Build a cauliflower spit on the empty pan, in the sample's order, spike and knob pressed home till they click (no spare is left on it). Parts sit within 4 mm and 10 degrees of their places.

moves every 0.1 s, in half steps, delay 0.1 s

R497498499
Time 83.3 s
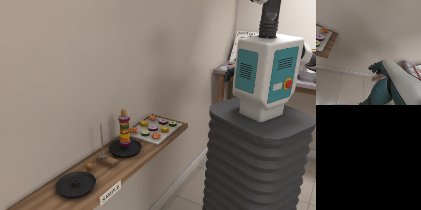C523 R603644650500600500444500583096t515488623i521606624m504606625r487607622l472604602e694603612

Rm500498500
Ri498500500m500481499r500489501l500498501
Ri496500500m500456485r500458494l502476507
Ri495500500m502445462r502437467l506446496
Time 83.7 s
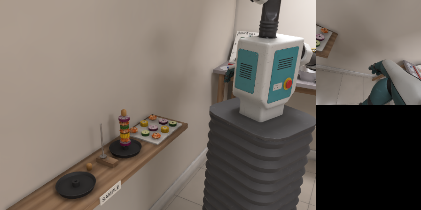C523 R604644650500600500444500583096t515488623i520606624m504594625r487600622l472602603e694602612

Rm502459456r503449447l507439468
Ri498500500m502482469r502477457l505461455
Rl501488464
Rm500499494r500500496l500500486
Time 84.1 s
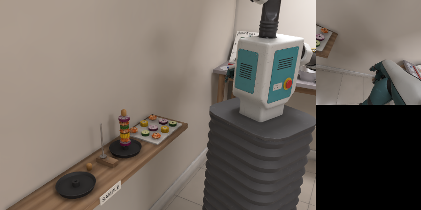C523 R604644650500600500444500583071t515488623i516605624m506544580r490540572l479537570e694602612

Rm500500495r500500498l501500497
Rr500500498l501500498 B500502503
Rr500500498 B499506510
Rr500500498 B497512521
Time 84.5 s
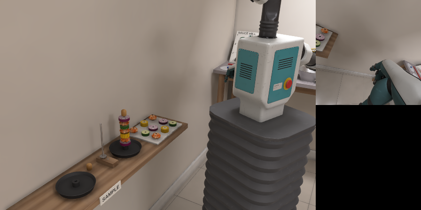C523 R603644650500600500443500582072t515488623i516605624m506544574r490540569l479538562e694602612

R491496496r500500498l500501499 B496519532
Rr500500498 B495526542
Rl500501499 B493531551
B491535559
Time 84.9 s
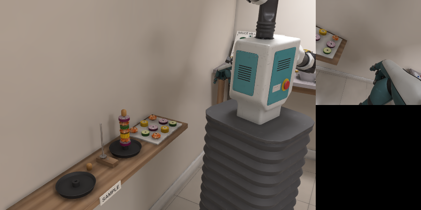C523 R584644643500600500435500576072t515488623i515605624m506544574r490540567l479539560e681604615

B490539567
B490543573
B489545577
B488547579
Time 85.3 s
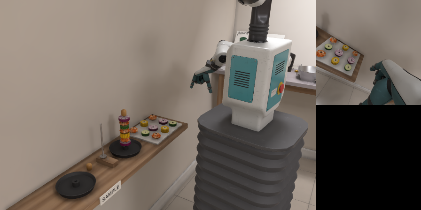C523 R551644625500600500421500561072t515488623i515605624m506544574r490540567l479539560e653603616

B487548581
B488547581
B488546579
B488545577
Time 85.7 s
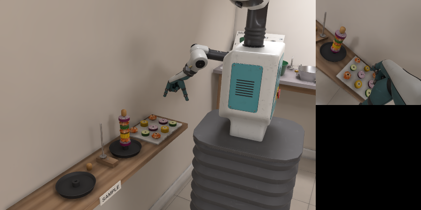C523 R517644594500600500409500541072t515488623i515605624m506544574r490540567l479539560e619603611

B489542572
B490539567
B492535559
B493530550
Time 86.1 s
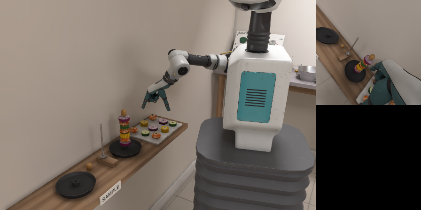C523 R495644562500600500402500521072t515488623i515605624m506544574r490540567l479539560e590603599

B495525542
B496519533
B497513523
B498507511
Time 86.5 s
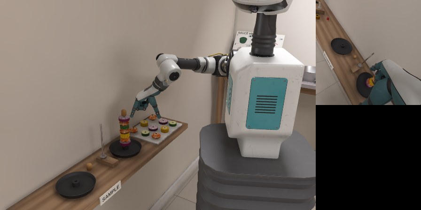C523 R485644542500600500400500509072t515488623i515605624m506544574r490540567l479539560e574602589

hold
hold
hold
hold
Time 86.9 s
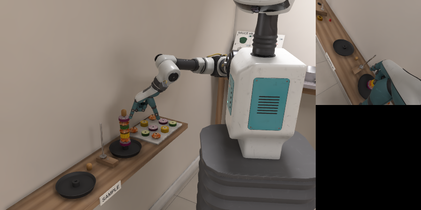C523 R485644541500600500400500508072t515488623i515605624m506544574r490540567l479539560e571602587

hold
R488494495490510498500t500506502i500494502
R479492498477522498500t500512501i500489501
R469492500464532496500i500488501
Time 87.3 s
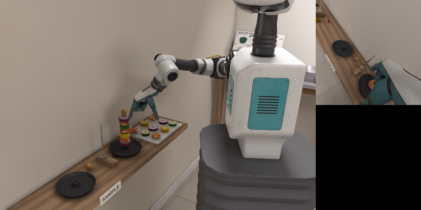C523 R484643540500600495401501513067t515491624i516602625m506544574r490540567l479539560e571604587

R462492501453540492500t500511500i500489500
R461494498445544490500t500511500i500488500
R463496494443546489500t500512500i500488500
R465500493441546485500t500512500i500489500
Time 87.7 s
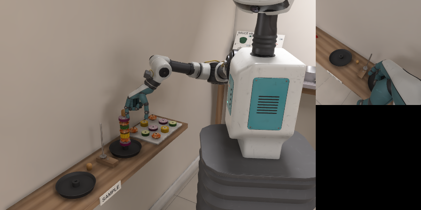C523 R476642539499592461409515538044t515506625i516586626m506544574r490540567l479539560e569609585

R466502490440546484500t500511500i500488500
R469504489437546483500t500510500i500488500
R470508490436546481500t500509500i500488500
R473510491434544480500t500509500i500494500
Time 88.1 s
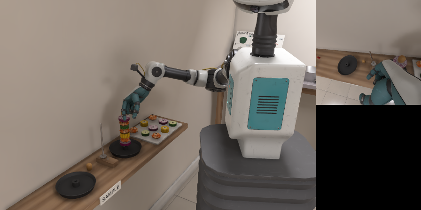C523 R469642536489566426428546552023t515519625i516571626m506544574r490540567l479539560e567617581

R473508491434544480500t500506500
R475508495434544480500t500503499i500494499r500501499l500500499
R476508497435544479500t500504500i500497500
R475508499433544478500t500503499i500496499
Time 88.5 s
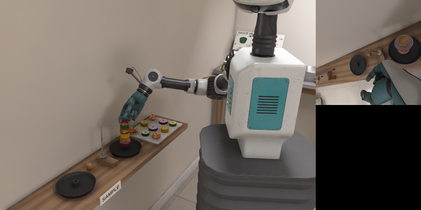C523 R462643535468528409453578541012t515526624i516564625m506543574r490540566l478539559e567624576

R476506501431542479500t500507498i500494498m500500498r500500498l501500499
R476504506431542479500t499501500i499501500m500500501r500500501l501500501
R476500510432542481500m500500501r500500501
R476498515430542482500t500498501r500500501l500500501
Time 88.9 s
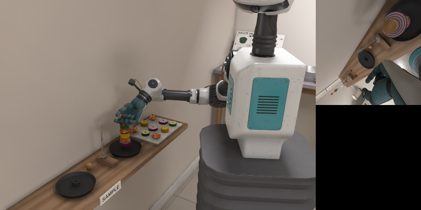C523 R456643537442490419474596507007t515531623i515562625m506543574r490540566l479539559e569632571

R474496520429542485500
R474494524428542487500
R474492529428542487500
R476490532427542490500
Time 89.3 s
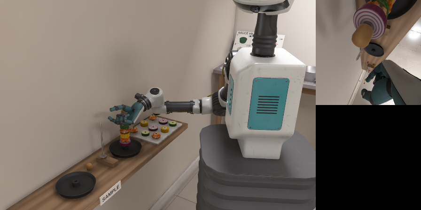C523 R450641543419463454479591464009t515529624i515564625m506544574r490540566l479539560e572638565

R477486534428542492500
R479486533429540493500
R481486532437536496500
R484490526449530497500
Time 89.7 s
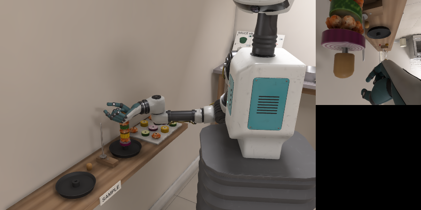C523 R445639553410456501467564430009t515529624i515564625m506544574r490540566l479539560e574645557

R487490518463522499500
R493494508479512499500
hold
hold
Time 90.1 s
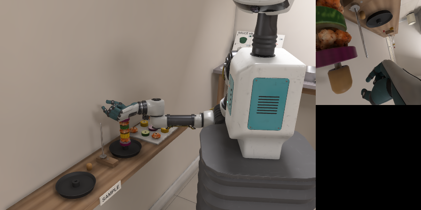C523 R443638558412459523458547422009t515529624i515564625m506544574r490540566l479539560e573648552

R501496497
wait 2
R500494496
R500492496
hold
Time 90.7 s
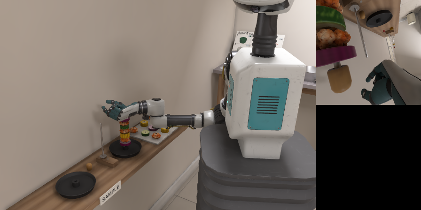C523 R443638557412459523458547423009t515529624i515564625m506544574r490540566l479539560e573648552

hold
hold
R496494505487508500500
R490492512470516499500
R489488517457524499500
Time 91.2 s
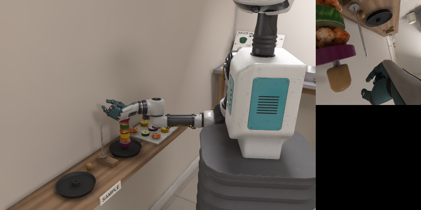C523 R443637558412460526456545422009t515529624i515564625m506544574r490540566l479539560e573649551

R488488520450528499500
R487488518448528500500
R488488515450528499500
R490490512452526498500
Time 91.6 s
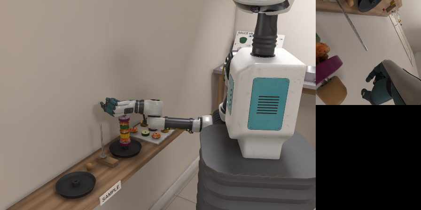C523 R441636564420474553442517421009t515529624i515564625m506544574r490540566l479539560e570653544

R493490508454524499500
R494492505454524499500
R496490500454524499500
R496492497450526499500
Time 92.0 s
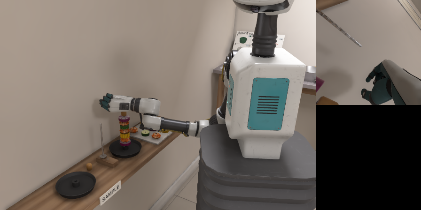C523 R439636568431496573428491431009t515529624i515564625m506544574r490540566l479539560e565656536

R500496496445530497500
R504500491440532497500
R508502485437534496500
R512508480435538495500
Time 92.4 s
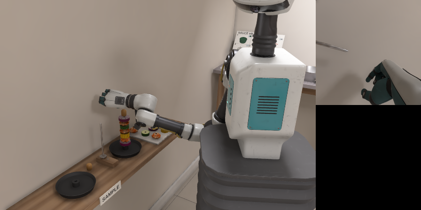C523 R440637567447528580416469456009t515529624i515564625m506544574r490540566l479539560e557657526

R519514475432540494500
R524522472433542496500
R525526469434546498500
R527532468437548501500
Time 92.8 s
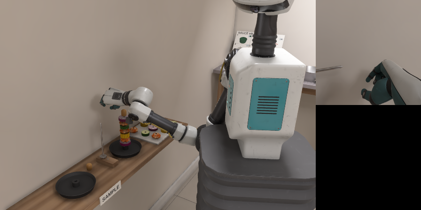C523 R444642562470566568409459499009t515529624i515564625m506544575r490540566l479539560e548657515

R524538468440548501500
R522546468442550505500
R517548471446552509500
R510556475452552511500
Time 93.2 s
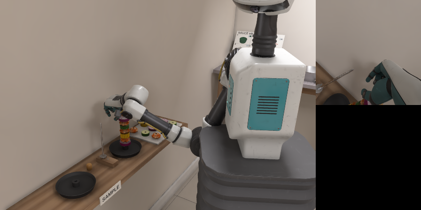C523 R449652555487591540418467548009t515529624i515564625m506544575r490540566l479539560e542655507

R502560481454552515500
R494566488456550520500
R490570494461546525500
R487572500464540525500
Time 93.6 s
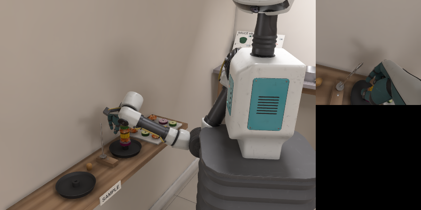C523 R450666550485598512446482583009t515529624i515564625m506544575r490540566l479539560e541655506

R487566505466536526500
R489556505471530522500
R491540505478520518500
R495520503488512511500
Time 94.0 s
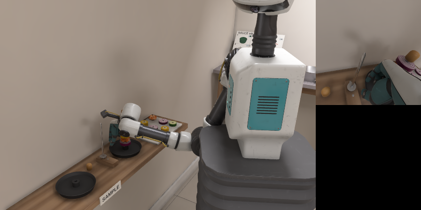C523 R446680550469595494472497596009t515529624i515564625m506544575r490540566l479539560e544656509

hold
hold
hold
R481504494502498499500
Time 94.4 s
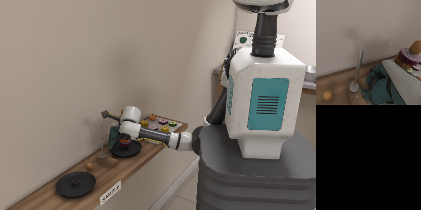C523 R445683551464593491478501597009t515529624i515564625m506544575r490540566l479539560e545656510

R464512491503498501500
R461518489
R470520490
R484512495
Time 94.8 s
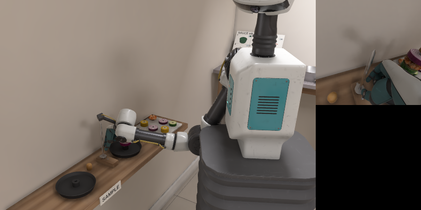C523 R439686549464593491477500597009t515529624i515564625m506544575r490540566l479539560e540654510

hold
hold
hold
R501496497
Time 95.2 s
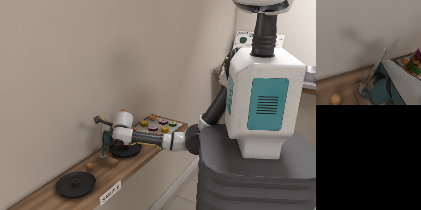C523 R437688549464593491477500597009t515529624i515564625m506544575r490540566l479539560e538653509

hold
Rt500504500i501495500
hold
Rt500504500
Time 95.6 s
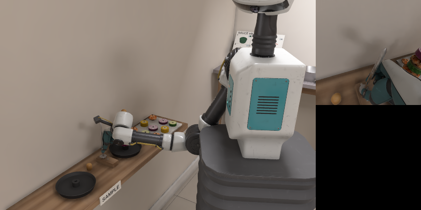C523 R437688549464593492477500597007t515531624i516562625m506544574r490540566l479539560e538653509

Rt500504500i500495500
hold
Rt500503500i500495500
Rt500504500i500499500
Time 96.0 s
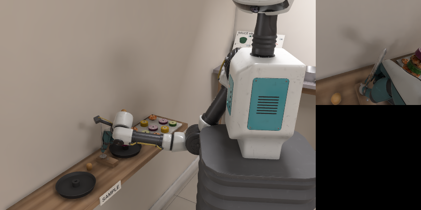C523 R437688549463593491477500597000t515536624i516557626m506544574r490540566l479539560e538653509

hold
Rt500503499i501495498m500500499r500500499l500500499
Rt500505498i501490497m500500497r500500497l500500497
R502488499l501500497
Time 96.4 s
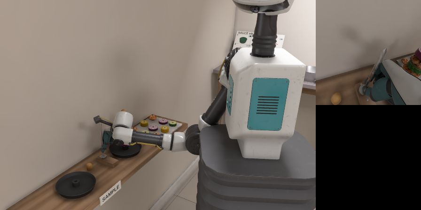C523 R437688549463593491477500597000t515537624i516556626m506544574r490540566l479539559e538653509

R502472499t500507498i501492498m500500497r500500497
R500454496t501508498m500500497r500500497l501501498
R497446490500496500500m500500497l500500498
R494454479500486500500m500500497r500500497l500500498
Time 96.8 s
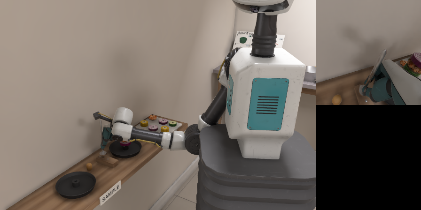C523 R437682549463593491476500597000t515536624i516555626m506544570r490540562l479540556e538653509

R486474464502476499500m500500497r500500497l500500498
R482490451500470500500
R479496446501466502500m500500497r500501498l500501498
R479498446501464502500
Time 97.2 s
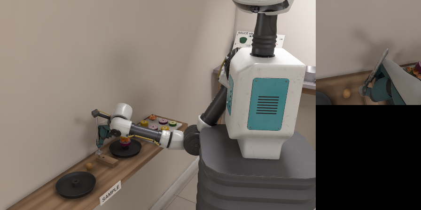C523 R434678541466593485460500591000t515537624i516555626m506544567r490540559l479540553e536652506

R479498446500464500500
R477496447500466500500t502507498m500501499r500501499l500501499
R478496448500466500500
R480496447498464501500
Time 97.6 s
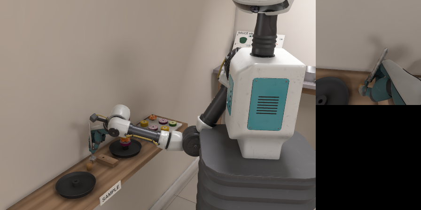C523 R428678530471593478438499578000t515537624i516555626m506544565r490541558l478541552e535651503

R479496446498464501500
R479496446500466500500
R479496446500466500500
R477496447501466502500
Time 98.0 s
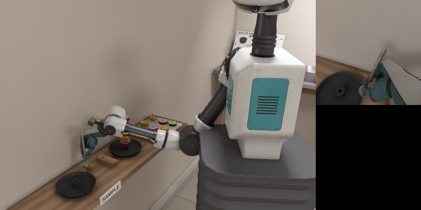C523 R424678518478593470420500560000t515537624i516555626m506545564r490542557l478541552e532649501

R478496448501466502500
R481496449500466500500
R483496453500470500500
R484496461498476501500
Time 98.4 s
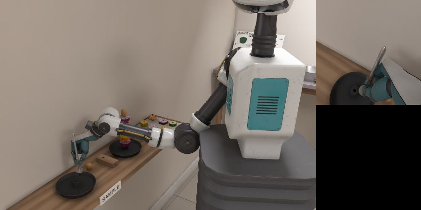C523 R419679508486593466408500538000t515537624i516555626m506545564r490542557l478541552e527646499

R489496470498482501500
R495496482500488500500
R500496491
hold
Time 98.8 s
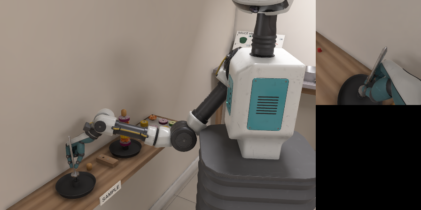C523 R417679503490593464404500527000t515537624i516555626m506545564r490542557l478541552e523644499

hold
R498502501
R496510502
R498514501
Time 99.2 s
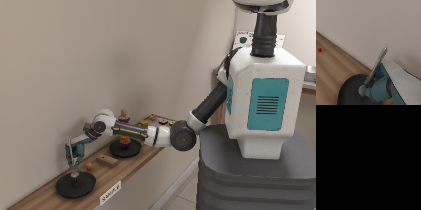C523 R416680503490593464404500527000t515537624i516555626m506545564r490542557l478541552e523644499

R500516500
R504518498
R505518497
R505510497
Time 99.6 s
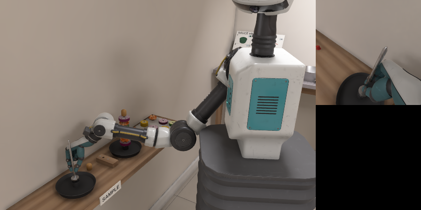C523 R416684503490593464404500527000t515537624i516555626m506545564r490542557l478541552e523644500

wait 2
R501496497
hold
R501498497t501508497r499501500
R504510498i501492497m500500499r499501499
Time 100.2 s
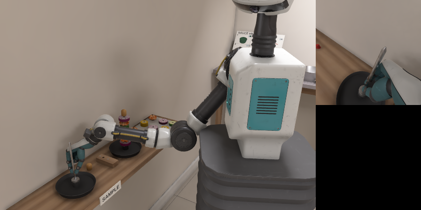C523 R416685503490593464404500527000t515537624i516555626m506545564r490542557l478541552e523644500

R504524498
R505538497r500501499
R508546498
R508544498
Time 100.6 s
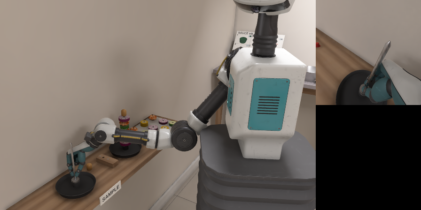C523 R416690502489593464404499527000t517537624i516554625m506545564r490543557l478541552e524644500

R512538501
R516538501
R518548500i501494498m500500499r500500499l500500499
R518550500
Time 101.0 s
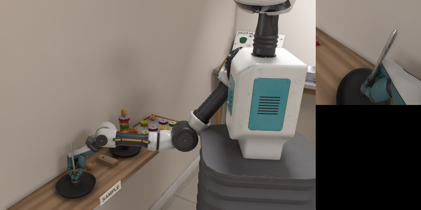C523 R416692502487592464404497527000t518538623i517553625m506545564r490543556l478541552e524644500

hold
hold
R512534501t497505499
R508520503t497504499i500495498m500500501r500500501l501500501
R505504502t497503499i500496498m500500502r500500502
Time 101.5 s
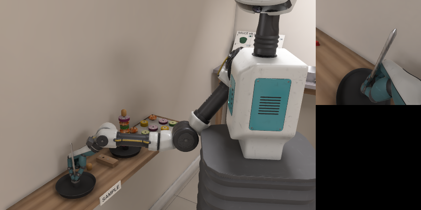C523 R416692502487592464404497527000t519538623i517553625m506545563r490543556l478541551e524644500

R504490503i500496499l501499502
R502480504i501496499m500499502r500499502
R504474503t498503499m500499502l500499502
R504478503r500499501
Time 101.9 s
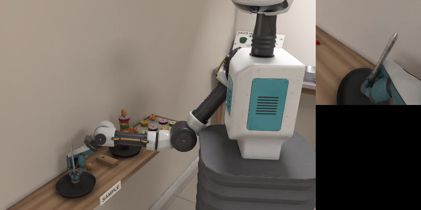C523 R416692502490593464404500527000t517537624i516554625m506545565r490542558l479541552e524644500

Ri500496499m500500502r500500501
Rt500504499
hold
Rt500503500i500497499
R502492504t500501500i500499500
R504490503t500499500i500501500
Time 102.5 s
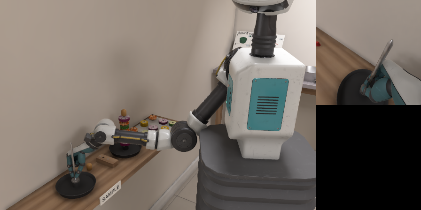C523 R416689502490593464404500527000t517537624i516554626m506544567r490542559l478540554e524644500

R503488501t500497500i500503500
R504488503t500495499i500505499
R506482517t499483500i499519499m500500502r500500502l500500502
R516476537500502500500t499474500i499528499r500500503
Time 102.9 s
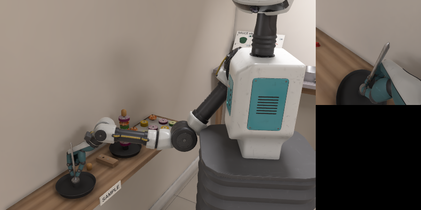C523 R417688503490593464404500527002t517534624i516557626m506544568r490542559l478540554e524644500

R538474557500506500500t499480500i499522500m500500502r500501503
R560476568500512500500m500499505r500500502l500500502
R577486571500516500500r500500502
R588492567500518500500
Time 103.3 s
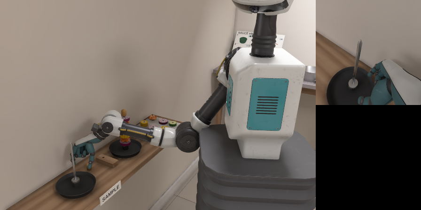C523 R424683514488593465405499532038t515510624i515583625m506544571r490542563l478540556e530649506

R593498563500520500500r500500502l501500502
R593498563500522500500r500499501
R591498564499522498500r500499501
R591498564499522498500r500499501l500499501
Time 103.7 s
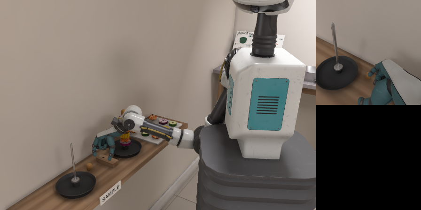C523 R443683528482593467411499545039t515509624i515584625m506543574r490542565l479540558e549657514

R591498564500520500500
R592498565500520500500r500499501
R592498565500522500500
R590500566502522499500
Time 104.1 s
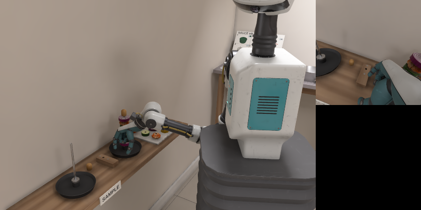C523 R462683542477593470419499558039t515509624i515584625m506543574r490540566l478539559e570659527

R586500568502524499500
R579498574500526500500
R565500583499530498500
R547502593499532498500
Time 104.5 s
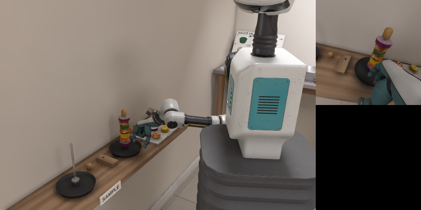C523 R481683557472593475431499572039t515509624i515584625m506543574r490540566l478539559e591649547

R529502600500536500500
R517502604500536500500
R513504604500536500500
R513506601500536500500
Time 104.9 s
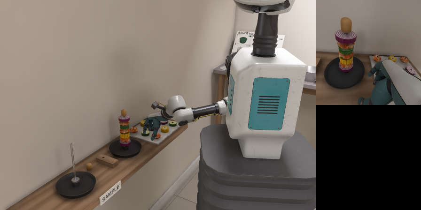C523 R488684578467593481450500586039t515509624i515584625m506543574r490540566l478539559e597631567

R515508596502532499500
R516508593502530499500
R517508590500528500500
R518508587500528500500
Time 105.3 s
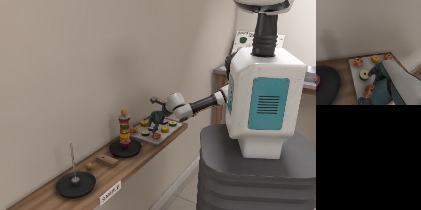C523 R492686599464593489471500596039t515509624i515584625m506543574r490540566l478539559e595621575

R518508587502528499500
R516508584502526499500
R513506570502520499500
R510504551500516500500
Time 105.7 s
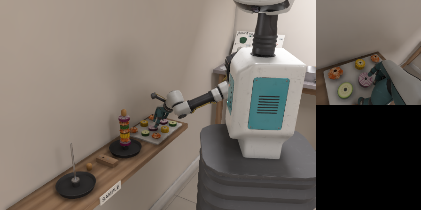C523 R496688618463593497491500600039t515509624i515584625m506543574r490540566l478539559e592619578

R506500524
hold
hold
hold
R488508499
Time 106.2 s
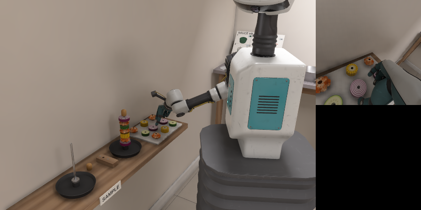C523 R498689625463593499498500600039t515509624i515584625m506543574r490540566l478539559e591619578

R475520499
R474532498
R482534496
R491530496
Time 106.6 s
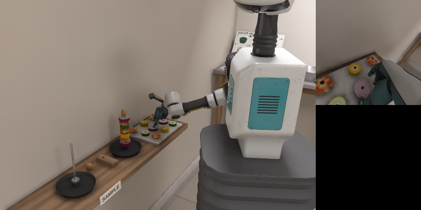C523 R494693625463593499497500600039t515509624i515584625m506543574r490540566l478539559e587629572

R496524497
R499512498
hold
R501496497
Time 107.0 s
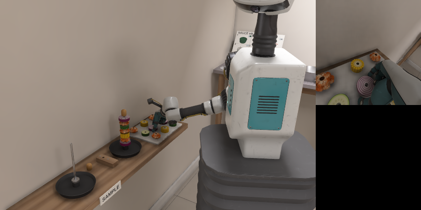C523 R493699625463593499497500600039t515509624i515584625m506543574r490540566l478539559e584635567

hold
Rt499505500i500495500
hold
Rt500505500i500495500
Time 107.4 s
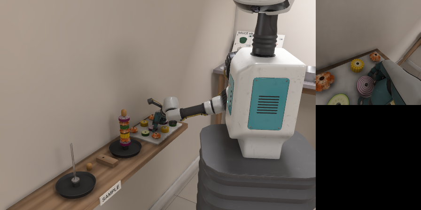C523 R493699625463593499497500600038t515510624i515583625m506543574r490540566l478539559e584635567

Rt500504500i500499500
Rt500502500i500496500
Rt501506500i501492499m500500498r500500498l501500498
Rt501510499i501488498m500500497r500500497
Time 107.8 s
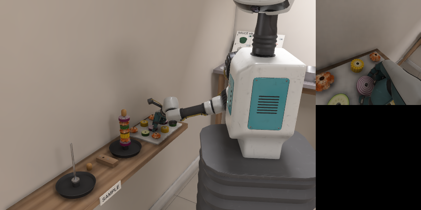C523 R493699625463593499498500600033t515514624i515580626m506543574r490540566l478539559e584635567

Rt501511499m500500497r500500497l501501497
R499494498t500513499i501489499m500500497r500500497
R499476498m500500497r500500497l501500498
R498452496m500500497r500500497l500500498
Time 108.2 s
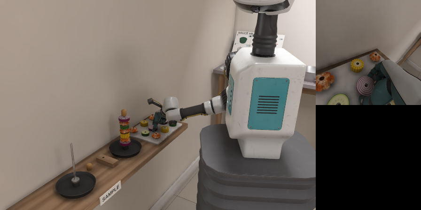C523 R493699625463593499498500600031t515514624i515577625m506543570r490540563l479540556e584635568

R492426493502498499500i501488498m500500497r500500497l500500498
R482410482500494500500
R466408464500488500500m500500497r500501497l500501498
R451418449500484500500
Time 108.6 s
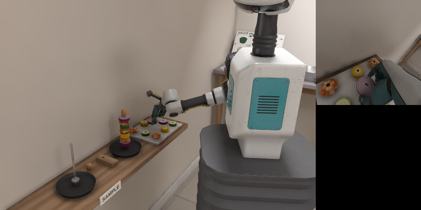C523 R491686624462593499496499600030t515515625i515577625m506543567r490540560l479540554e587624576

R441426442500482500500
R436428441500480500500i501489499m500501498r499501499l500501498
R435430439500478500500
R438432440500478500500
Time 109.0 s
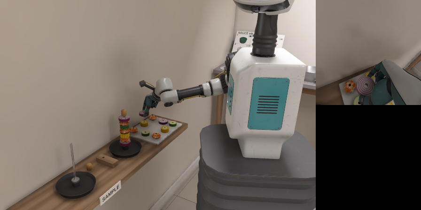C523 R480670613463593494483499599030t515515625i515577625m506543564r490541557l479541552e583619579

R438430440500478500500m500501499r500501499
R437430438500478500500
R437432438500478500500
R438432435500478500500
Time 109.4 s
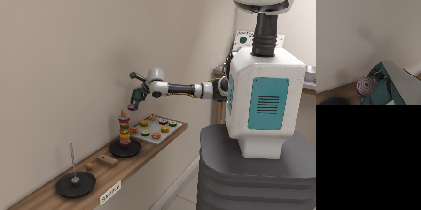C523 R466656600464593488468499595031t515515625i515577625m506545563r490542556l478542551e571628574

R439438433500478500500
R439446428500476500500
R438456419500474500500
R443466415500472500500
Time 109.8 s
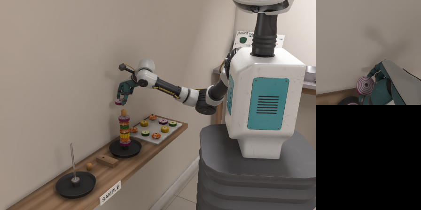C523 R453643586467593482452500588031t515515625i515577625m506545563r490542556l478542551e552637562

R444476407500470500500
R447486406501470502500
R451490404501470502500
R452494406500470500500
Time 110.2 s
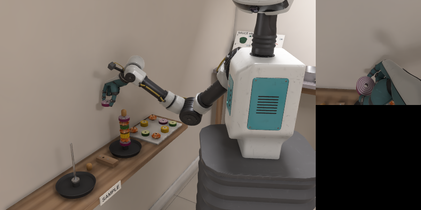C523 R440638568471593476435500576031t515515625i515577625m506545563r490542556l478542551e534641545

R451492404500468500500
R450492402500468500500
R450492402501468502500
R451494404499470503500
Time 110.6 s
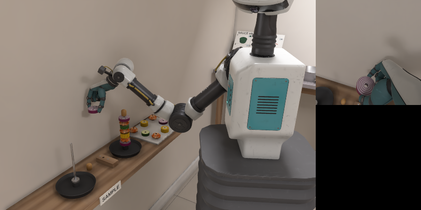C523 R429638548478593470419500559031t515515625i515577625m506545563r490542556l478542551e522640529

R453494403498470501500
R453494403500470500500
R458500400501472502500
R470512401500476500500
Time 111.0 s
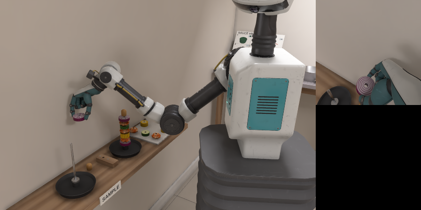C523 R418637528485593466408500539031t515515625i515577625m506545563r490542556l478542551e513635516

R493530407500484500500
R511540416
R518540435
R513528455
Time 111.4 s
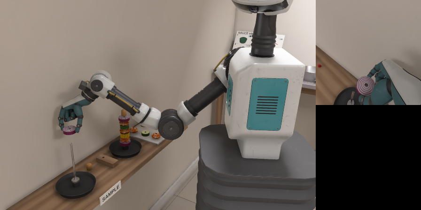C523 R415643509489593464404500528031t515515625i515577625m506545563r490542556l478542551e513635503

R507512478500498500500
hold
hold
hold
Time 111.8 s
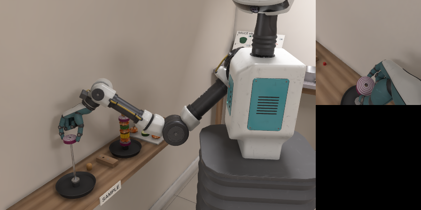C523 R416647503490593464404500527031t515515625i515577625m506545563r490542556l478542551e516637498

R503496496
hold
R504498495
hold
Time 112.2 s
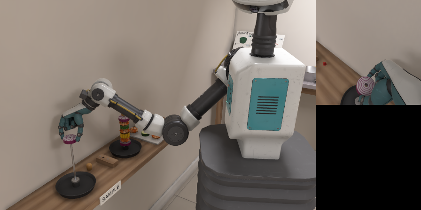C523 R416647503490593464404500527031t515515625i515577625m506545563r490542556l478542551e516637498

hold
hold
R502508499
R500522500
R502542499
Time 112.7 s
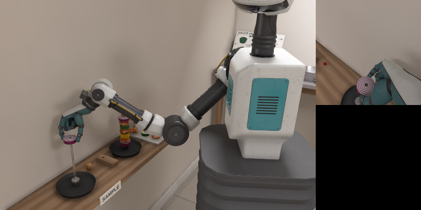C523 R417648503490593464404500527031t515515625i515577625m506545563r490542556l478542551e516637498

R502556499
R504576498
R502588499
R501596497
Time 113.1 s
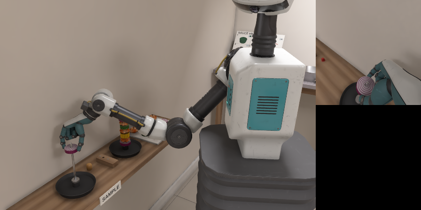C523 R416661503490593464404500527031t515515625i515577625m506545563r490542556l478542551e519640498

R501596497
R503594496
R504586498
R502564499t499512498r500501499
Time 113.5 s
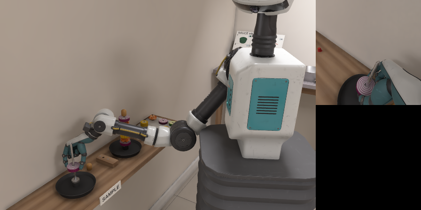C523 R416682503490593464404500527031t515515625i515577625m506545563r490542556l478542551e523644500

R502542499
R502518499
hold
hold
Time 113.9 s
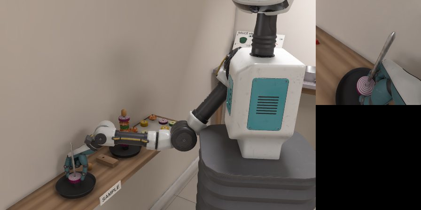C523 R416692503490593464404500527031t514515624i515577625m506545563r490543556l478542551e524644500

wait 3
R502498499
hold
hold
R502496499t500506499i501494499
R502494499t499500500i500499500
R502492499t500498500i500502500
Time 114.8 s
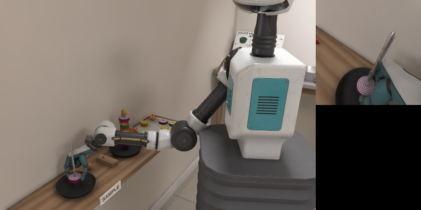C523 R417692503490593464404500527031t514515624i515577625m506545563r490543556l478542551e524644500

R503488501t500496500i500504500
R507480514t500495500i500506500m500499503r500499502l500499501
R516474535t501496500m500499507r500498506l500498505
R534472554500504500500t501498500i500502500m500498507r500499504l500499504
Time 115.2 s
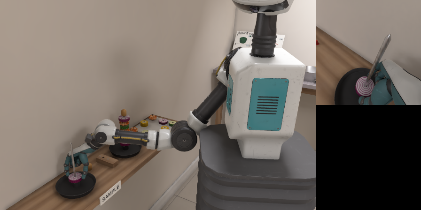C523 R417690504490593464404500527037t514511624i515582625m506545563r490543556l478541551e524645501

R555476564500506500500t501500500m500499507r500497504l501498504
R577484562500508500500m500500505r500499505l501499504
R588490558500510500500l501499504
R594496555500512500500
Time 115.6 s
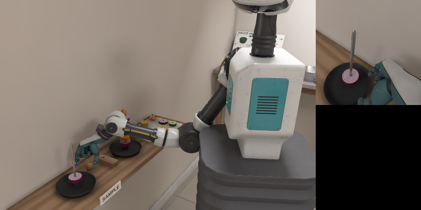C523 R428686517488593465405499531039t515509624i515584625m506543572r490539562l479539556e534651508

R592496556500512500500m500500501r500500502
R593496558500512500500l500500501
R594496557499512498500r500500501
R594498557499512498500
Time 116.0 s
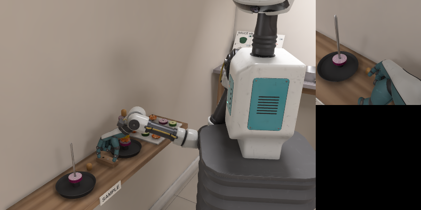C523 R447685529484593466408499539039t515509624i515584625m506543574r490540566l479539559e553658517

R591498555500510500500
R590498557500510500500
R590496557500512500500
R583496565500512500500
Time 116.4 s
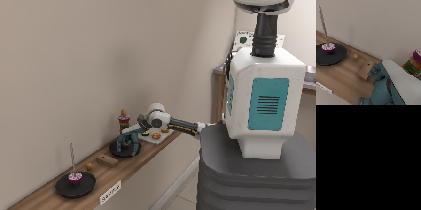C523 R467685541482593467412499547039t515509624i515584625m506543574r490540566l479539560e576657533

R571498574500512500500
R547498588500510500500
R521498597499508498500
R494500602499508498500
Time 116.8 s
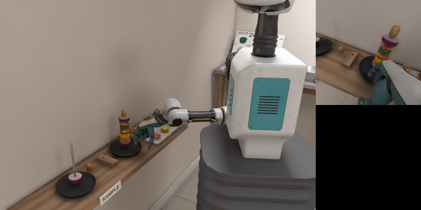C523 R482685557479593469416499554039t515509624i515584625m506543574r490540566l479539560e594641557

R476500602500508500500
R468498600503508501500
R467498598502508499500
R470500594502510499500
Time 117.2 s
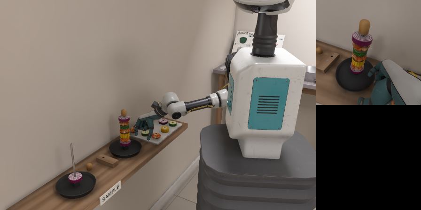C523 R480686579478593469419500559039t515509624i515584625m506543574r490540566l479539560e590627572

R473500592500512500500
R477502591500512500500
R478502590503514501500
R481502586503514501500
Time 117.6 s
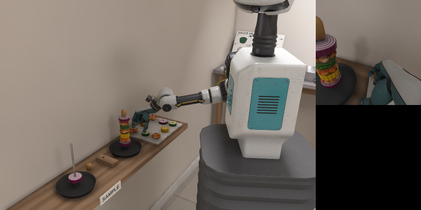C523 R474686599476592471424500565039t515509624i515584625m506543574r490540566l479539560e582627574

R482502579502514499500
R485500564502512499500
R488500547502508499500
R494500523
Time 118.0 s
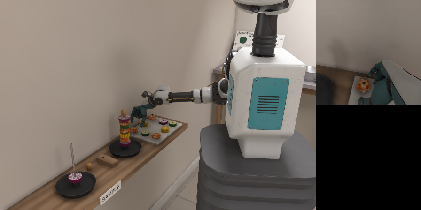C523 R471687616473593474430500572039t515509624i515584625m506543574r490540566l479539560e572629573

R499496507501502502500
hold
hold
hold
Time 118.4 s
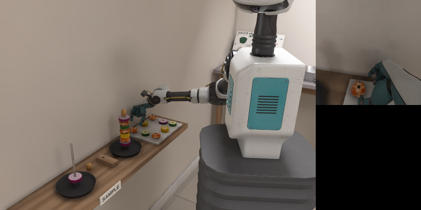C523 R470688620472593474431500573039t515509624i515584625m506543574r490540566l479539560e569629573

hold
R492510488t500502500i500498500
R484522481t500507500i500493500m500500499r500500498l500501499
R483532480499500498500t500502500i500498500m500501500r500501500l500501500
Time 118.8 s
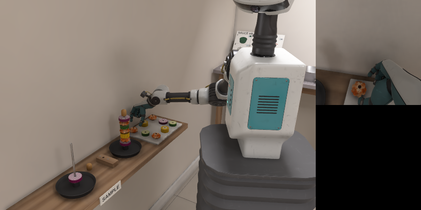C523 R469689619472593474431499573038t515510624i515583625m506543574r490540566l479539560e569630572

R488532486t500506500i500494500m500500499r500500499l500500499
R495528491t500499500i500501500m500500501r500500501l500500501
R500522496
R501512497t500498500
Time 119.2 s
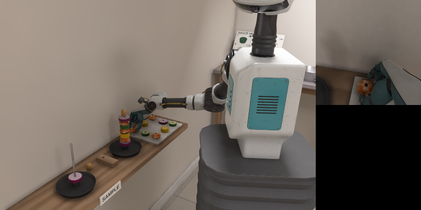C523 R467696617473593474431500573032t515514624i515579626m506543574r490540566l478539559e563635567

hold
hold
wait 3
R501494497
hold
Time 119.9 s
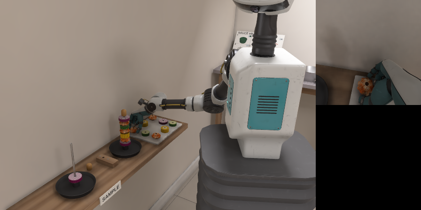C523 R467698617473593474431500573034t515513624i515580625m506544574r490540566l478539560e562636566

hold
R502496499
hold
Rt500505500i500495500
hold
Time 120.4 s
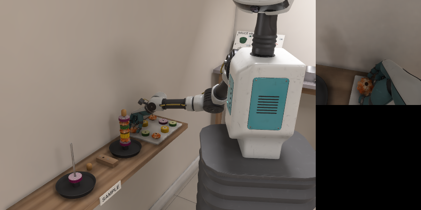C523 R467697617473593474431500573034t515513624i515580625m506544574r490540566l478539560e562636566

Rt500505500i500495500
Rt500504500i500494500
Rt500499500i500499500
Rt500504499i500495499m500500499r500500499l501500499
Rt500509499i501491499m500500497r500500497l501500497
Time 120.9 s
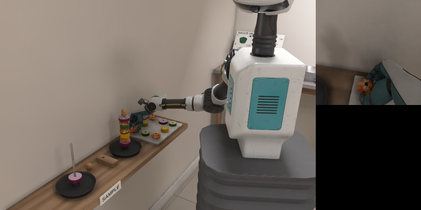C523 R467697617473593474431500573027t515517625i515575626m506544574r490540566l478539560e562636566

Rt501512498i502489498
R501492497i501490498m500500497r500500497l501500497
R500476496t501513498i501488498m500500497r500500497l501500498
R502454495m500500497r500500497l500500498
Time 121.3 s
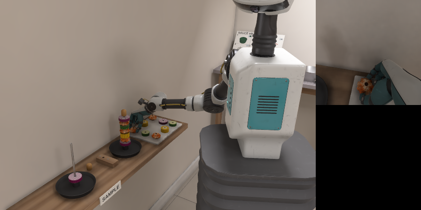C523 R467697617473593474431500573025t515519624i516573625m506544571r490540563l479539557e563636566

R507430483m500500497r500500497l500500498
R513418464m500500497r500500497l500500498
R523436434500498500500
R529460411500496500500m500500497r500501498l500501498
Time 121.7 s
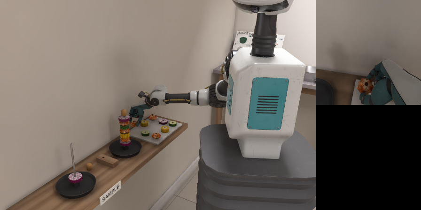C523 R468685613473593475432500573024t515519624i515573625m506544567r491540559l479540554e571630572

R533476398500494500500
R532478396500494500500
R530478397498492501500m500501498r499501499l500501499
R530476397498490501500
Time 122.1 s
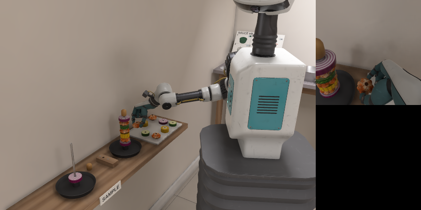C523 R474679594474593475429499571024t515519624i515573625m506544565r491541558l479540552e584624576

R529474398499490498500
R526470397499488498500r500501499l500501499
R522466399500486500500
R523466401500484500500
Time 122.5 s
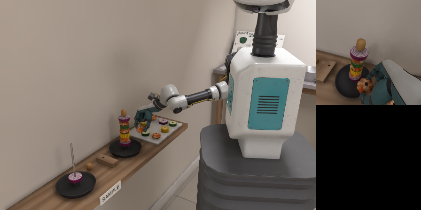C523 R480673572475593472425499566025t515519624i515573625m506545563r490542557l478542552e591620577

R521466400497484499500
R514464401499486498500
R496462408500486500500
R479460414500486500500
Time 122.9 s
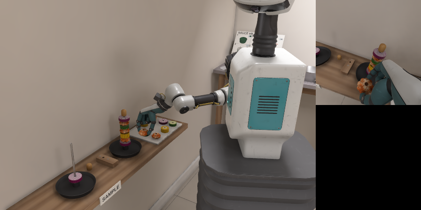C523 R484666552478593470418500557025t515519624i515573625m506545563r490542556l478542551e594630569

R455456424499486498500
R433454435499488498500
R415456449500490500500
R408456460500490500500
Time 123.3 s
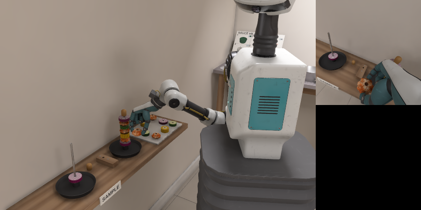C523 R476657536481593468413500550025t515519624i515573625m506545563r490542556l478542551e575655539

R408458464500490500500
R407460462500492500500
R411466458500492500500
R414470454500492500500
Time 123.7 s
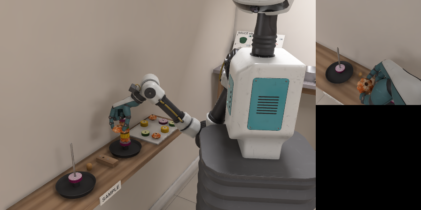C523 R456649529484593466410500544025t515519624i515573625m506545563r490542556l478542551e547655521

R418480450500492500500
R423486447501490502500
R427492445501490502500
R430496446501490502500
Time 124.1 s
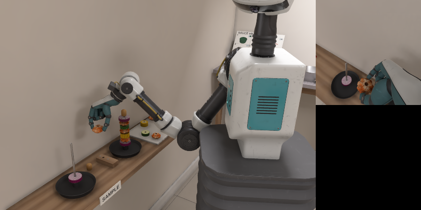C523 R438645519487593465407501537025t515519624i515573625m506545563r490542556l478542551e529648508

R432498442501490502500
R434498442501492502500
R443498450501492502500
R456498462500494500500
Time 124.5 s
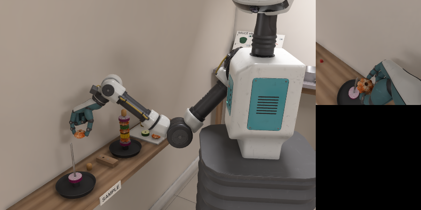C523 R423645508489593464405500530025t515519624i515573625m506545563r490542556l478542551e519640500

R475498477
hold
hold
hold
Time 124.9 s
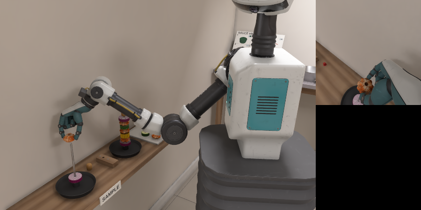C523 R416646503490593464404501527025t515519624i515573625m506545563r490542556l478542551e515636498

R504496498501500502500
R502500499
R502510499
R503524501
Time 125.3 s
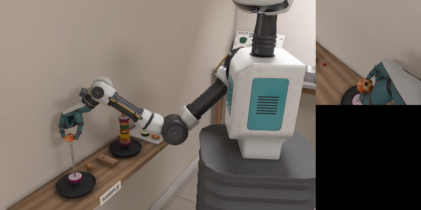C523 R416646503489593464404500527025t515519624i515573625m506545563r490542556l478542551e515636498

R504538498
R504552498
R502570499
R502584499
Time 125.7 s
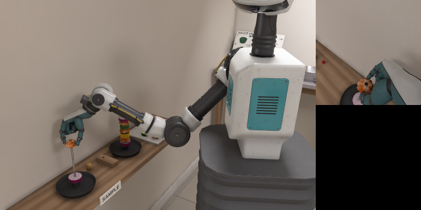C523 R416654503490593464404500527025t515519624i515573625m506545563r490542556l478542551e518639498

R501592497
R503592496
R503586496
R504576498
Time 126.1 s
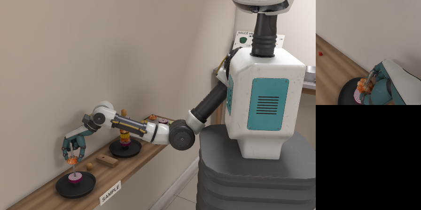C523 R416673503490593464404500527025t515519624i515573625m506545563r490542556l478542551e522643499

R502554499
R502534499
hold
hold
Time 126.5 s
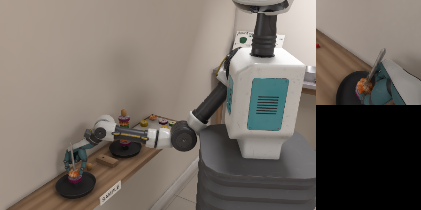C523 R416686503490593464404500527025t515519624i515573626m506545563r490542556l478542551e524644500

hold
Rt501511498i501490498r500501500
R501492497t500505499i500495499
R501490497t500499500i500501500r500499500
R503488501t500497500i500503500r500499500
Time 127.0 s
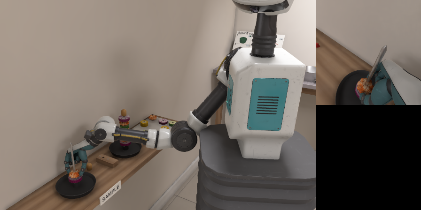C523 R417687503490593464404500527025t515519624i515573625m506545563r490543556l478542551e524644500

R508482516t500496500i500504500
R516476537t500494500i500506500m500499504r500499502l500499501
R535474556500504500500t500497500m500500506r500499506l501498505
R554478567500508500500m500500506r500499505l500499503
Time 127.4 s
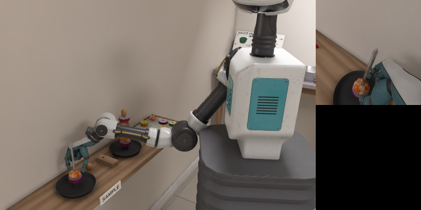C523 R418684507489593465404499528031t515515624i515578625m506544564r490541557l478542551e525645502

R576488569500514500500m500500506l501498505
R587496565500516500500m500499505r500500502l500499504
R590502562500518500500r500500502
R590502562500518500500m500500502r500500502l500500502
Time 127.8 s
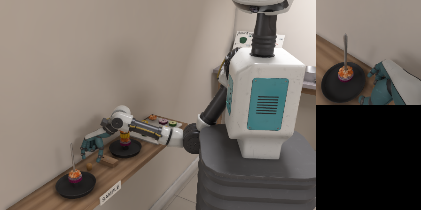C523 R432681521486593466407499536034t515513624i515581626m506544572r490540562l479539557e538653510

R590504562499518498500i500499500r500500502
R590502562499516498500r500500502l501500501
R590502562500516500500r500500502
R590502562500518500500
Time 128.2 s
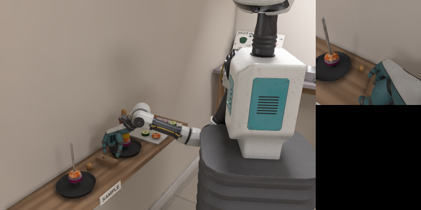C523 R451682534482593467412500548034t515513624i515580626m506544574r490540564l479539559e557658520

R588504563500518500500
R586504564500518500500
R582504568500518500500
R573502573499518498500
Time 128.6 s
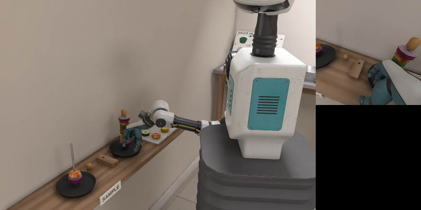C523 R470683548477593470419499559034t515513624i515580626m506544574r490540566l479539559e580655537

R556502579501518497500
R539502586502518499500
R523504589500518500500
R511504591500516500500
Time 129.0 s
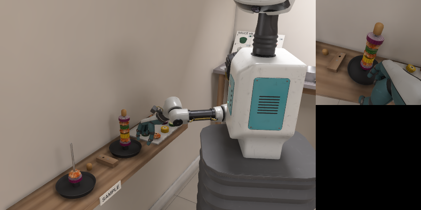C523 R483684564474593473428500569034t515513624i515580626m506544574r490540566l479539559e595639559

R501502589500516500500
R498502589500516500500
R497502587500514500500
R497502587502514499500
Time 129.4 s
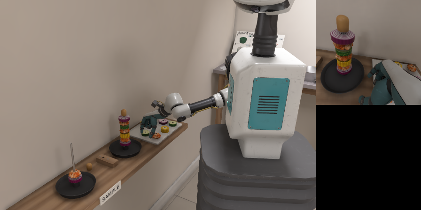C523 R485686584471593476436500577034t515513624i515580626m506544574r490540566l479539559e594624573

R495500588502516499500
R495500588503516501500
R498502589503514501500
R497502587500514500500
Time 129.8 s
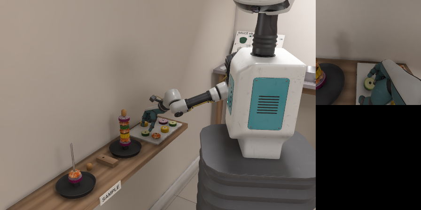C523 R485686603469593479445500583034t515513624i515580626m506544574r490540566l479539559e590620578

R497500587500516500500
R497500587500516500500
R497502587502514499500
R497502582502514499500
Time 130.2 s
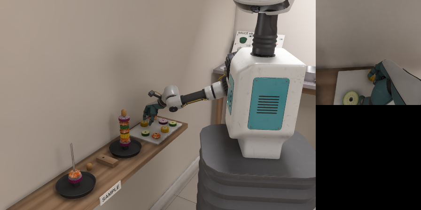C523 R484687623467593482454500589034t515513624i515580626m506544574r490540566l479539559e584621578

R499500568502512499500
R500500547502510499500
R499498525
hold
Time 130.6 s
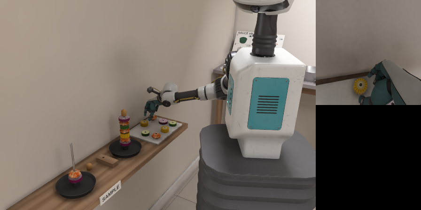C523 R484688638466593486461500592034t515513624i515580626m506544574r490540566l479539559e576625576

hold
hold
hold
hold
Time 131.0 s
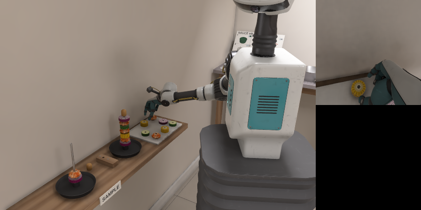C523 R484688639466593486462500593034t515513624i515580626m506544574r490540566l479539559e575625576

hold
R500496496
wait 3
R489508492t500501500i500499500
R478522489
R478530489
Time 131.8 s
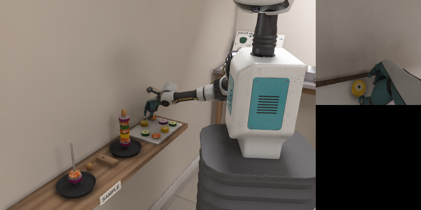C523 R483689638466593486462500593033t515513624i515580626m506544574r490540566l479539559e574627575

R485532492
R493528495
R498522496
R503512496
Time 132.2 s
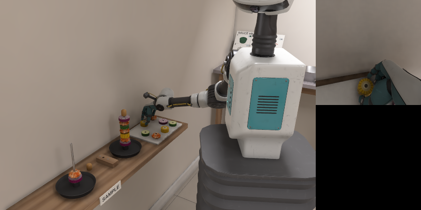C523 R480696637466593486462500592032t515514624i515579626m506544574r490540566l479539559e567633570

hold
hold
hold
Rt500505500i500495500
R501496497498500501500
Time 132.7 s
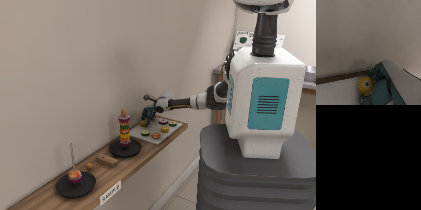C523 R480698637466593486462500593032t515514624i515579626m506544574r490540566l479539559e566633569

Ri500494500
Rt500504500i500494500
Rt500502500i500497500
Rt500507499i501493499m500500498r500500499l500500499
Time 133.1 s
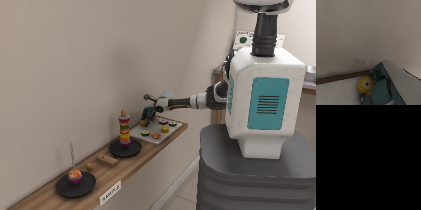C523 R480698637465593486462500593026t515517624i515574626m506544574r490540566l479539559e566633569

Rt501511498i502489497m500500497r500500497l500500497
Rt501512498m500500497
R501492497t501513498i501488498m500500497r500500497
R501472497m500500497r500500497l501501498
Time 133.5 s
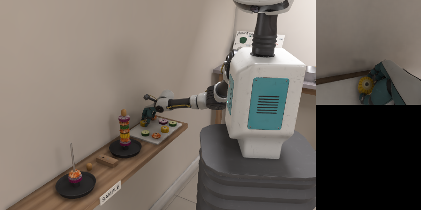C523 R480698637465593486462500593025t515518624i515573625m506544571r490540563l479539557e566633569

R500448496m500500497l501501498
R495422487501498502500m500500497r500500497l501501498
R490406471501494502500m500500497l500500498
R480406447500488500500m500500497r500501497l500500498
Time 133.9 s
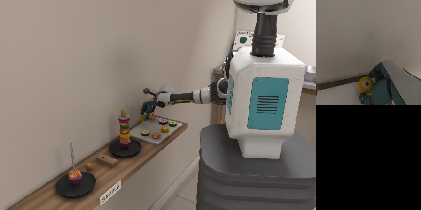C523 R479687636465592486461499592025t515519624i515573626m507544567r491540560l479540554e571629573

R470416428499484498500
R465426419499482498500m500501498r499501498l500501498
R464428417500482500500
R464430417498482501500
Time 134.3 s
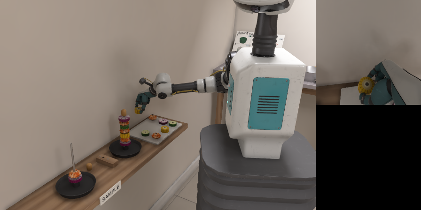C523 R473670621467593482451499587025t515519624i515573626m507544564r490541557l479541552e577618580

R463430415498480501500m500500499r500501499l500501499
R463430415500480500500
R463430415499480498500
R463430415499482498500
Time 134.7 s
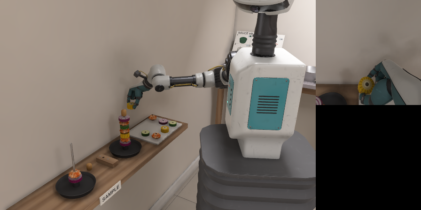C523 R465656604470593478440499580025t515519624i515573626m507545563r490542556l478542551e576614583

R461434414500482500500
R458444409500480500500
R456454406500480500500
R453466400500480500500
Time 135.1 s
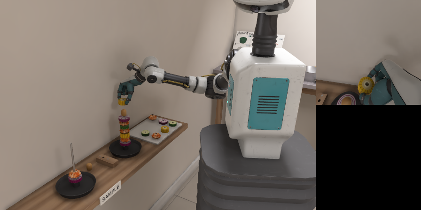C523 R456643586474593474429500571025t515519624i515573626m507545563r490542556l478542551e566624577

R453476396498480501500
R453488394500480500500
R453494396500480500500
R452498397500480500500
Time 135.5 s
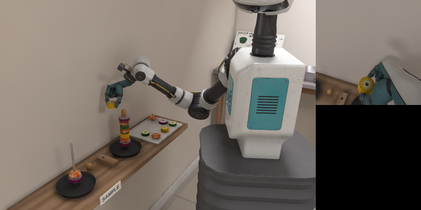C523 R446640564478593470420500560025t515519624i515573626m507545563r490542556l478542551e546639558

R453500396500480500500
R453500396500482500500
R453498396500482500500
R453498396501482502500
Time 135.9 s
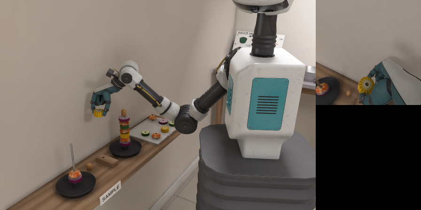C523 R435640543482593467412500548025t515519624i515573626m507545563r490542556l478542551e530644534

R455498395501480502500
R456500397500482500500
R454500398500484500500
R457508398500490500500
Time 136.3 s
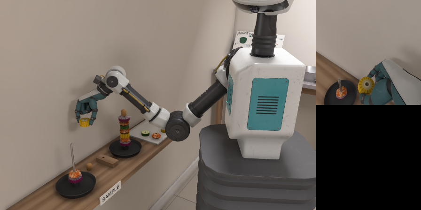C523 R425641521487593465407500536025t515519624i515573626m507545563r490542556l478542551e519641514

R461516406501494502500
R472524427499494503500
R484522452498490501500
R494514476500492500500
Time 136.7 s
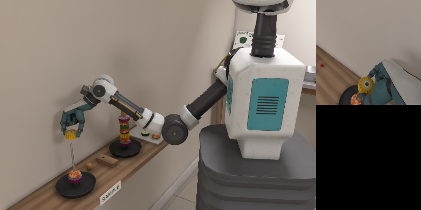C523 R417645504489593464405500530025t515519624i515573626m507545563r490542556l478542551e515637499

hold
hold
hold
hold
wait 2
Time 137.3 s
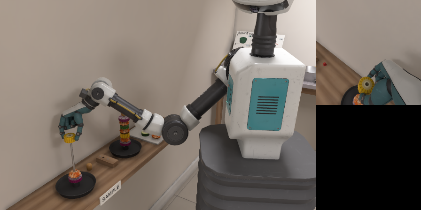C523 R416647503490593464404500527025t515519624i515573626m507545563r490542556l478542551e515636498

R504496500
hold
R502496499
hold
hold
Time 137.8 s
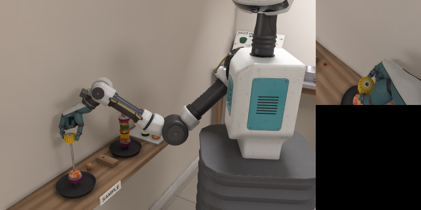C523 R416646503490593464404500527025t515519624i515573626m507545563r490542556l478542551e515637498

R501510497
R501524497
R503542496
R503554496
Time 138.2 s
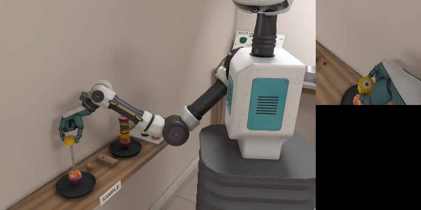C523 R416650503490593464404500527025t515519624i515573626m507545563r490542556l478542551e516637498

R504578498
R502590499
R502596499
R503588496t500513498r500501500
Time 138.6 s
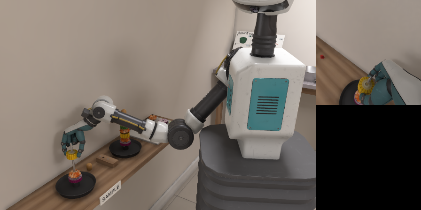C523 R416667503490593464404500527025t515519624i515573626m507545563r490542556l478542551e520641499

R503570496
R503544496
R502520499
hold
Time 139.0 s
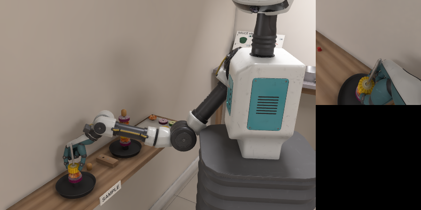C523 R416681503490593464404500527025t515519624i515573626m507545563r490543556l478542551e523644499

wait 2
R501494497t500506499i501494499
R501492497t499500500i500499500
R501490497t500498500i500502500
R503488501t500496500i500504500
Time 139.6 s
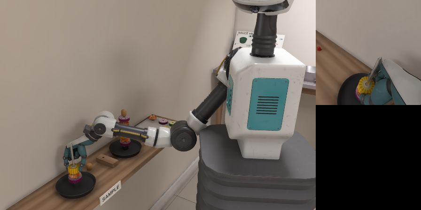C523 R416681503490593464404500527026t515518624i515574626m507545563r490543556l478542551e523644499

R508482516t500494500i500507500m500499503r500499502l500499501
R517476534500498500500m500500506r500498504l500500503
R542476551500494500500t500498500i500503500m500500506r500499503l500499503
R566480554500490500500m500500506r500499506l501498506
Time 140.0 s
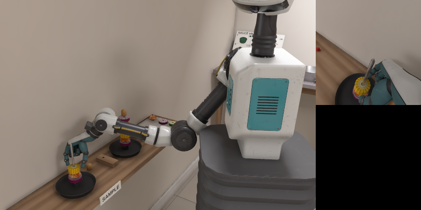C523 R418678506490593464404500527034t514513624i515580626m507544566r490542558l478541552e524645502

R588492549500486500500m500499505
R597500540500484500500m500499504r500499505l500500503
R601506536499482498500m500500503l500500502
R602506533499480498500
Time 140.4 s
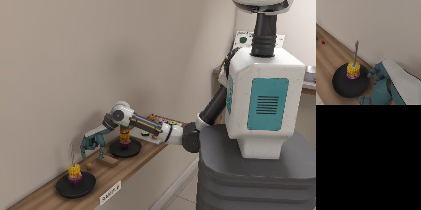C523 R435677517493593463402499518034t514513624i515581626m507543573r490541564l479540558e537653512

R603508535500480500500r500500501
R602508538500482500500
R602506538499482498500
R602506538499482498500
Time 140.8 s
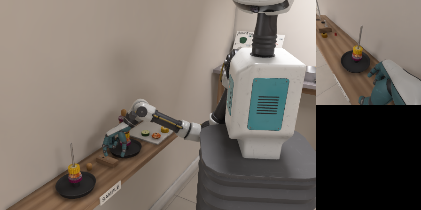C523 R456679524498593463400499505035t514513624i515581626m507544574r490540566l479540559e557657527

R595508541498482501500
R588508549498480501500
R575508563499480498500
R560508573499480498500
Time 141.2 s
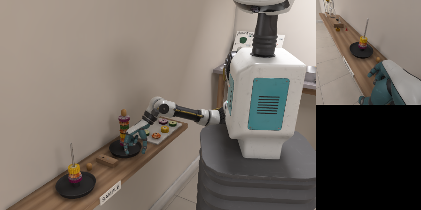C523 R477681533503593463400499491035t514513624i515581626m507544574r490540566l479540559e579648552

R539508581499482498500
R524506587500482500500
R512504590500484500500
R509504588500486500500
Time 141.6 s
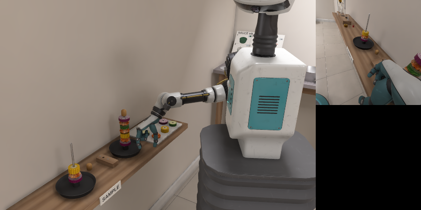C523 R488683550508593463403500477035t514513624i515581626m507544574r490540566l479540559e586623576

R506504587500486500500
R509504588500484500500
R508504586500484500500
R507506588500484500500
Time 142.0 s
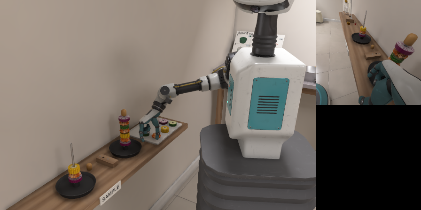C523 R490684569512593464406500467035t514513624i515581626m507544574r490540566l479540559e581614582

R507506588500484500500
R509506588502484499500
R509504583502486499500
R508504577502486499500
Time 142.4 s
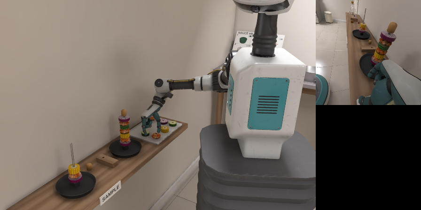C523 R492686589516593466410499457035t514513624i515581626m507544574r490540566l479540559e572618580

R506504564502488499500
R506502551502490499500
R505500527501494497500
hold
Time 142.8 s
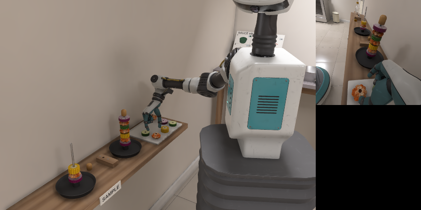C523 R494687603518593467414499449035t514513624i515581626m507544574r490540566l479540559e555621577

hold
hold
hold
R512508487
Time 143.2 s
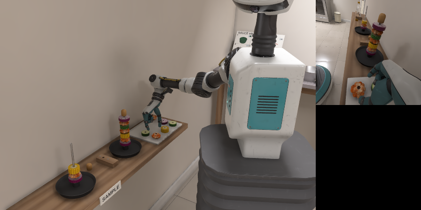C523 R494688604520592467415500448035t514513624i515581626m507544574r490540566l479540559e551620576

R516520478501500502500
R518530477
R511530483
R506528490
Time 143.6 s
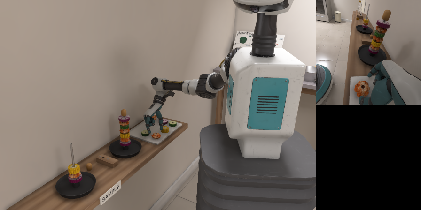C523 R496692602519593468415500448035t514513624i515581626m507544574r490540566l479540559e556622576

R502522495
R502512495
hold
hold
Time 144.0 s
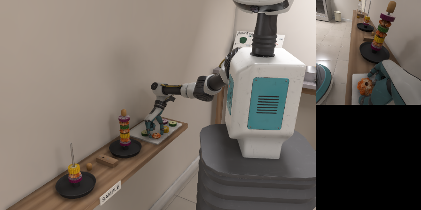C523 R497698601519593468414499448035t514513624i515581626m507544574r490540566l479540559e553624574

hold
hold
hold
R502494495
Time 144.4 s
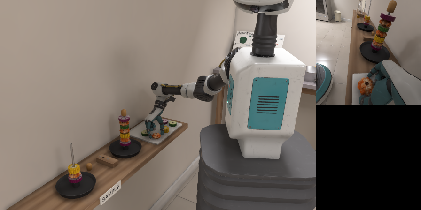C523 R497698601519593468415500448035t514513624i515581626m507544574r490540566l479540559e553624574

hold
R502494495
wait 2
Rt500505500i500495500
hold
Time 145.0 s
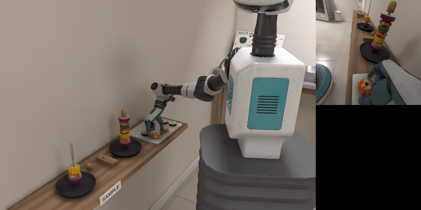C523 R497697601519593468415500448035t514513624i515581626m507544574r490540566l479540559e553624574

Ri500495500
Rt500504500i500494500
Rt500504500i500494500
Rt501502499i501496499
Rt501507499i501493498m500500498r500500498l500500499
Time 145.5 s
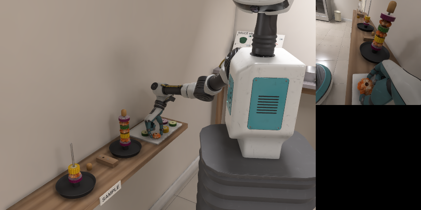C523 R497697601519593468415500448027t515517625i515575626m507544574r490540566l479540559e553624574

Rt501511498i501489497m500500497r500500497l500500497
R503492496t501512498i501490498m500500497l501500497
R503472496t501513498i501490498m500500497r500500497
R501448497i501490499m500500497r500500497l501501498
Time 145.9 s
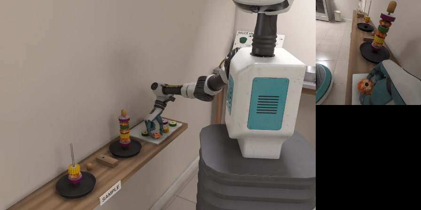C523 R497697601519593468415500448026t515518624i515573625m507544572r490540563l479540557e554624574

R495420494502502499500m500500497l500500498
R485402488500504500500t500511499m500500497r500500497l500500498
R471398479500506500500i501488498m500500497l500500498
R457402473500508500500i502488498m500500497r500501497l500501498
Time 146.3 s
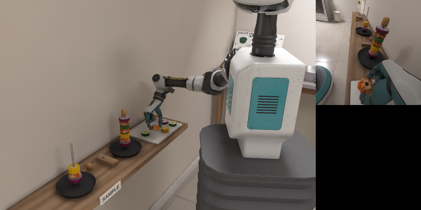C523 R495683600519593468414500449025t515519624i515574625m507544568r491540560l479540554e564618580

R445404467500510500500
R441406467498512501500t501511498m500500497l500501498
R441406467498512501500i501489498m500501498r499501499
R441406467500512500500
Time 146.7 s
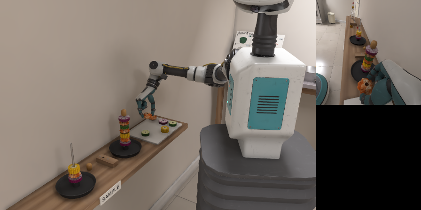C523 R484663595517593467411500455025t514519624i516573626m507544565r491541557l479541552e565611583

R442412465500512500500
R440414461500512500500t502511498m500501499r500501499
R436422450500514500500
R432436438500516500500
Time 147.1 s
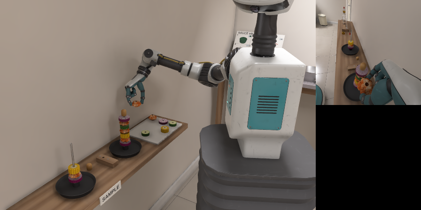C523 R471645588514593466407500463025t515519624i515573626m507545563r490542557l478541551e558611582

R431456427500518500500
R429472419500520500500
R433486413500520500500
R434494410500522500500
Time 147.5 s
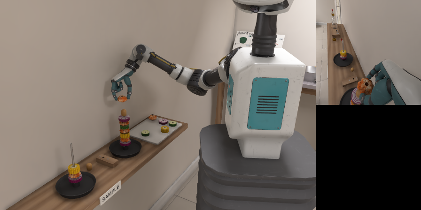C523 R456635574510593464403501475026t515519624i515573626m507546562r490542556l478541551e545619574

R436498409501522502500
R434496410501520502500
R437498411500520500500
R438498410500520500500
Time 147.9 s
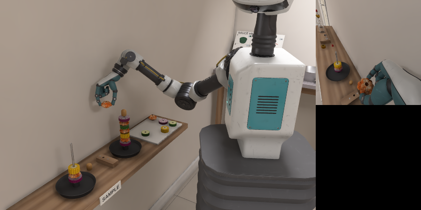C523 R441635556504593463400500491026t515519624i515573626m507546562r490542556l478541551e530629557

R445502409501520502500
R450506407501520502500
R460512408503520501500
R466516407502518499500
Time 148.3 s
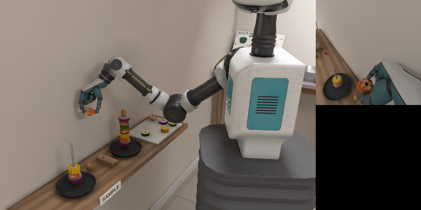C523 R428636537498593462400500505026t515519624i515573626m507546562r490542556l478541551e518634535

R474518410500516500500
R479522410501516502500
R482524413501516502500
R483524414500514500500
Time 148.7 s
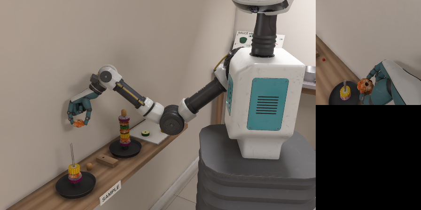C523 R420640518494593463402500518026t515519624i515573626m507546562r490542556l478541551e514636514

R488520428500512500500
R491514448500510500500
R497504472
hold
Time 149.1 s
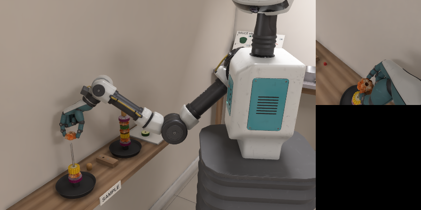C523 R417645503490593464404500527026t515519624i515573626m507546562r490542556l478541551e515636499

R502496499
hold
hold
hold
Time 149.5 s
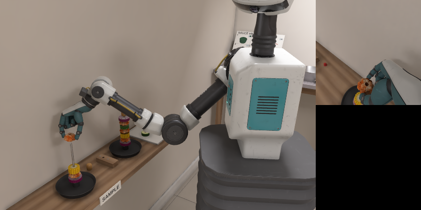C523 R417645503490593463404500527026t515519624i515573626m507546562r490542556l478541551e515636498

R501498497
hold
R502498499
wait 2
R504508498
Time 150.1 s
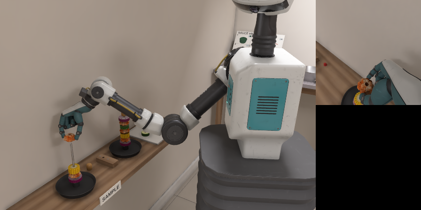C523 R416646503490593463404500527026t515519624i515573626m507546562r490542556l478541551e515636498

R504520498503500501500
R502534499
R502542499
R502562499
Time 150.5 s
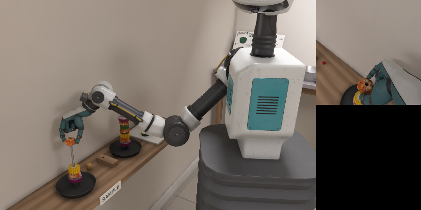C523 R416651503490593464404500527026t515519624i515573626m507546562r490542556l478541551e516638498

R503576496
R503582496t500511499r500501499
R504576498
R502558499
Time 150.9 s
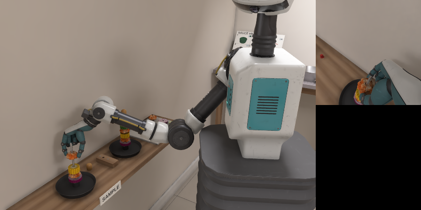C523 R417668503490593464404500527026t515519624i515573626m507546562r490543556l478541551e521641498

R502536499
R501516497
R503502496
hold
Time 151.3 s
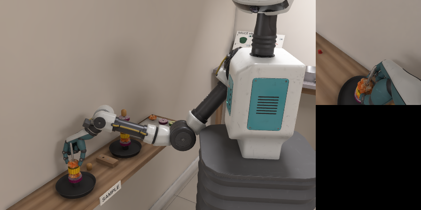C523 R416675503490593464404500527026t515519625i515573626m507546562r490543556l478541551e523643499

hold
R501494497t501508499i501492499
R501492497t500503500i500497500
R502490499t500499500i500501500
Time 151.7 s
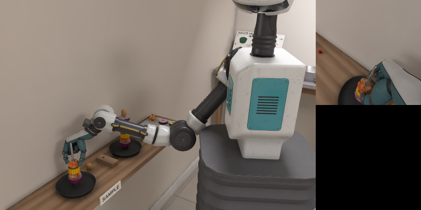C523 R416675503490593464404500527026t515518625i515573626m507546562r490543556l478541551e523643499

R503488501t500497500i500503500
R508482516t500495500i500505500
R514472536t500494500i500506500m500499505r500498504l500500503
R528458555500498500500t500497500m500499506l500499503
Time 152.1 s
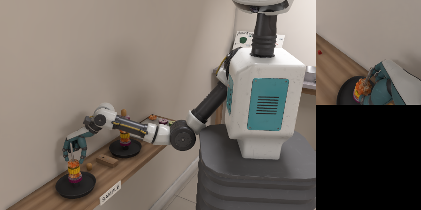C523 R417672505490593464404500527032t514514625i515578626m507545563r490543556l478541551e523643500

R543448566i500502500m500500506r500498507l501498506
R555442568500496500500t501501500m500500506l500499504
R564440564500494500500m500499505r500500504l500500503
R569440564500490500500m500499504r500500502l500500502
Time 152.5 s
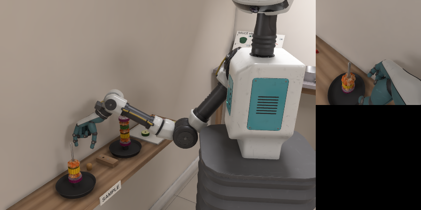C523 R427662519490593464403499525035t515513625i515581626m507545571r490540563l478540557e526646510

R569444566499488498500r500500502
R569448568499488498500m500500501r500500502
R568450571499486498500l500500501
R568454575500486500500
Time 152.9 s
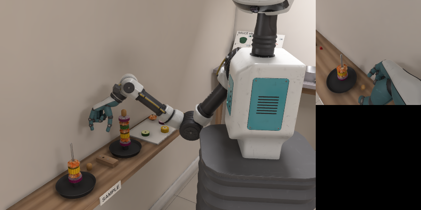C523 R441651533493593464402500518034t515513625i515581626m507544574r490541565l478539558e534648529

R562458578500488500500
R554464587500490500500
R544474594497492499500
R531486601
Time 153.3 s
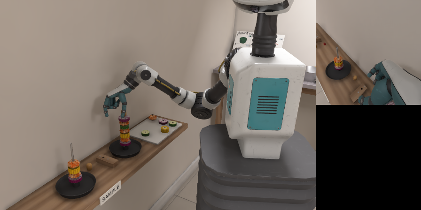C523 R454644550496593464400500509034t515513625i515581626m507544574r490541566l478540559e549639559

R522494604500498500500
R516500606
R512506606
R514516603500500500500
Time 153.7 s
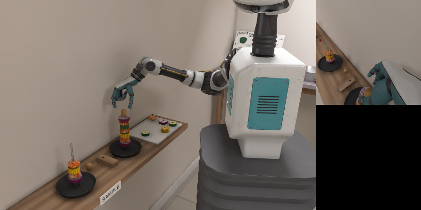C523 R459644573497593463400500507034t515513625i515581626m507544574r490541566l478540559e562620579

R518524596
R524538587500498500500
R529550575
R533562560
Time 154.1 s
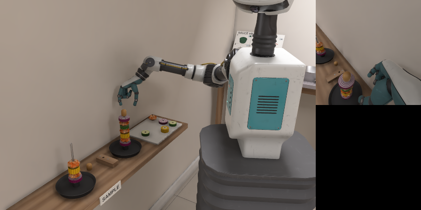C523 R463650593497593462400500507034t515513625i515581626m507544574r490541566l478540559e564612583

R535568547502498499500
R538570539
R536570535500498500500
R538572535
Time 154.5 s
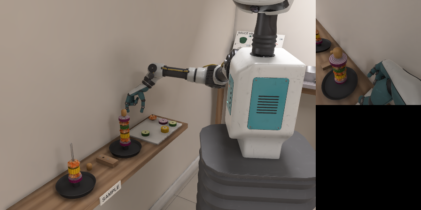C523 R471665603498593463400500505034t515513625i515581626m507544574r490541566l478540559e566613583

R537574533500498500500
R537572533
R534568532502498499500
R530556527503498501500
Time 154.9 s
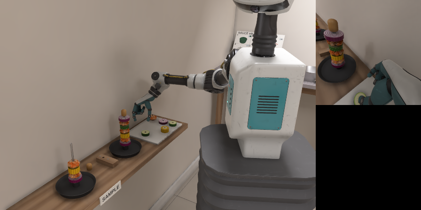C523 R479681611498593462400500504034t515513625i515581626m507544574r490541566l478540559e564618580

R522538516
R513518507
R504504500
R501496497
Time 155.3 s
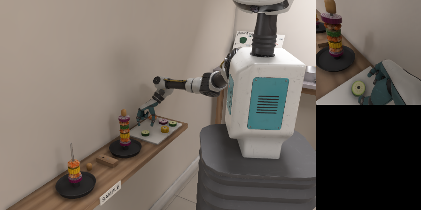C523 R482689615498593463400499503034t515513625i515581626m507544574r490541566l478540559e560621578

hold
R502496495i500499500
R503508483499500498500t500505499i500495499r500500499l501500500
R502520474t500500499i500500499r500499500
R502528474t500505499i500495499
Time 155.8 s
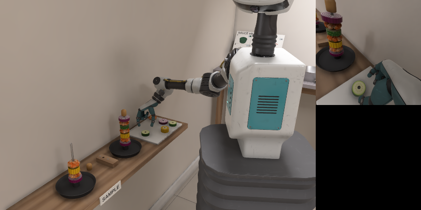C523 R483690613499593463400500503033t515514625i515579626m507544574r490541566l478540559e560621577

R502530481t500499500i500501500r500500501l500499501
R501530488
R499524494
hold
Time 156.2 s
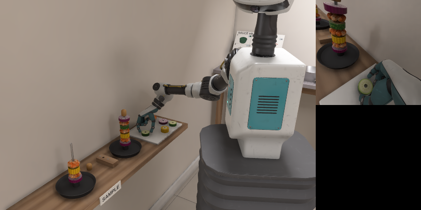C523 R483697610499593462400500503030t515516624i515578625m507544574r490540566l479539560e559625575

R503500496
hold
hold
hold
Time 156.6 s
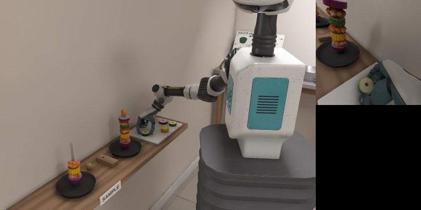C523 R482699610499593462400500503031t515515624i515578625m507544574r490540566l479539560e557626574

hold
Rt500505500i500495500
hold
hold
Rt500504500i500496500
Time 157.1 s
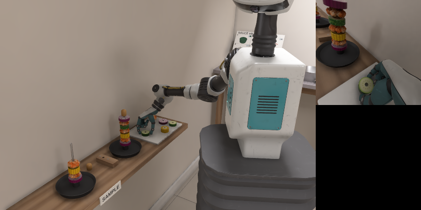C523 R482699610499593462400500503026t515518624i515575625m507544574r490540566l479539560e557626574

Rt500502500i500497500r500500499
Rt500506499i501493499m500500498r500500498l500501498
Rt500511498i501490498m500500497r500500497l501500497
Rm500500497r500500497l501500497
R501484497t501511498i501489498m500500497r500500497l501501497
R501464497m500500497r500500497l501500497
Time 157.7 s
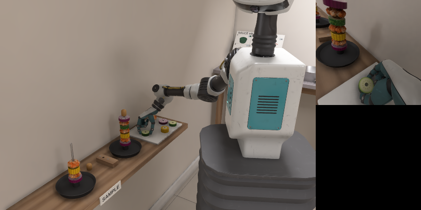C523 R482699610499593462400500503023t515520624i515573625m507544571r490540564l479539557e557626574

R499438494m500500497r500500497l500500498
R494416488m500500497r500500497l500500498
R483402480
R472402467500502500500m500500497r500501497l500501498
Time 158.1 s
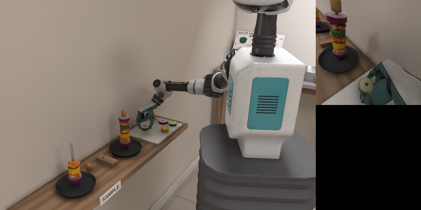C523 R482688609499593463400500503022t515521624i515572625m507544567r491540560l479539554e565621578

R461406459
R455410456500504500500
R452410455m500501498r499501499l500501499
R454412454498504501500
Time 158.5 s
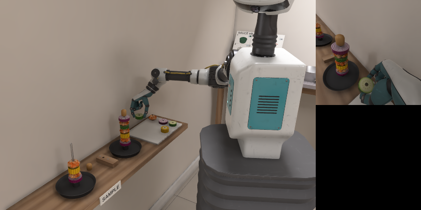C523 R474669602499593463400500505022t515521624i515572625m507544565r491541557l479540552e569613583

R451412453
R451414449500504500500r500501499l500501499
R449424441500504500500
R447436431500504500500
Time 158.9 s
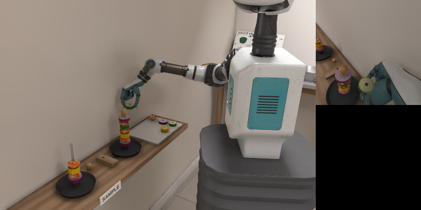C523 R463651593498593463400500508023t515521624i515572625m507545563r490542557l478541551e564612583

R444452421500504500500
R442466413500506500500
R444480407500506500500
R445490407501506502500
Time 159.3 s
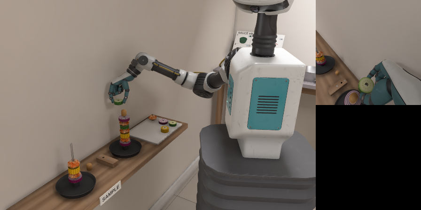C523 R451641578496593463401500511023t515521624i515572625m507545563r490542556l478542551e551623574

R447496406501506502500
R448498403500506500500
R449498405500506500500
R449498405500506500500
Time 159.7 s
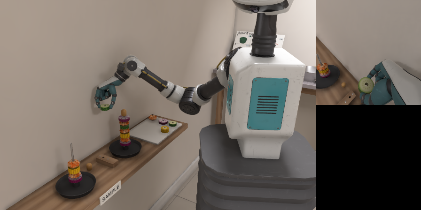C523 R439640558494593463401500516023t515521624i515572625m507545563r490542556l478542551e535634556

R452498406500506500500
R456500406500506500500
R463504406503506501500
R469508408503504501500
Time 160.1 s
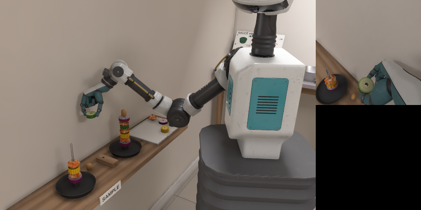C523 R428640539493593463402500520023t515521624i515572625m507545563r490542556l478542551e521637534

R471510409501504502500
R476514409500506500500
R480514412500506500500
R483514414500504500500
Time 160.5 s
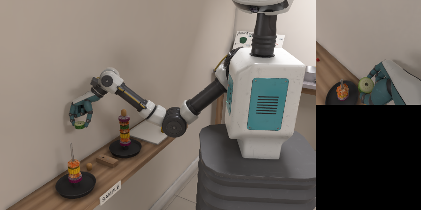C523 R421643520491593464403500524023t515521624i515572625m507545563r490542556l478542551e516638514

R485514422500504500500
R490510440
R494504462501502502500
R498500483
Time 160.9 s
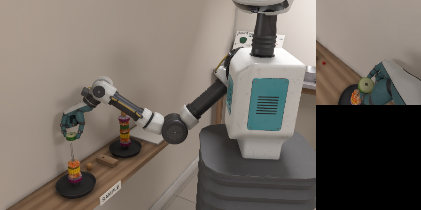C523 R417647505491593464404501526023t515521624i515572625m507545563r490542556l478542551e515637500

hold
hold
R504508498
R504524498
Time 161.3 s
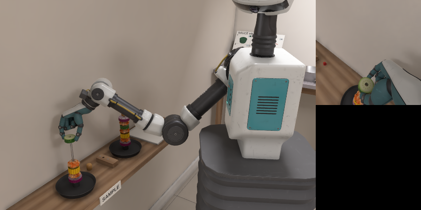C523 R416647503490593464404500527023t515521624i515572625m507545563r490542556l478542551e515637498

R504540498
R502552499
R502568499
R504578498
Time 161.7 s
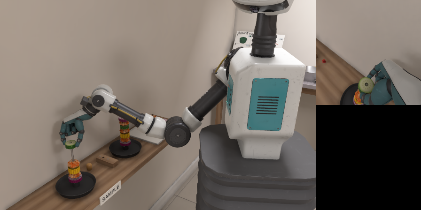C523 R416655503490593464404500527023t515521624i515572625m507545563r490542556l478542551e518639498

R504566498
R504542498
R501516497
hold
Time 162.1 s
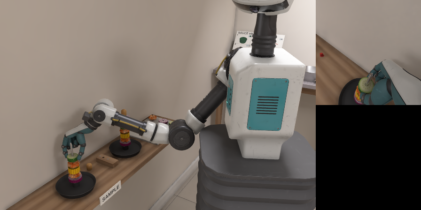C523 R417669503490593464404500527023t515521624i515572625m507545563r490542556l478542551e522642499

R501496497
hold
Rt500508499i501492499r500501500
R504494498t500503500i500497500r500501500
R504492498t500499500i500501500r500499500
R501490497t500497500i500503500r500499500
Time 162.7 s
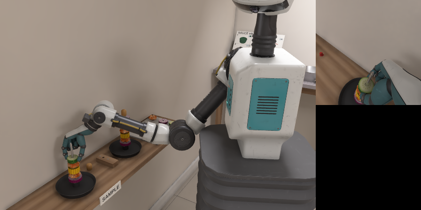C523 R417670503490593464404500527024t515520624i515573625m507545563r490543556l478542551e522642499

R503488501t500495500i500505500
R506482517t500494500i500506500m500499505r500499504l500498504
R513474538500502500500t500496500i500504500m500498507l500499503
R521462563500506500500m500498508r500499507l501498506
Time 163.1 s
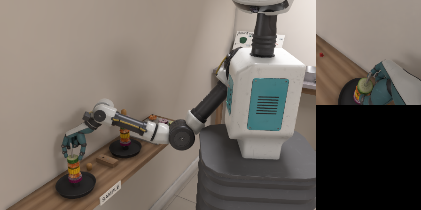C523 R417668504490593464404500527031t515515624i515578625m507544564r490542557l478541552e522642500

R529456579500508500500m500500506l500500503
R537454589500512500500r500499504l500500503
R538454593499516498500m500501502r500500502l500500502
R539452594499518498500r500500502
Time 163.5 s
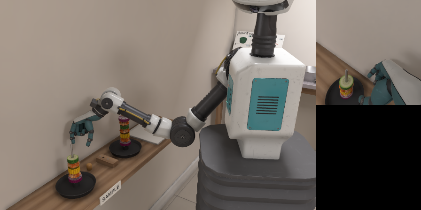C523 R423660520488593465405500532033t515514624i515580625m507543573r490540564l478540557e524645511

R539454594500520500500m500500501
R541454594500520500500l500500501
R540454592500518500500
R541454594500518500500l501499501
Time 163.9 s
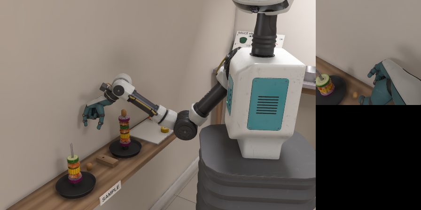C523 R431651540483593466411500546033t515513624i515580625m507543574r490540566l478540559e529645527

R540454596500518500500
R541458594500518500500
R541464594500520500500
R545476596500522500500
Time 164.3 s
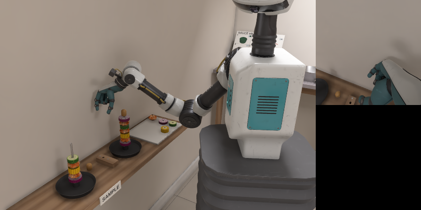C523 R440642561479593469418500557033t515513624i515580625m507543574r490540566l479539559e537641547

R548492599502522499500
R550514593502524499500
R550532589500526500500
R549546583500526500500
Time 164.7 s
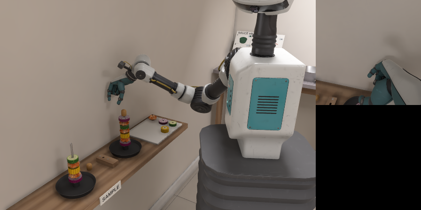C523 R449641582474593473428500570033t515513624i515580625m507543574r490540566l479539559e552633566

R550554580500526500500
R549558578500524500500
R549558578501524502500
R549556578501524502500
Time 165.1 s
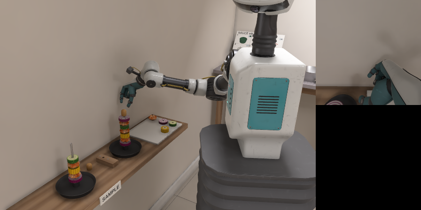C523 R460653599470593478442501582033t515513624i515580625m507543574r490540566l479539559e568624577

R548554576502524499500
R547554579502522499500
R546550577500518500500
R547546575500514500500
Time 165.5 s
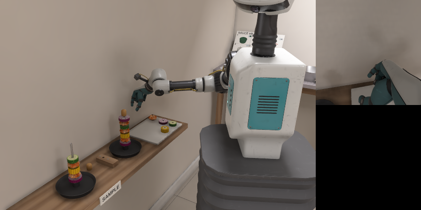C523 R470665616466593484457500590033t515513624i515580625m507543574r490540566l479539559e577618580

R547542575502512499500
R546538573
R545536571500504500500
R545534571500504500500
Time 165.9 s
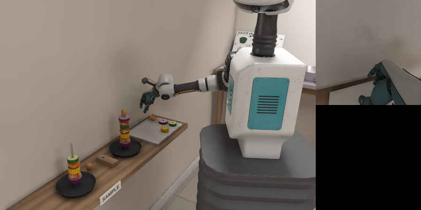C523 R480675632465593486464500593033t515513624i515580625m507543574r490540566l479539559e579616581

R544534569
R544532569
R543532566502502499500
R536524553
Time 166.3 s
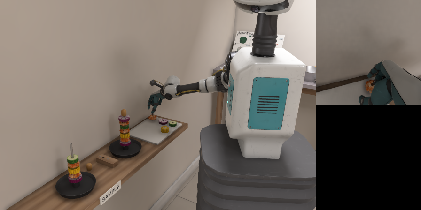C523 R490683648465593486466501594033t515513624i515580625m507543574r490540566l479539559e577618581

R528518537500502500500
R514506520
hold
hold
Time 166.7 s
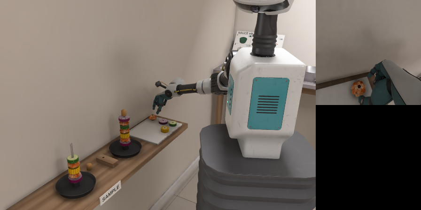C523 R496687657465593487467501594033t515513624i515580625m507543574r490540566l479539559e571620579

hold
hold
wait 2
R501494493
hold
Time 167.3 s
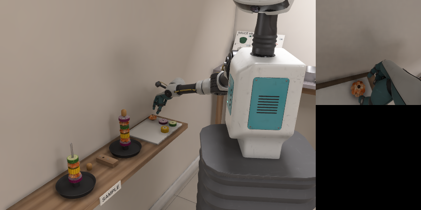C523 R496688657465593487467501594033t515513624i515580625m507543574r490540566l479539559e571620579

hold
hold
R489508492
R479520490
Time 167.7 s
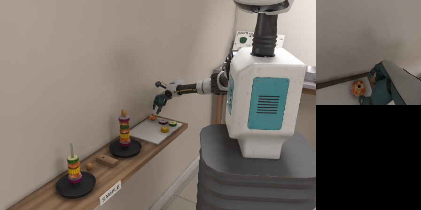C523 R496687657465593487467501594033t515513624i515580625m507543574r490540566l479539559e572620579

R478530489
R484530490
R494530492
R499522494
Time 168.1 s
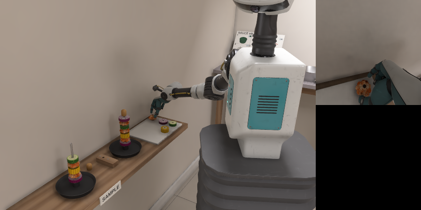C523 R492694656465593487467501594033t515513624i515580625m507543574r490540566l479539559e563625575

R502510495
hold
hold
hold
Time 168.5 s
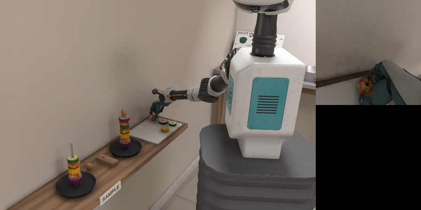C523 R491698656465593487467501594033t515513624i515580625m507543574r490540566l479539559e558626574

hold
hold
hold
R504492494
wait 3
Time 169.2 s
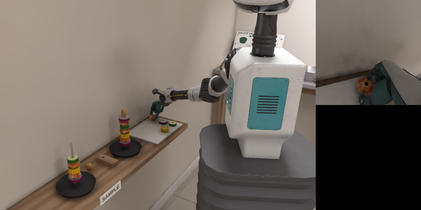C523 R492697656465593487467501594033t515513624i515580625m507543574r490540566l479539559e559626574

Rt500505500i500495500
hold
R499494494t500505500i500495500
Rt500500501i500499500
Rt500504500i501495500m500500499
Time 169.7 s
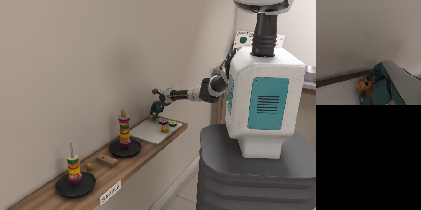C523 R492697656465593487467501594028t515517624i515576625m507543574r490540566l479539559e559626574

Rt500509499i501491499m500500497r500500497l500500498
R502492495t501512498i502489498
R503472496503502501500i501490498m500500497r500500497l501500497
R502448495t501513498i501488498m500500497r500500497l501501497
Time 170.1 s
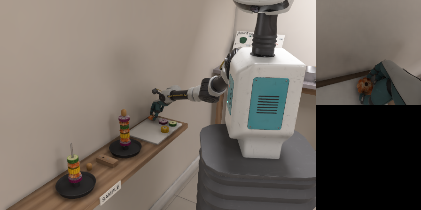C523 R491697656465593487467501594026t515518625i515575625m507544572r490540564l479539558e559626574

R498424483500498500500m500500497
R487410466500496500500m500500497r500500497l500500498
R470416441500494500500m500500497r500500497l500500498
R458434423500494500500
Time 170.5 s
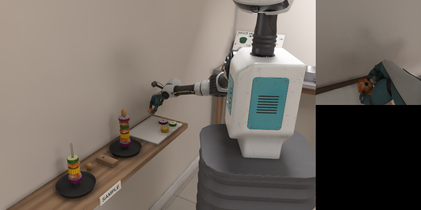C523 R490684653465593488466499594025t515519624i515574625m507544568r491540561l479540555e572620579

R451444413498494501500m500500497r499501497l500501498
R449448409498492501500
R449450409500492500500
R450452411500492500500m500501498r500501499l500501499
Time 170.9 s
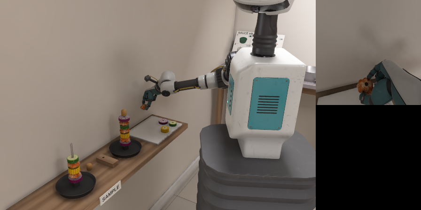C523 R480672636465593486462499592025t515519624i515574625m507544565r490541557l479540552e578613583

R450450411498492501500
R448450412498490501500
R448452412499490498500r500502499
R447452410499492498500
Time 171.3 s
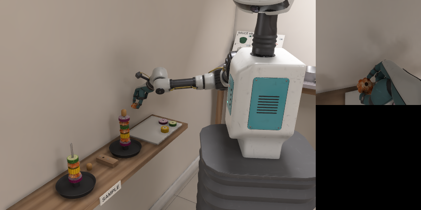C523 R469662618466593484457499590026t515519624i515574625m507545563r490542557l478541552e575617581

R447450410500492500500
R449450409500492500500
R449450409500492500500
R450454411500490500500
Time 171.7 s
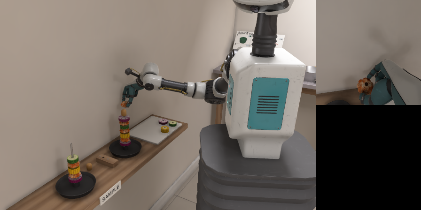C523 R458652600467593482451500587026t515519624i515574625m507545563r490543556l478541551e563630572

R449456409500488500500
R450460407500484500500
R453470400500478500500
R461482401500472500500
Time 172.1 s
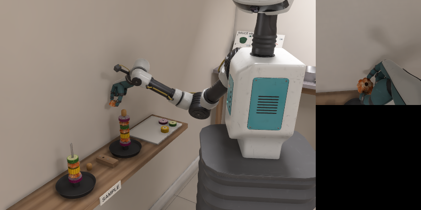C523 R447643581469593479444500583026t515519624i515574625m507545563r490543556l478541551e545639556

R468492406500466500500
R473500413498464501500
R476506413498464501500
R476508409500464500500
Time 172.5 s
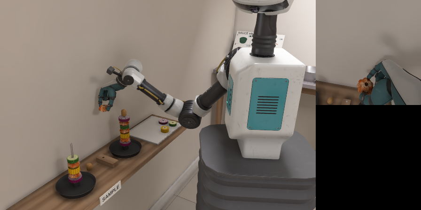C523 R439642561475593473426500568026t515519624i515574625m507545563r490543556l478541551e534643542

R471508400501466502500
R468506393499472503500
R467504391500480500500
R465500392500484500500
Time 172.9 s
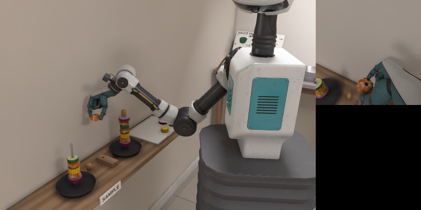C523 R432644541481593467413500549026t515519624i515574625m507545563r490543556l478541551e527644528

R467500396500488500500
R467500396500490500500
R466500398500486500500
R463498406500484500500
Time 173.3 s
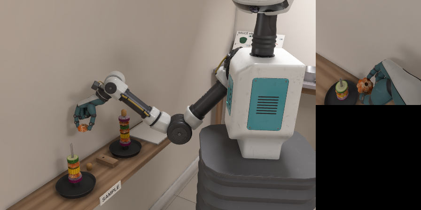C523 R424645519485593466408500540026t515519624i515574625m507545563r490543556l478541551e520642508

R469496426501484502500
R475496447499486503500
R489498474498492501500
R498496492
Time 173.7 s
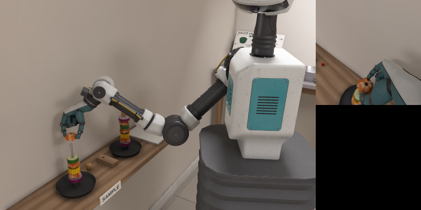C523 R417645503489593464404500529026t515519624i515574625m507545563r490543556l478541551e515637498

hold
hold
hold
hold
R502498499
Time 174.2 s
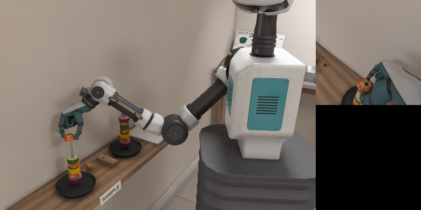C523 R416645503489593464404500528026t515519624i515574625m507545563r490543556l478541551e515636498

R502500499
hold
R502498499
hold
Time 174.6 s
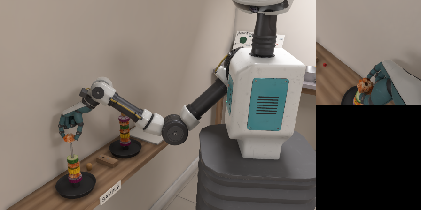C523 R416646503489592464404500528026t515519624i515574625m507545563r490543556l478541551e515636498

hold
R502506499502498499500
R503518501
R503532501
R502542499
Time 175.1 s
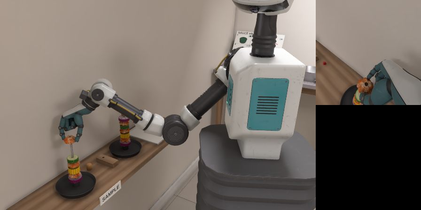C523 R416649503490593464404500527026t515519624i515574625m507545563r490543556l478541551e516637498

R503554496
R503562496
R501552497
R502536499
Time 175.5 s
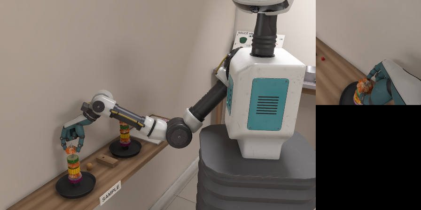C523 R416661503490593464404500527026t515519624i515574625m507545563r490543556l478541551e519640499

R502514499
hold
hold
R503496496t501509499i501492499
R503492496t500503500i500497500
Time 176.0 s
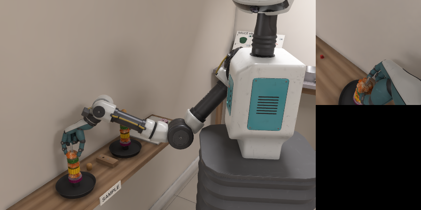C523 R416664503490593464404500527025t515519624i515574625m507545563r490543556l478541551e520641499

R501490497t500499500i500501500
R503488501t500497500i500503500
R508482516t500495500i500505500
R516476537500502500500t500492500i500509500m500499505r500498504l500499502
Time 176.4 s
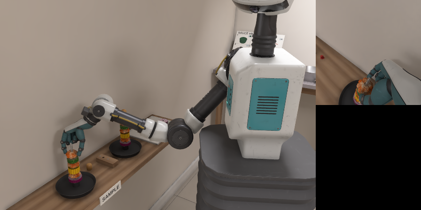C523 R416663503490593464404500527029t515516625i515576625m507545563r490543556l478541551e520641499

R535478556500510500500t500494500i500507500m500498507r500499503l501498506
R558486569500518500500i500504500m500499509r500498507
R577500571500524500500r500500504l500499502
R586510564500528500500m500501504r500500504l500500502
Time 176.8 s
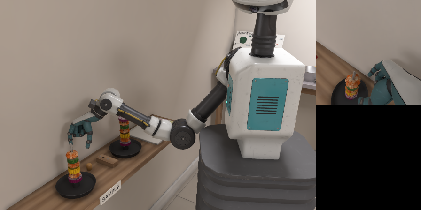C523 R423660514487593465406500534038t515510625i515584625m507543570r490541560l479539556e525645505

R590516562500532500500r500500502l500500502
R590518562500532500500r500500502
R588518563502532499500m499500501l500500502
R587518561502532499500r500499501
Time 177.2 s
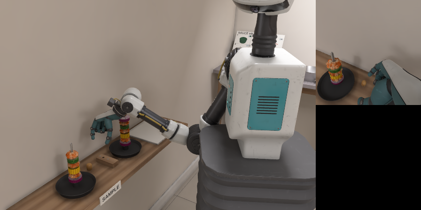C523 R442663528479593468416500554040t515509625i515584625m507544573r490541564l478539558e542655511

R588518563500532500500m500500501r500499501
R588518563500532500500
R588516563499532498500r500500501
R587516561499532498500
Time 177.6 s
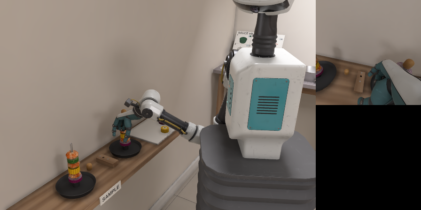C523 R460668542472593474431499572040t515509625i515584625m506544574r490540565l478539560e562659521

R586518562502532499500
R583518565502532499500
R574516570500532500500
R562516574500530500500
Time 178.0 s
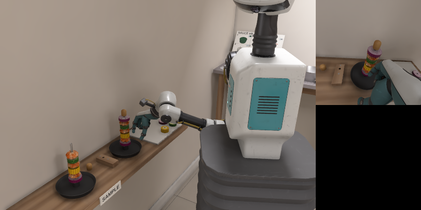C523 R479672555468593481449499586040t515509625i515584625m506544574r490540566l478539560e583655536

R550518580500530500500
R540516583499530498500
R531516583499530498500
R525514584502530499500
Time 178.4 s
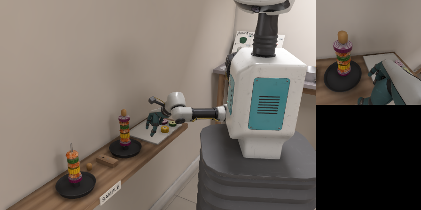C523 R491676572464593488469500595040t515509625i515584625m506544574r490540566l478539560e596639559

R522514583502528499500
R522514583500526500500
R523514585500526500500
R522512583500528500500
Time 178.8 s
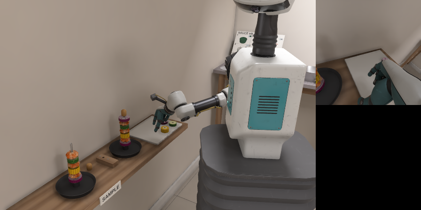C523 R496679591463593496489500599040t515509625i515584625m506544574r490540566l478539560e597621574

R522512583500528500500
R522514583502528499500
R522514583502526499500
R522512583500526500500
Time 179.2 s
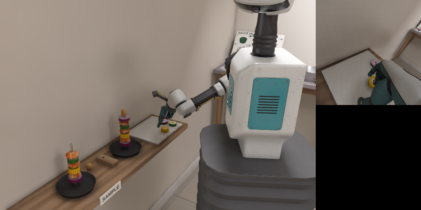C523 R502683609463593503508500600040t515509625i515584625m506544574r490540566l478539560e594610582

R523512585500526500500
R523512585502528499500
R522514583502528499500
R520512579502526499500
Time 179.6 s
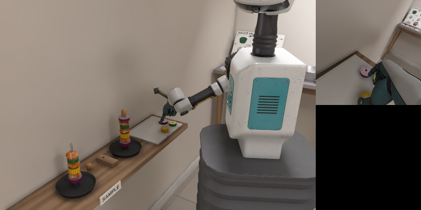C523 R507686628464593510527500596040t515509625i515584625m506544574r490540566l478539560e591612581

R517510563500522500500
R512506546500516500500
R508502525
hold
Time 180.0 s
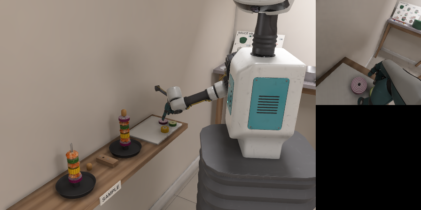C523 R511689642466593515542501591039t515509625i515584625m506544574r490540566l478539560e587620578

hold
hold
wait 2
R496496497
R496494497
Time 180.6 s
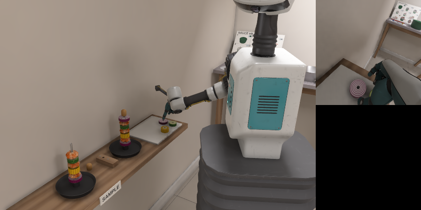C523 R512689643466593516543500590039t515509625i515584625m506544574r490540566l478539560e587620578

hold
hold
hold
R488508504500502500500
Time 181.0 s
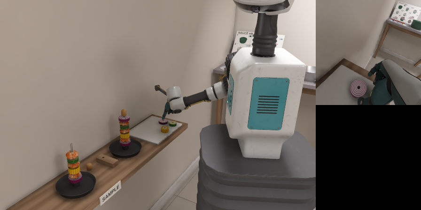C523 R511689643466593516543500590039t515509625i515584625m506544574r490540566l478539560e587620578

R478522509
R479532506
R486532503
R491530500
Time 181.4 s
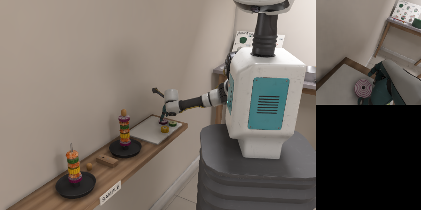C523 R508694645466593516544500590039t515509625i515584625m506544574r490540566l478539560e581629573

R496524497
R501512497
hold
Ri500499500
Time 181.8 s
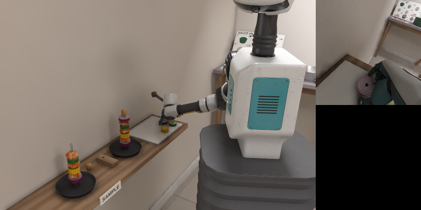C523 R507699645466593516544500590040t516509625i515584625m506544574r490540566l478539560e577634569

Rt500505500i501495500m500500499r500500499l501500499
Rt500510499i501490499m500500497r500500497l501500497
Rt500512499i501488499
R501494497t500512499i501489499m500500497r500500497l501500497
R499474498t500512499i501489499m500500497r500500497l501500498
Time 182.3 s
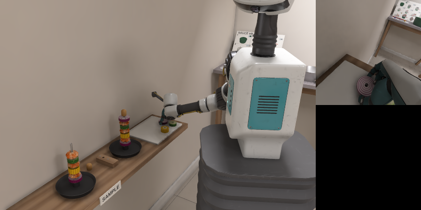C523 R507699645466593516544500590032t516514624i516578625m506544572r490540564l479539557e577634569

R498448496502498499500m500500497l500500498
R489422488502494499500t501512498i501489498m500500497r500500497l500500498
R480410474500490500500m500500497l500500498
R460414453500484500500m500500497r500500497l500501498
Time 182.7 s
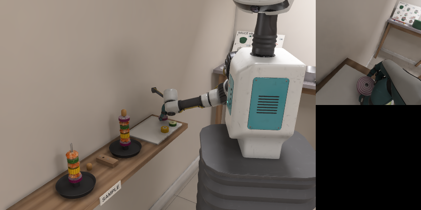C523 R506690645466593516542499591030t515516624i516577625m506544568r491540561l479539555e581627574

R448426437499476498500
R437434429499472498500t501511499i500489499m500500497r499501498l500501498
R433438426498472501500
R435442425498472501500
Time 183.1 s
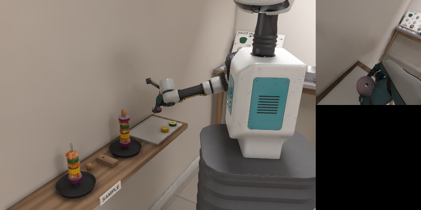C523 R496674633465593511528499596030t516516624i516577625m507544565r490540558l479540553e583616581

R435442425500470500500m500501499r500501499l500501499
R435442425500470500500
R436442427500472500500
R436442427500472500500r500502499
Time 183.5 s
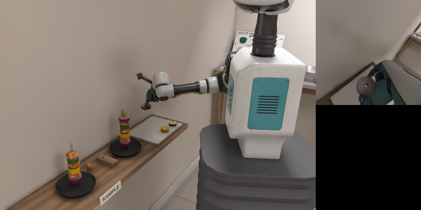C523 R482663618463593503507500600030t516516624i515577625m506545563r490541557l478542551e579619580

R433442426500470500500
R432440425500470500500
R435442425500470500500
R434442424500470500500
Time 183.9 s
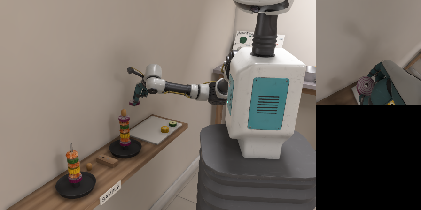C523 R468651603463593495486500599030t516516624i515577625m506545563r490543556l478542551e567631571

R437446425500472500500
R438454419500472500500
R442464417500470500500
R447474415501470502500
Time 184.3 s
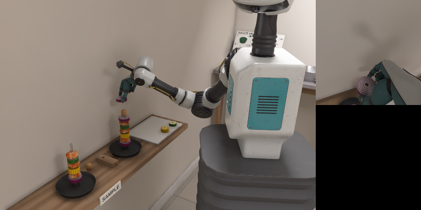C523 R454640587465593488466500594030t516516624i515577625m506545563r490543556l478542551e547639558

R455486413501470502500
R462498412498470501500
R463504411498472501500
R466508412500472500500
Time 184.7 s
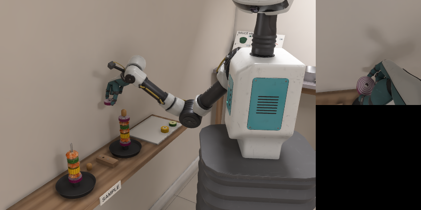C523 R444638569469593480446500584030t516516624i515577625m506545563r490543556l478542551e535642543

R466510412501472502500
R467508414501474502500t499511498
R469510413500474500500
R469510413500474500500
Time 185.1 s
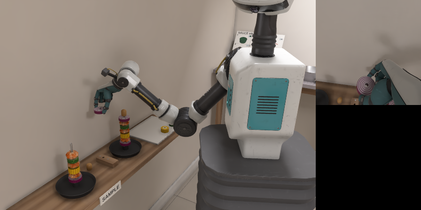C523 R436640550473593474430499572030t516516624i515577625m506545563r490543556l478542551e528644528

R469510413498472501500
R467508414498472501500
R467508414500472500500
R468510411500474500500
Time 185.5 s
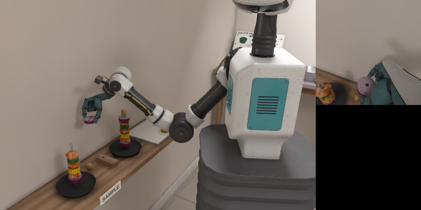C523 R428643532479593469417500556030t514516624i515577625m506545563r490543556l478542551e523643515

R468510411501474502500
R469510413501474502500
R469508417498474501500t501511499
R473506430498478501500
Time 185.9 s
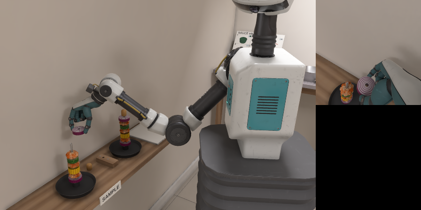C523 R421646514485593466408500539030t514516624i515577625m506545563r490543556l478542551e518640503

R483504448500484500500
R492500471
R499498489500498500500
hold
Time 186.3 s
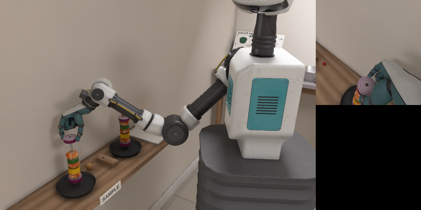C523 R416648503490593464404500528030t515516624i515577625m506545563r490543556l478542551e515637498

hold
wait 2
R504496498
hold
hold
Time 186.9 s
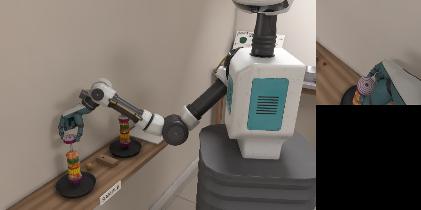C523 R416647503490593464404500527030t515516624i515577625m506545563r490543556l478542551e515637498

R504496498
hold
R503498496
R503508496
R502522495
R503536496
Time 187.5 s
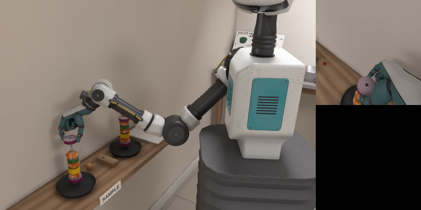C523 R417649503490593464404500528030t515516624i515577625m506545563r490543556l478542551e516637498

R503542496
R502542499
R502532499
R504518498
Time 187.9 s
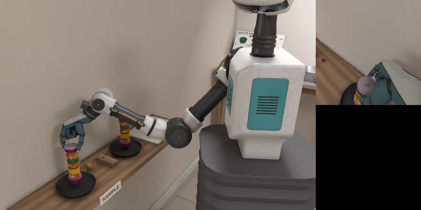C523 R417658503490593464404500527030t515516624i515577625m506545563r490543556l478542551e519640498

hold
hold
R501494497t501508499i501491499
R501492497t500503500i500497500
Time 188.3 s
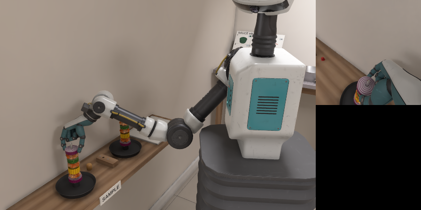C523 R417660503490593464404500527030t515516624i515577625m506545563r490543556l478542551e519640498

R501490497t500499500i500501500
R503488501t500497500i500503500
R506482517t500495500i500505500
R511480535t500495500i500506500m500499505r500498504l500498504
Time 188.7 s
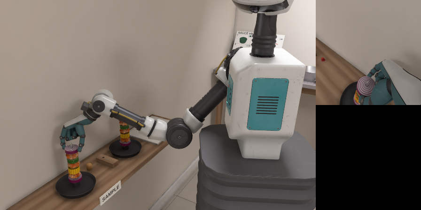C523 R417658503490593464404500527034t515513624i515579625m506545563r490543556l478542551e519640498

R516498557t500497500i500504500m500498507l500499503
R519526571m500498508r500498507l501498506
R517554572m500500506r500500504
R513574565m500501504r500500504l500500503
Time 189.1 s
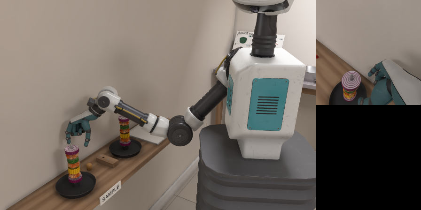C523 R420661516490593464404500528039t515509624i515584626m506543571r490541562l479540556e521642507

R513582561l500500502
R512582559501502502500r500500502l500500502
R512580559m500500501
R513576556500502500500r500499501
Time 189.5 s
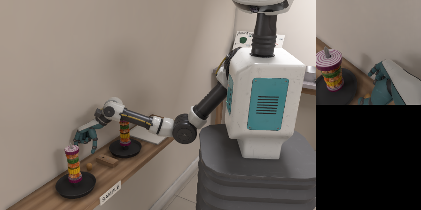C523 R422678529489593464404500528040t515509624i515584626m506544574r490541565l478539559e527646518

R511558544r500499501
R507538528
R505518513
hold
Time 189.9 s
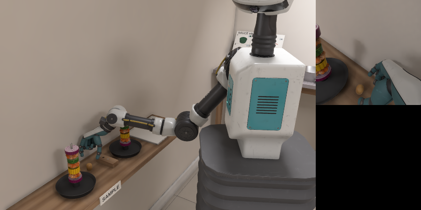C523 R424690538489593464404500528040t515509624i515584626m506544574r490540566l478539559e529646524

R501496497
hold
R501498497t500506500i500495500
R499508489t500512500i500489500
R496520479i500488500
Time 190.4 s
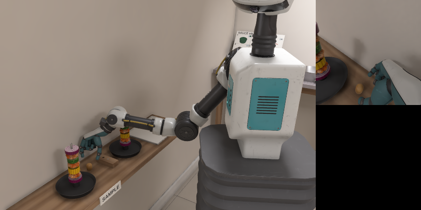C523 R424691538489593464404500529035t515512624i515581626m506544574r490540566l478539559e529646524

R498530479t500501500i500498500
R499532485t501505499i501494499m500500498r500500499l501500499
R501528493t500502500i500497500m499500500r500500501l501500500
R501522497t500503500
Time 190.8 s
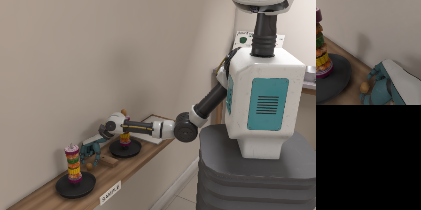C523 R423698535489593464404500528023t515520624i515572625m506544573r490540565l479539559e528646522

R504512498i500499500m500500501r500500501l500500501
R503502496t500506500i501493499m500500499r500500498l500500499
Rt500501500i500497500m501500500r500500499l499500500
Ri500501500m500500501l500500501
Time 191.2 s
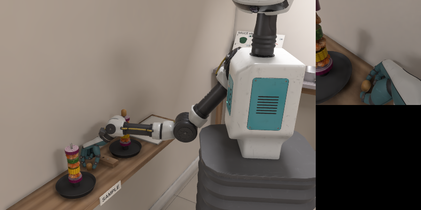C523 R423700534489593464404500528017t515524624i516568625m506543573r490540565l479539559e528646521

Rt500504500i500497500r500500501l500500501
Rt500504500
Rt500504500i500496500
Rt500504500i500496500
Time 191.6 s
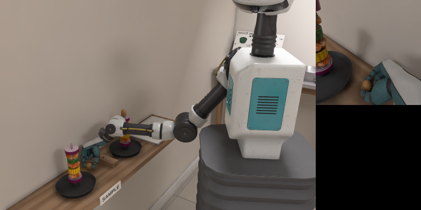C523 R423700534489593464404500529012t515527624i516565625m506543574r490540566l479539560e528646521

Rt500504500i500496500
Rt500501500i500499500
Rt500504499i500495499m500500499r500500499l500500499
Rt501509497i501491497m500500497r500500497l501500497
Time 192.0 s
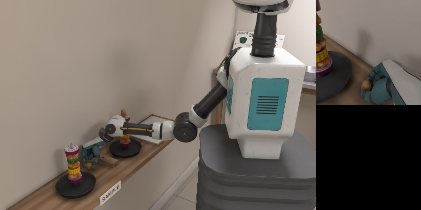C523 R423700534489593464404500529011t515528625i516565626m506543575r490540566l479539560e528646521

R502494499t500511497i501489497
R502478499m500500497r500500497
R501456497t500512497i501489497m500500497r500500497l501500497
R501432493t501512497i502489497m500500497
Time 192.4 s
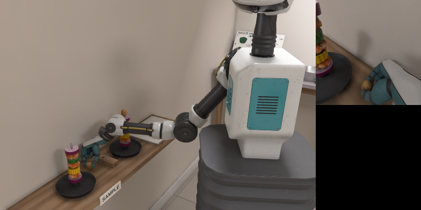C523 R423698535489593464404500529010t515529624i515563625m506543571r491540563l479539557e528646521

R501414488m500500497r500500497
R498404479m500500497r500500497l500500498
R495404469
R493404461m500500497r499501498l500500498
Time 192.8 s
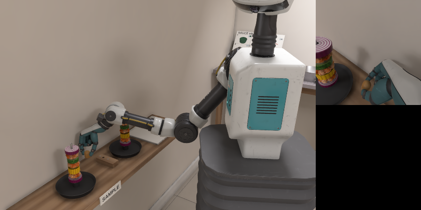C523 R423681532489593464404500529009t515529624i516563625m506544567r491540559l479539554e528647521

R493404456
R492406454m500500497r499501499l500501499
R492408454
R493408452m500501498r500501499l500501499
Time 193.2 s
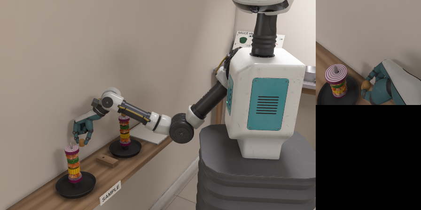C523 R421661523489593464404500529009t515529624i516563625m506544564r490540558l479540552e523644515

R492416446500498500500
R489436434
R489460425500498500500r500501499l500501499
R491482435
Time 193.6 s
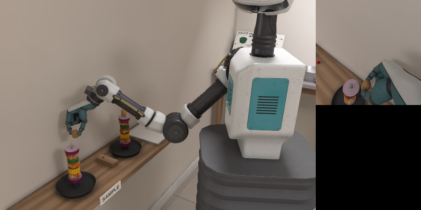C523 R418647511489593464404500528010t515529624i516563625m506545563r490541557l478541552e517639506

R493494452
R498498474
hold
hold
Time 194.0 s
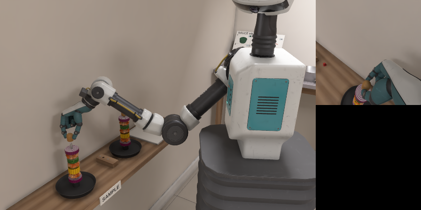C523 R417646503490593464404500528010t515529624i516563625m506545563r490542556l478542551e515636498

hold
R501506497
R501516497
R501520497
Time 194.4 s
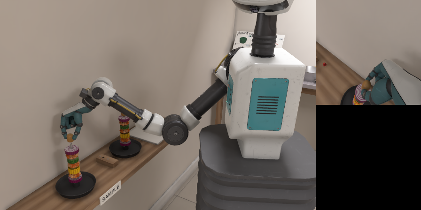C523 R416647503489593464404500528010t515529624i516563625m506545563r490542556l478542551e515636498

R504520498
R504518498
R504518498
R501508497
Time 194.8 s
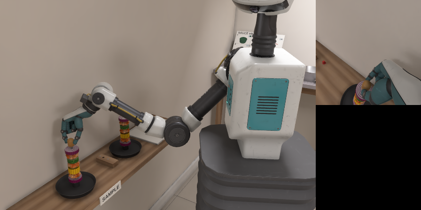C523 R417652503489593464404500528010t515529624i516563625m506545563r490542556l478542551e517638498

hold
hold
R502500499t501509498i501492498r500501500
Rt500503499i500497499
Rt500499500i500501500r500499500
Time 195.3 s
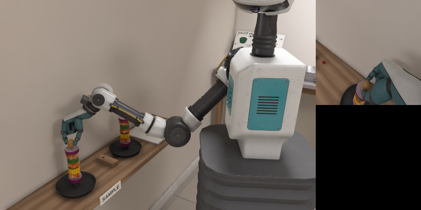C523 R416652503489593464404500528010t515529624i516563625m506545563r490542556l478542551e517638498

Rt500497500i500503500r500499500
hold
hold
R503494496i500502500m500499503r500499502l500499501
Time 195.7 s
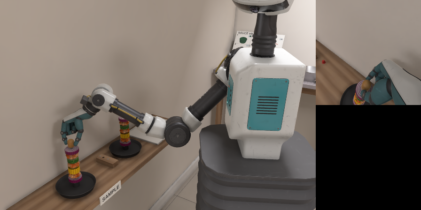C523 R416653503490593464404500528014t515526624i516566625m506545563r490542556l478542551e517639498

R503482496m500499506r500499504l501498505
R501468497m500500507l500499504
R501462497i499500500m500500506r500500506l500499503
R502466499m500500502l500499504
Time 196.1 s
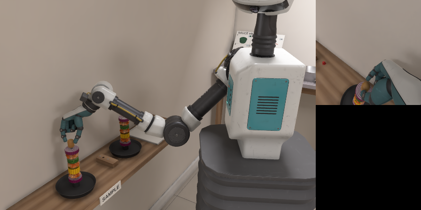C523 R416649503489593464404500528015t515526624i516568625m507544569r490541560l478540555e516638498

R502478499m500500502r500500504l501499504
Rm500500502
Rr500500502
Rm500500502l500500501
Rt499504500i500495500m500500502
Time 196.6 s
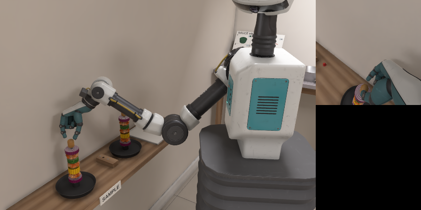C523 R416646503489593464404500528015t515526624i515568625m507543572r490540565l479539559e515636498

hold
Rt500504500i501494500
Rt500504500i501494500
Ri500494500
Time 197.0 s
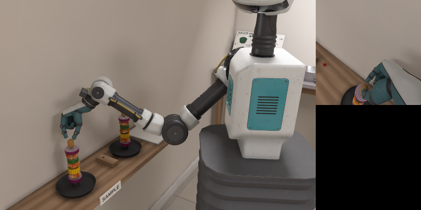C523 R416646503489593464404500528008t515530624i515562626m507543574r490541566l478539559e515636498

Rt500503500i500494500
Rt500504500i501494500
Rt500504500i501494500
Rt500504500i501495499
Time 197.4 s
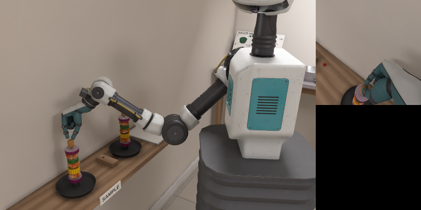C523 R416646503489593464404500528000t515534624i516555626m507543574r490541566l479539559e515636498

Rt500504500
R503498496t500504500
R504506498500498500500t500504500
R504516500t500505500i500499500
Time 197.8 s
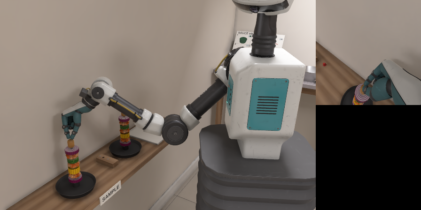C523 R416646503489593464404500527000t515538624i517552625m507543574r490541566l479539559e515636498

R507524501t500502500i500499500
R509534500t500506498i500496499m500500499r500500499l500500499
R508544498t501511496i501491497m500500497r500500497l501501498
R508552498t501513495i501489496l501501497
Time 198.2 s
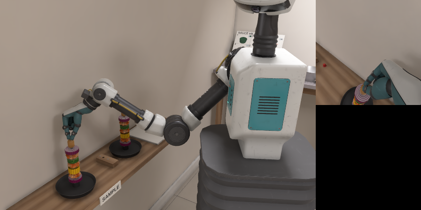C523 R416647503487592464404497527000t515539625i517550625m507543574r490541565l478539559e516637498

R508554498t501509497i501494498m500500497r500500497
Rm500500497r500500497l500500498
Rm500500497l500500498
R508554498m500500497r499501498
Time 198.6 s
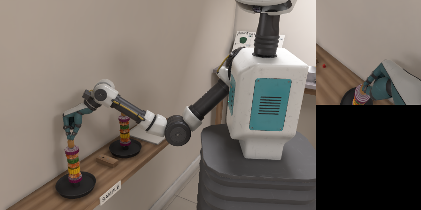C523 R417647503485592464404495527000t516539625i518549625m507544569r491541561l479540555e517638499

R507552496l500501499
R507538496
R504520495
R502506495
R502492495t500510497i500493497m500501499r500500499l500500499
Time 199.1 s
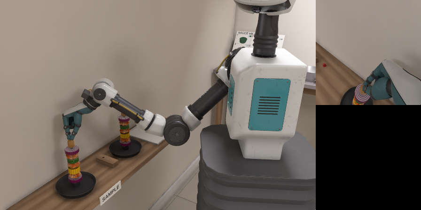C523 R416647503488592464404498527000t515539624i518550625m507544567r490541560l478541555e516637499

R502490495t501511497i501491497m500501498r500501498l500500498
Rt501512496i501490496m500501498r500501498
Rt502512496i502489496m500500498r500501498l500501498
Rt501512496m500500498r500501498
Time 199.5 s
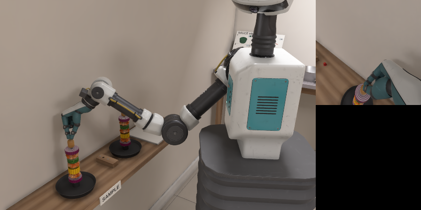C523 R416646503490593464404500527000t515540624i517550625m507545565r490542558l478541553e515636498

hold
Rt501506497i501496498m500500501r500500501l501499501
Rt501494499i499508500m500500506r500498504l501497503
Rt501486500i498518501r500499505l501497505
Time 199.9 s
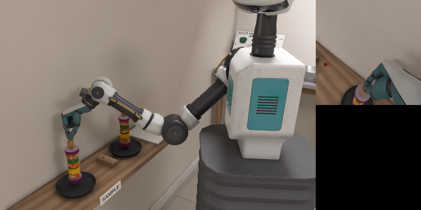C523 R416646503490593464404500527000t514540624i517551625m507544564r490543558l478541552e515636498

Rt500486500i498517500m500500506r500499504l500499506
Rt500490501m499501503
Rm499500502r500500502
Ri500501500m500500502r500500502l501500501
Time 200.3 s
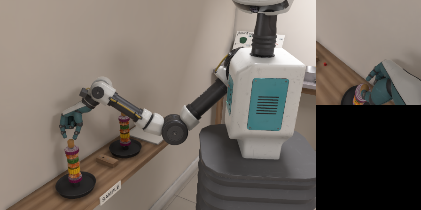C523 R416646503490593464404500527015t515526624i515568625m506545571r490541562l478539558e515636498

R504500498r500500502l501500501
R504512498r500500502
R502524499m500499501
R501530497r500499501
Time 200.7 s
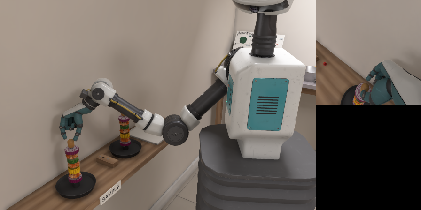C523 R417648503490593464404500527016t515525625i515569625m507544573r490541565l479539560e515637498

R501528497m500499501r500499501
R504518498
hold
hold
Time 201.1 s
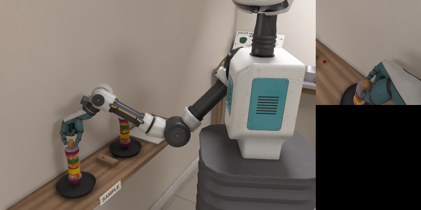C523 R417653503490593464404500527015t515525625i515568625m507543574r490540566l479539560e517639498

hold
R501496497t500506500i500495500
hold
Rt500506500i500495500
Rt500500499
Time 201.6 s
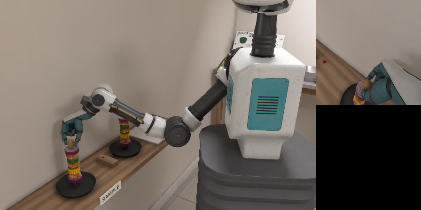C523 R417653503490593464404500527011t515528625i515565626m507543574r490540566l479539560e517639498

Rt500506498i500496499r500500499l500500499
Rt501509498i501493498m500500497r500500497l500500497
hold
R503490496t501509498m500500497r500500497
R503486496m500500497r500500497l501501498
R501482497i501493498m500500497l501501498
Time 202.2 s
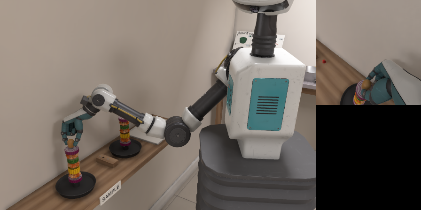C523 R417653503490593464404500527010t515529625i515564625m507543571r490540563l479539557e517639498

R501480497m500500497r500500497l501501498
R502484499m500500497l500500498
hold
R502492499m500500497r500501498l500501498
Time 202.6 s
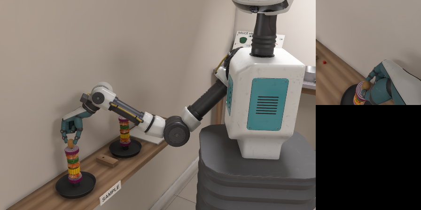C523 R417651503490593464404500527010t514529625i515564625m507544568r490540560l479540554e517638498

hold
R502492499
Rm500501499r500502499
Rt501504499i500497499r500501500
Rt499500500i500499500m500500501r500499500
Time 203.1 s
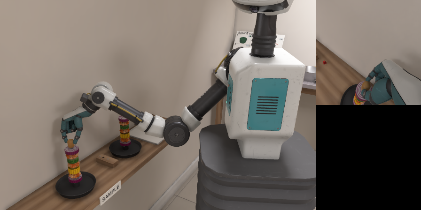C523 R417651503490593464404500527010t514529625i515564625m507544565r490541558l479541552e517638498

R502490499t500498500i500502500m500499501
R504490498t500496500i500504500r500499500
R503484496t501490500i500511500m500500502r500500502l500499502
R503472496t501482499i500518500m500500505r500500502l500498503
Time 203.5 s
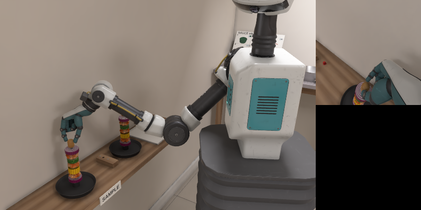C523 R416649503490593464404500527013t514527625i515566625m507543565r490541558l479541552e516638498

R505458504t501485500m499500506r499501504l501497503
R510448515i500509500m499500506r500500504l501498503
R519454533t500497500r500500504l500500502
R531472552m500500503r500500502l500500502
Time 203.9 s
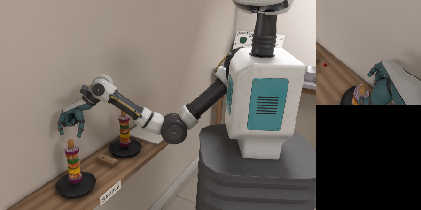C523 R417642504490593464404500527039t515510625i515583625m506543571r490541562l479538556e514636499

R537488564r500500502
R537492564r500500502l500500502
R531492556
R524494542
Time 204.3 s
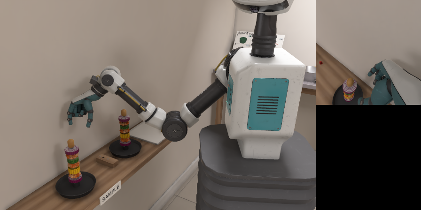C523 R424638517490593464404500527040t515509624i515584626m506543574r490541565l479538558e516638510

R515496524
R508496507
hold
hold
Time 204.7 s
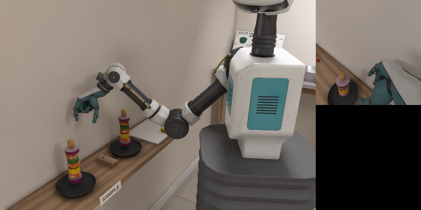C523 R427638523490593464404500527040t515509624i515584626m506543574r490541566l478538559e519640517

R502496499
hold
hold
hold
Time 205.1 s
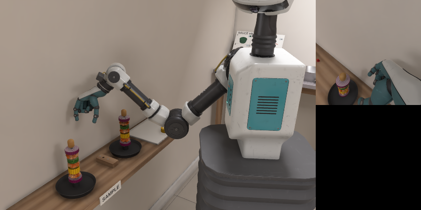C523 R427638523490593464404500527040t515509624i515584626m506543574r490541566l478538559e519640517

hold
hold
hold
hold
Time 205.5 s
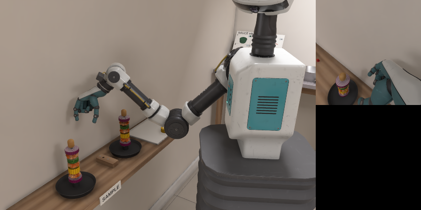C523 R427638523490593464404500527040t515509624i515584626m506543574r490541566l478538559e519640517

hold
hold
hold
hold
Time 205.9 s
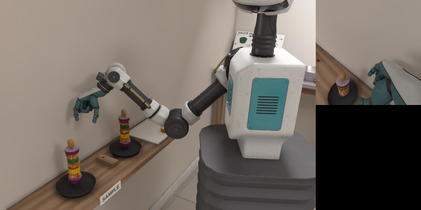C523 R427638523490593464404500527040t515509624i515584626m506543574r490541566l478538559e519640517

done
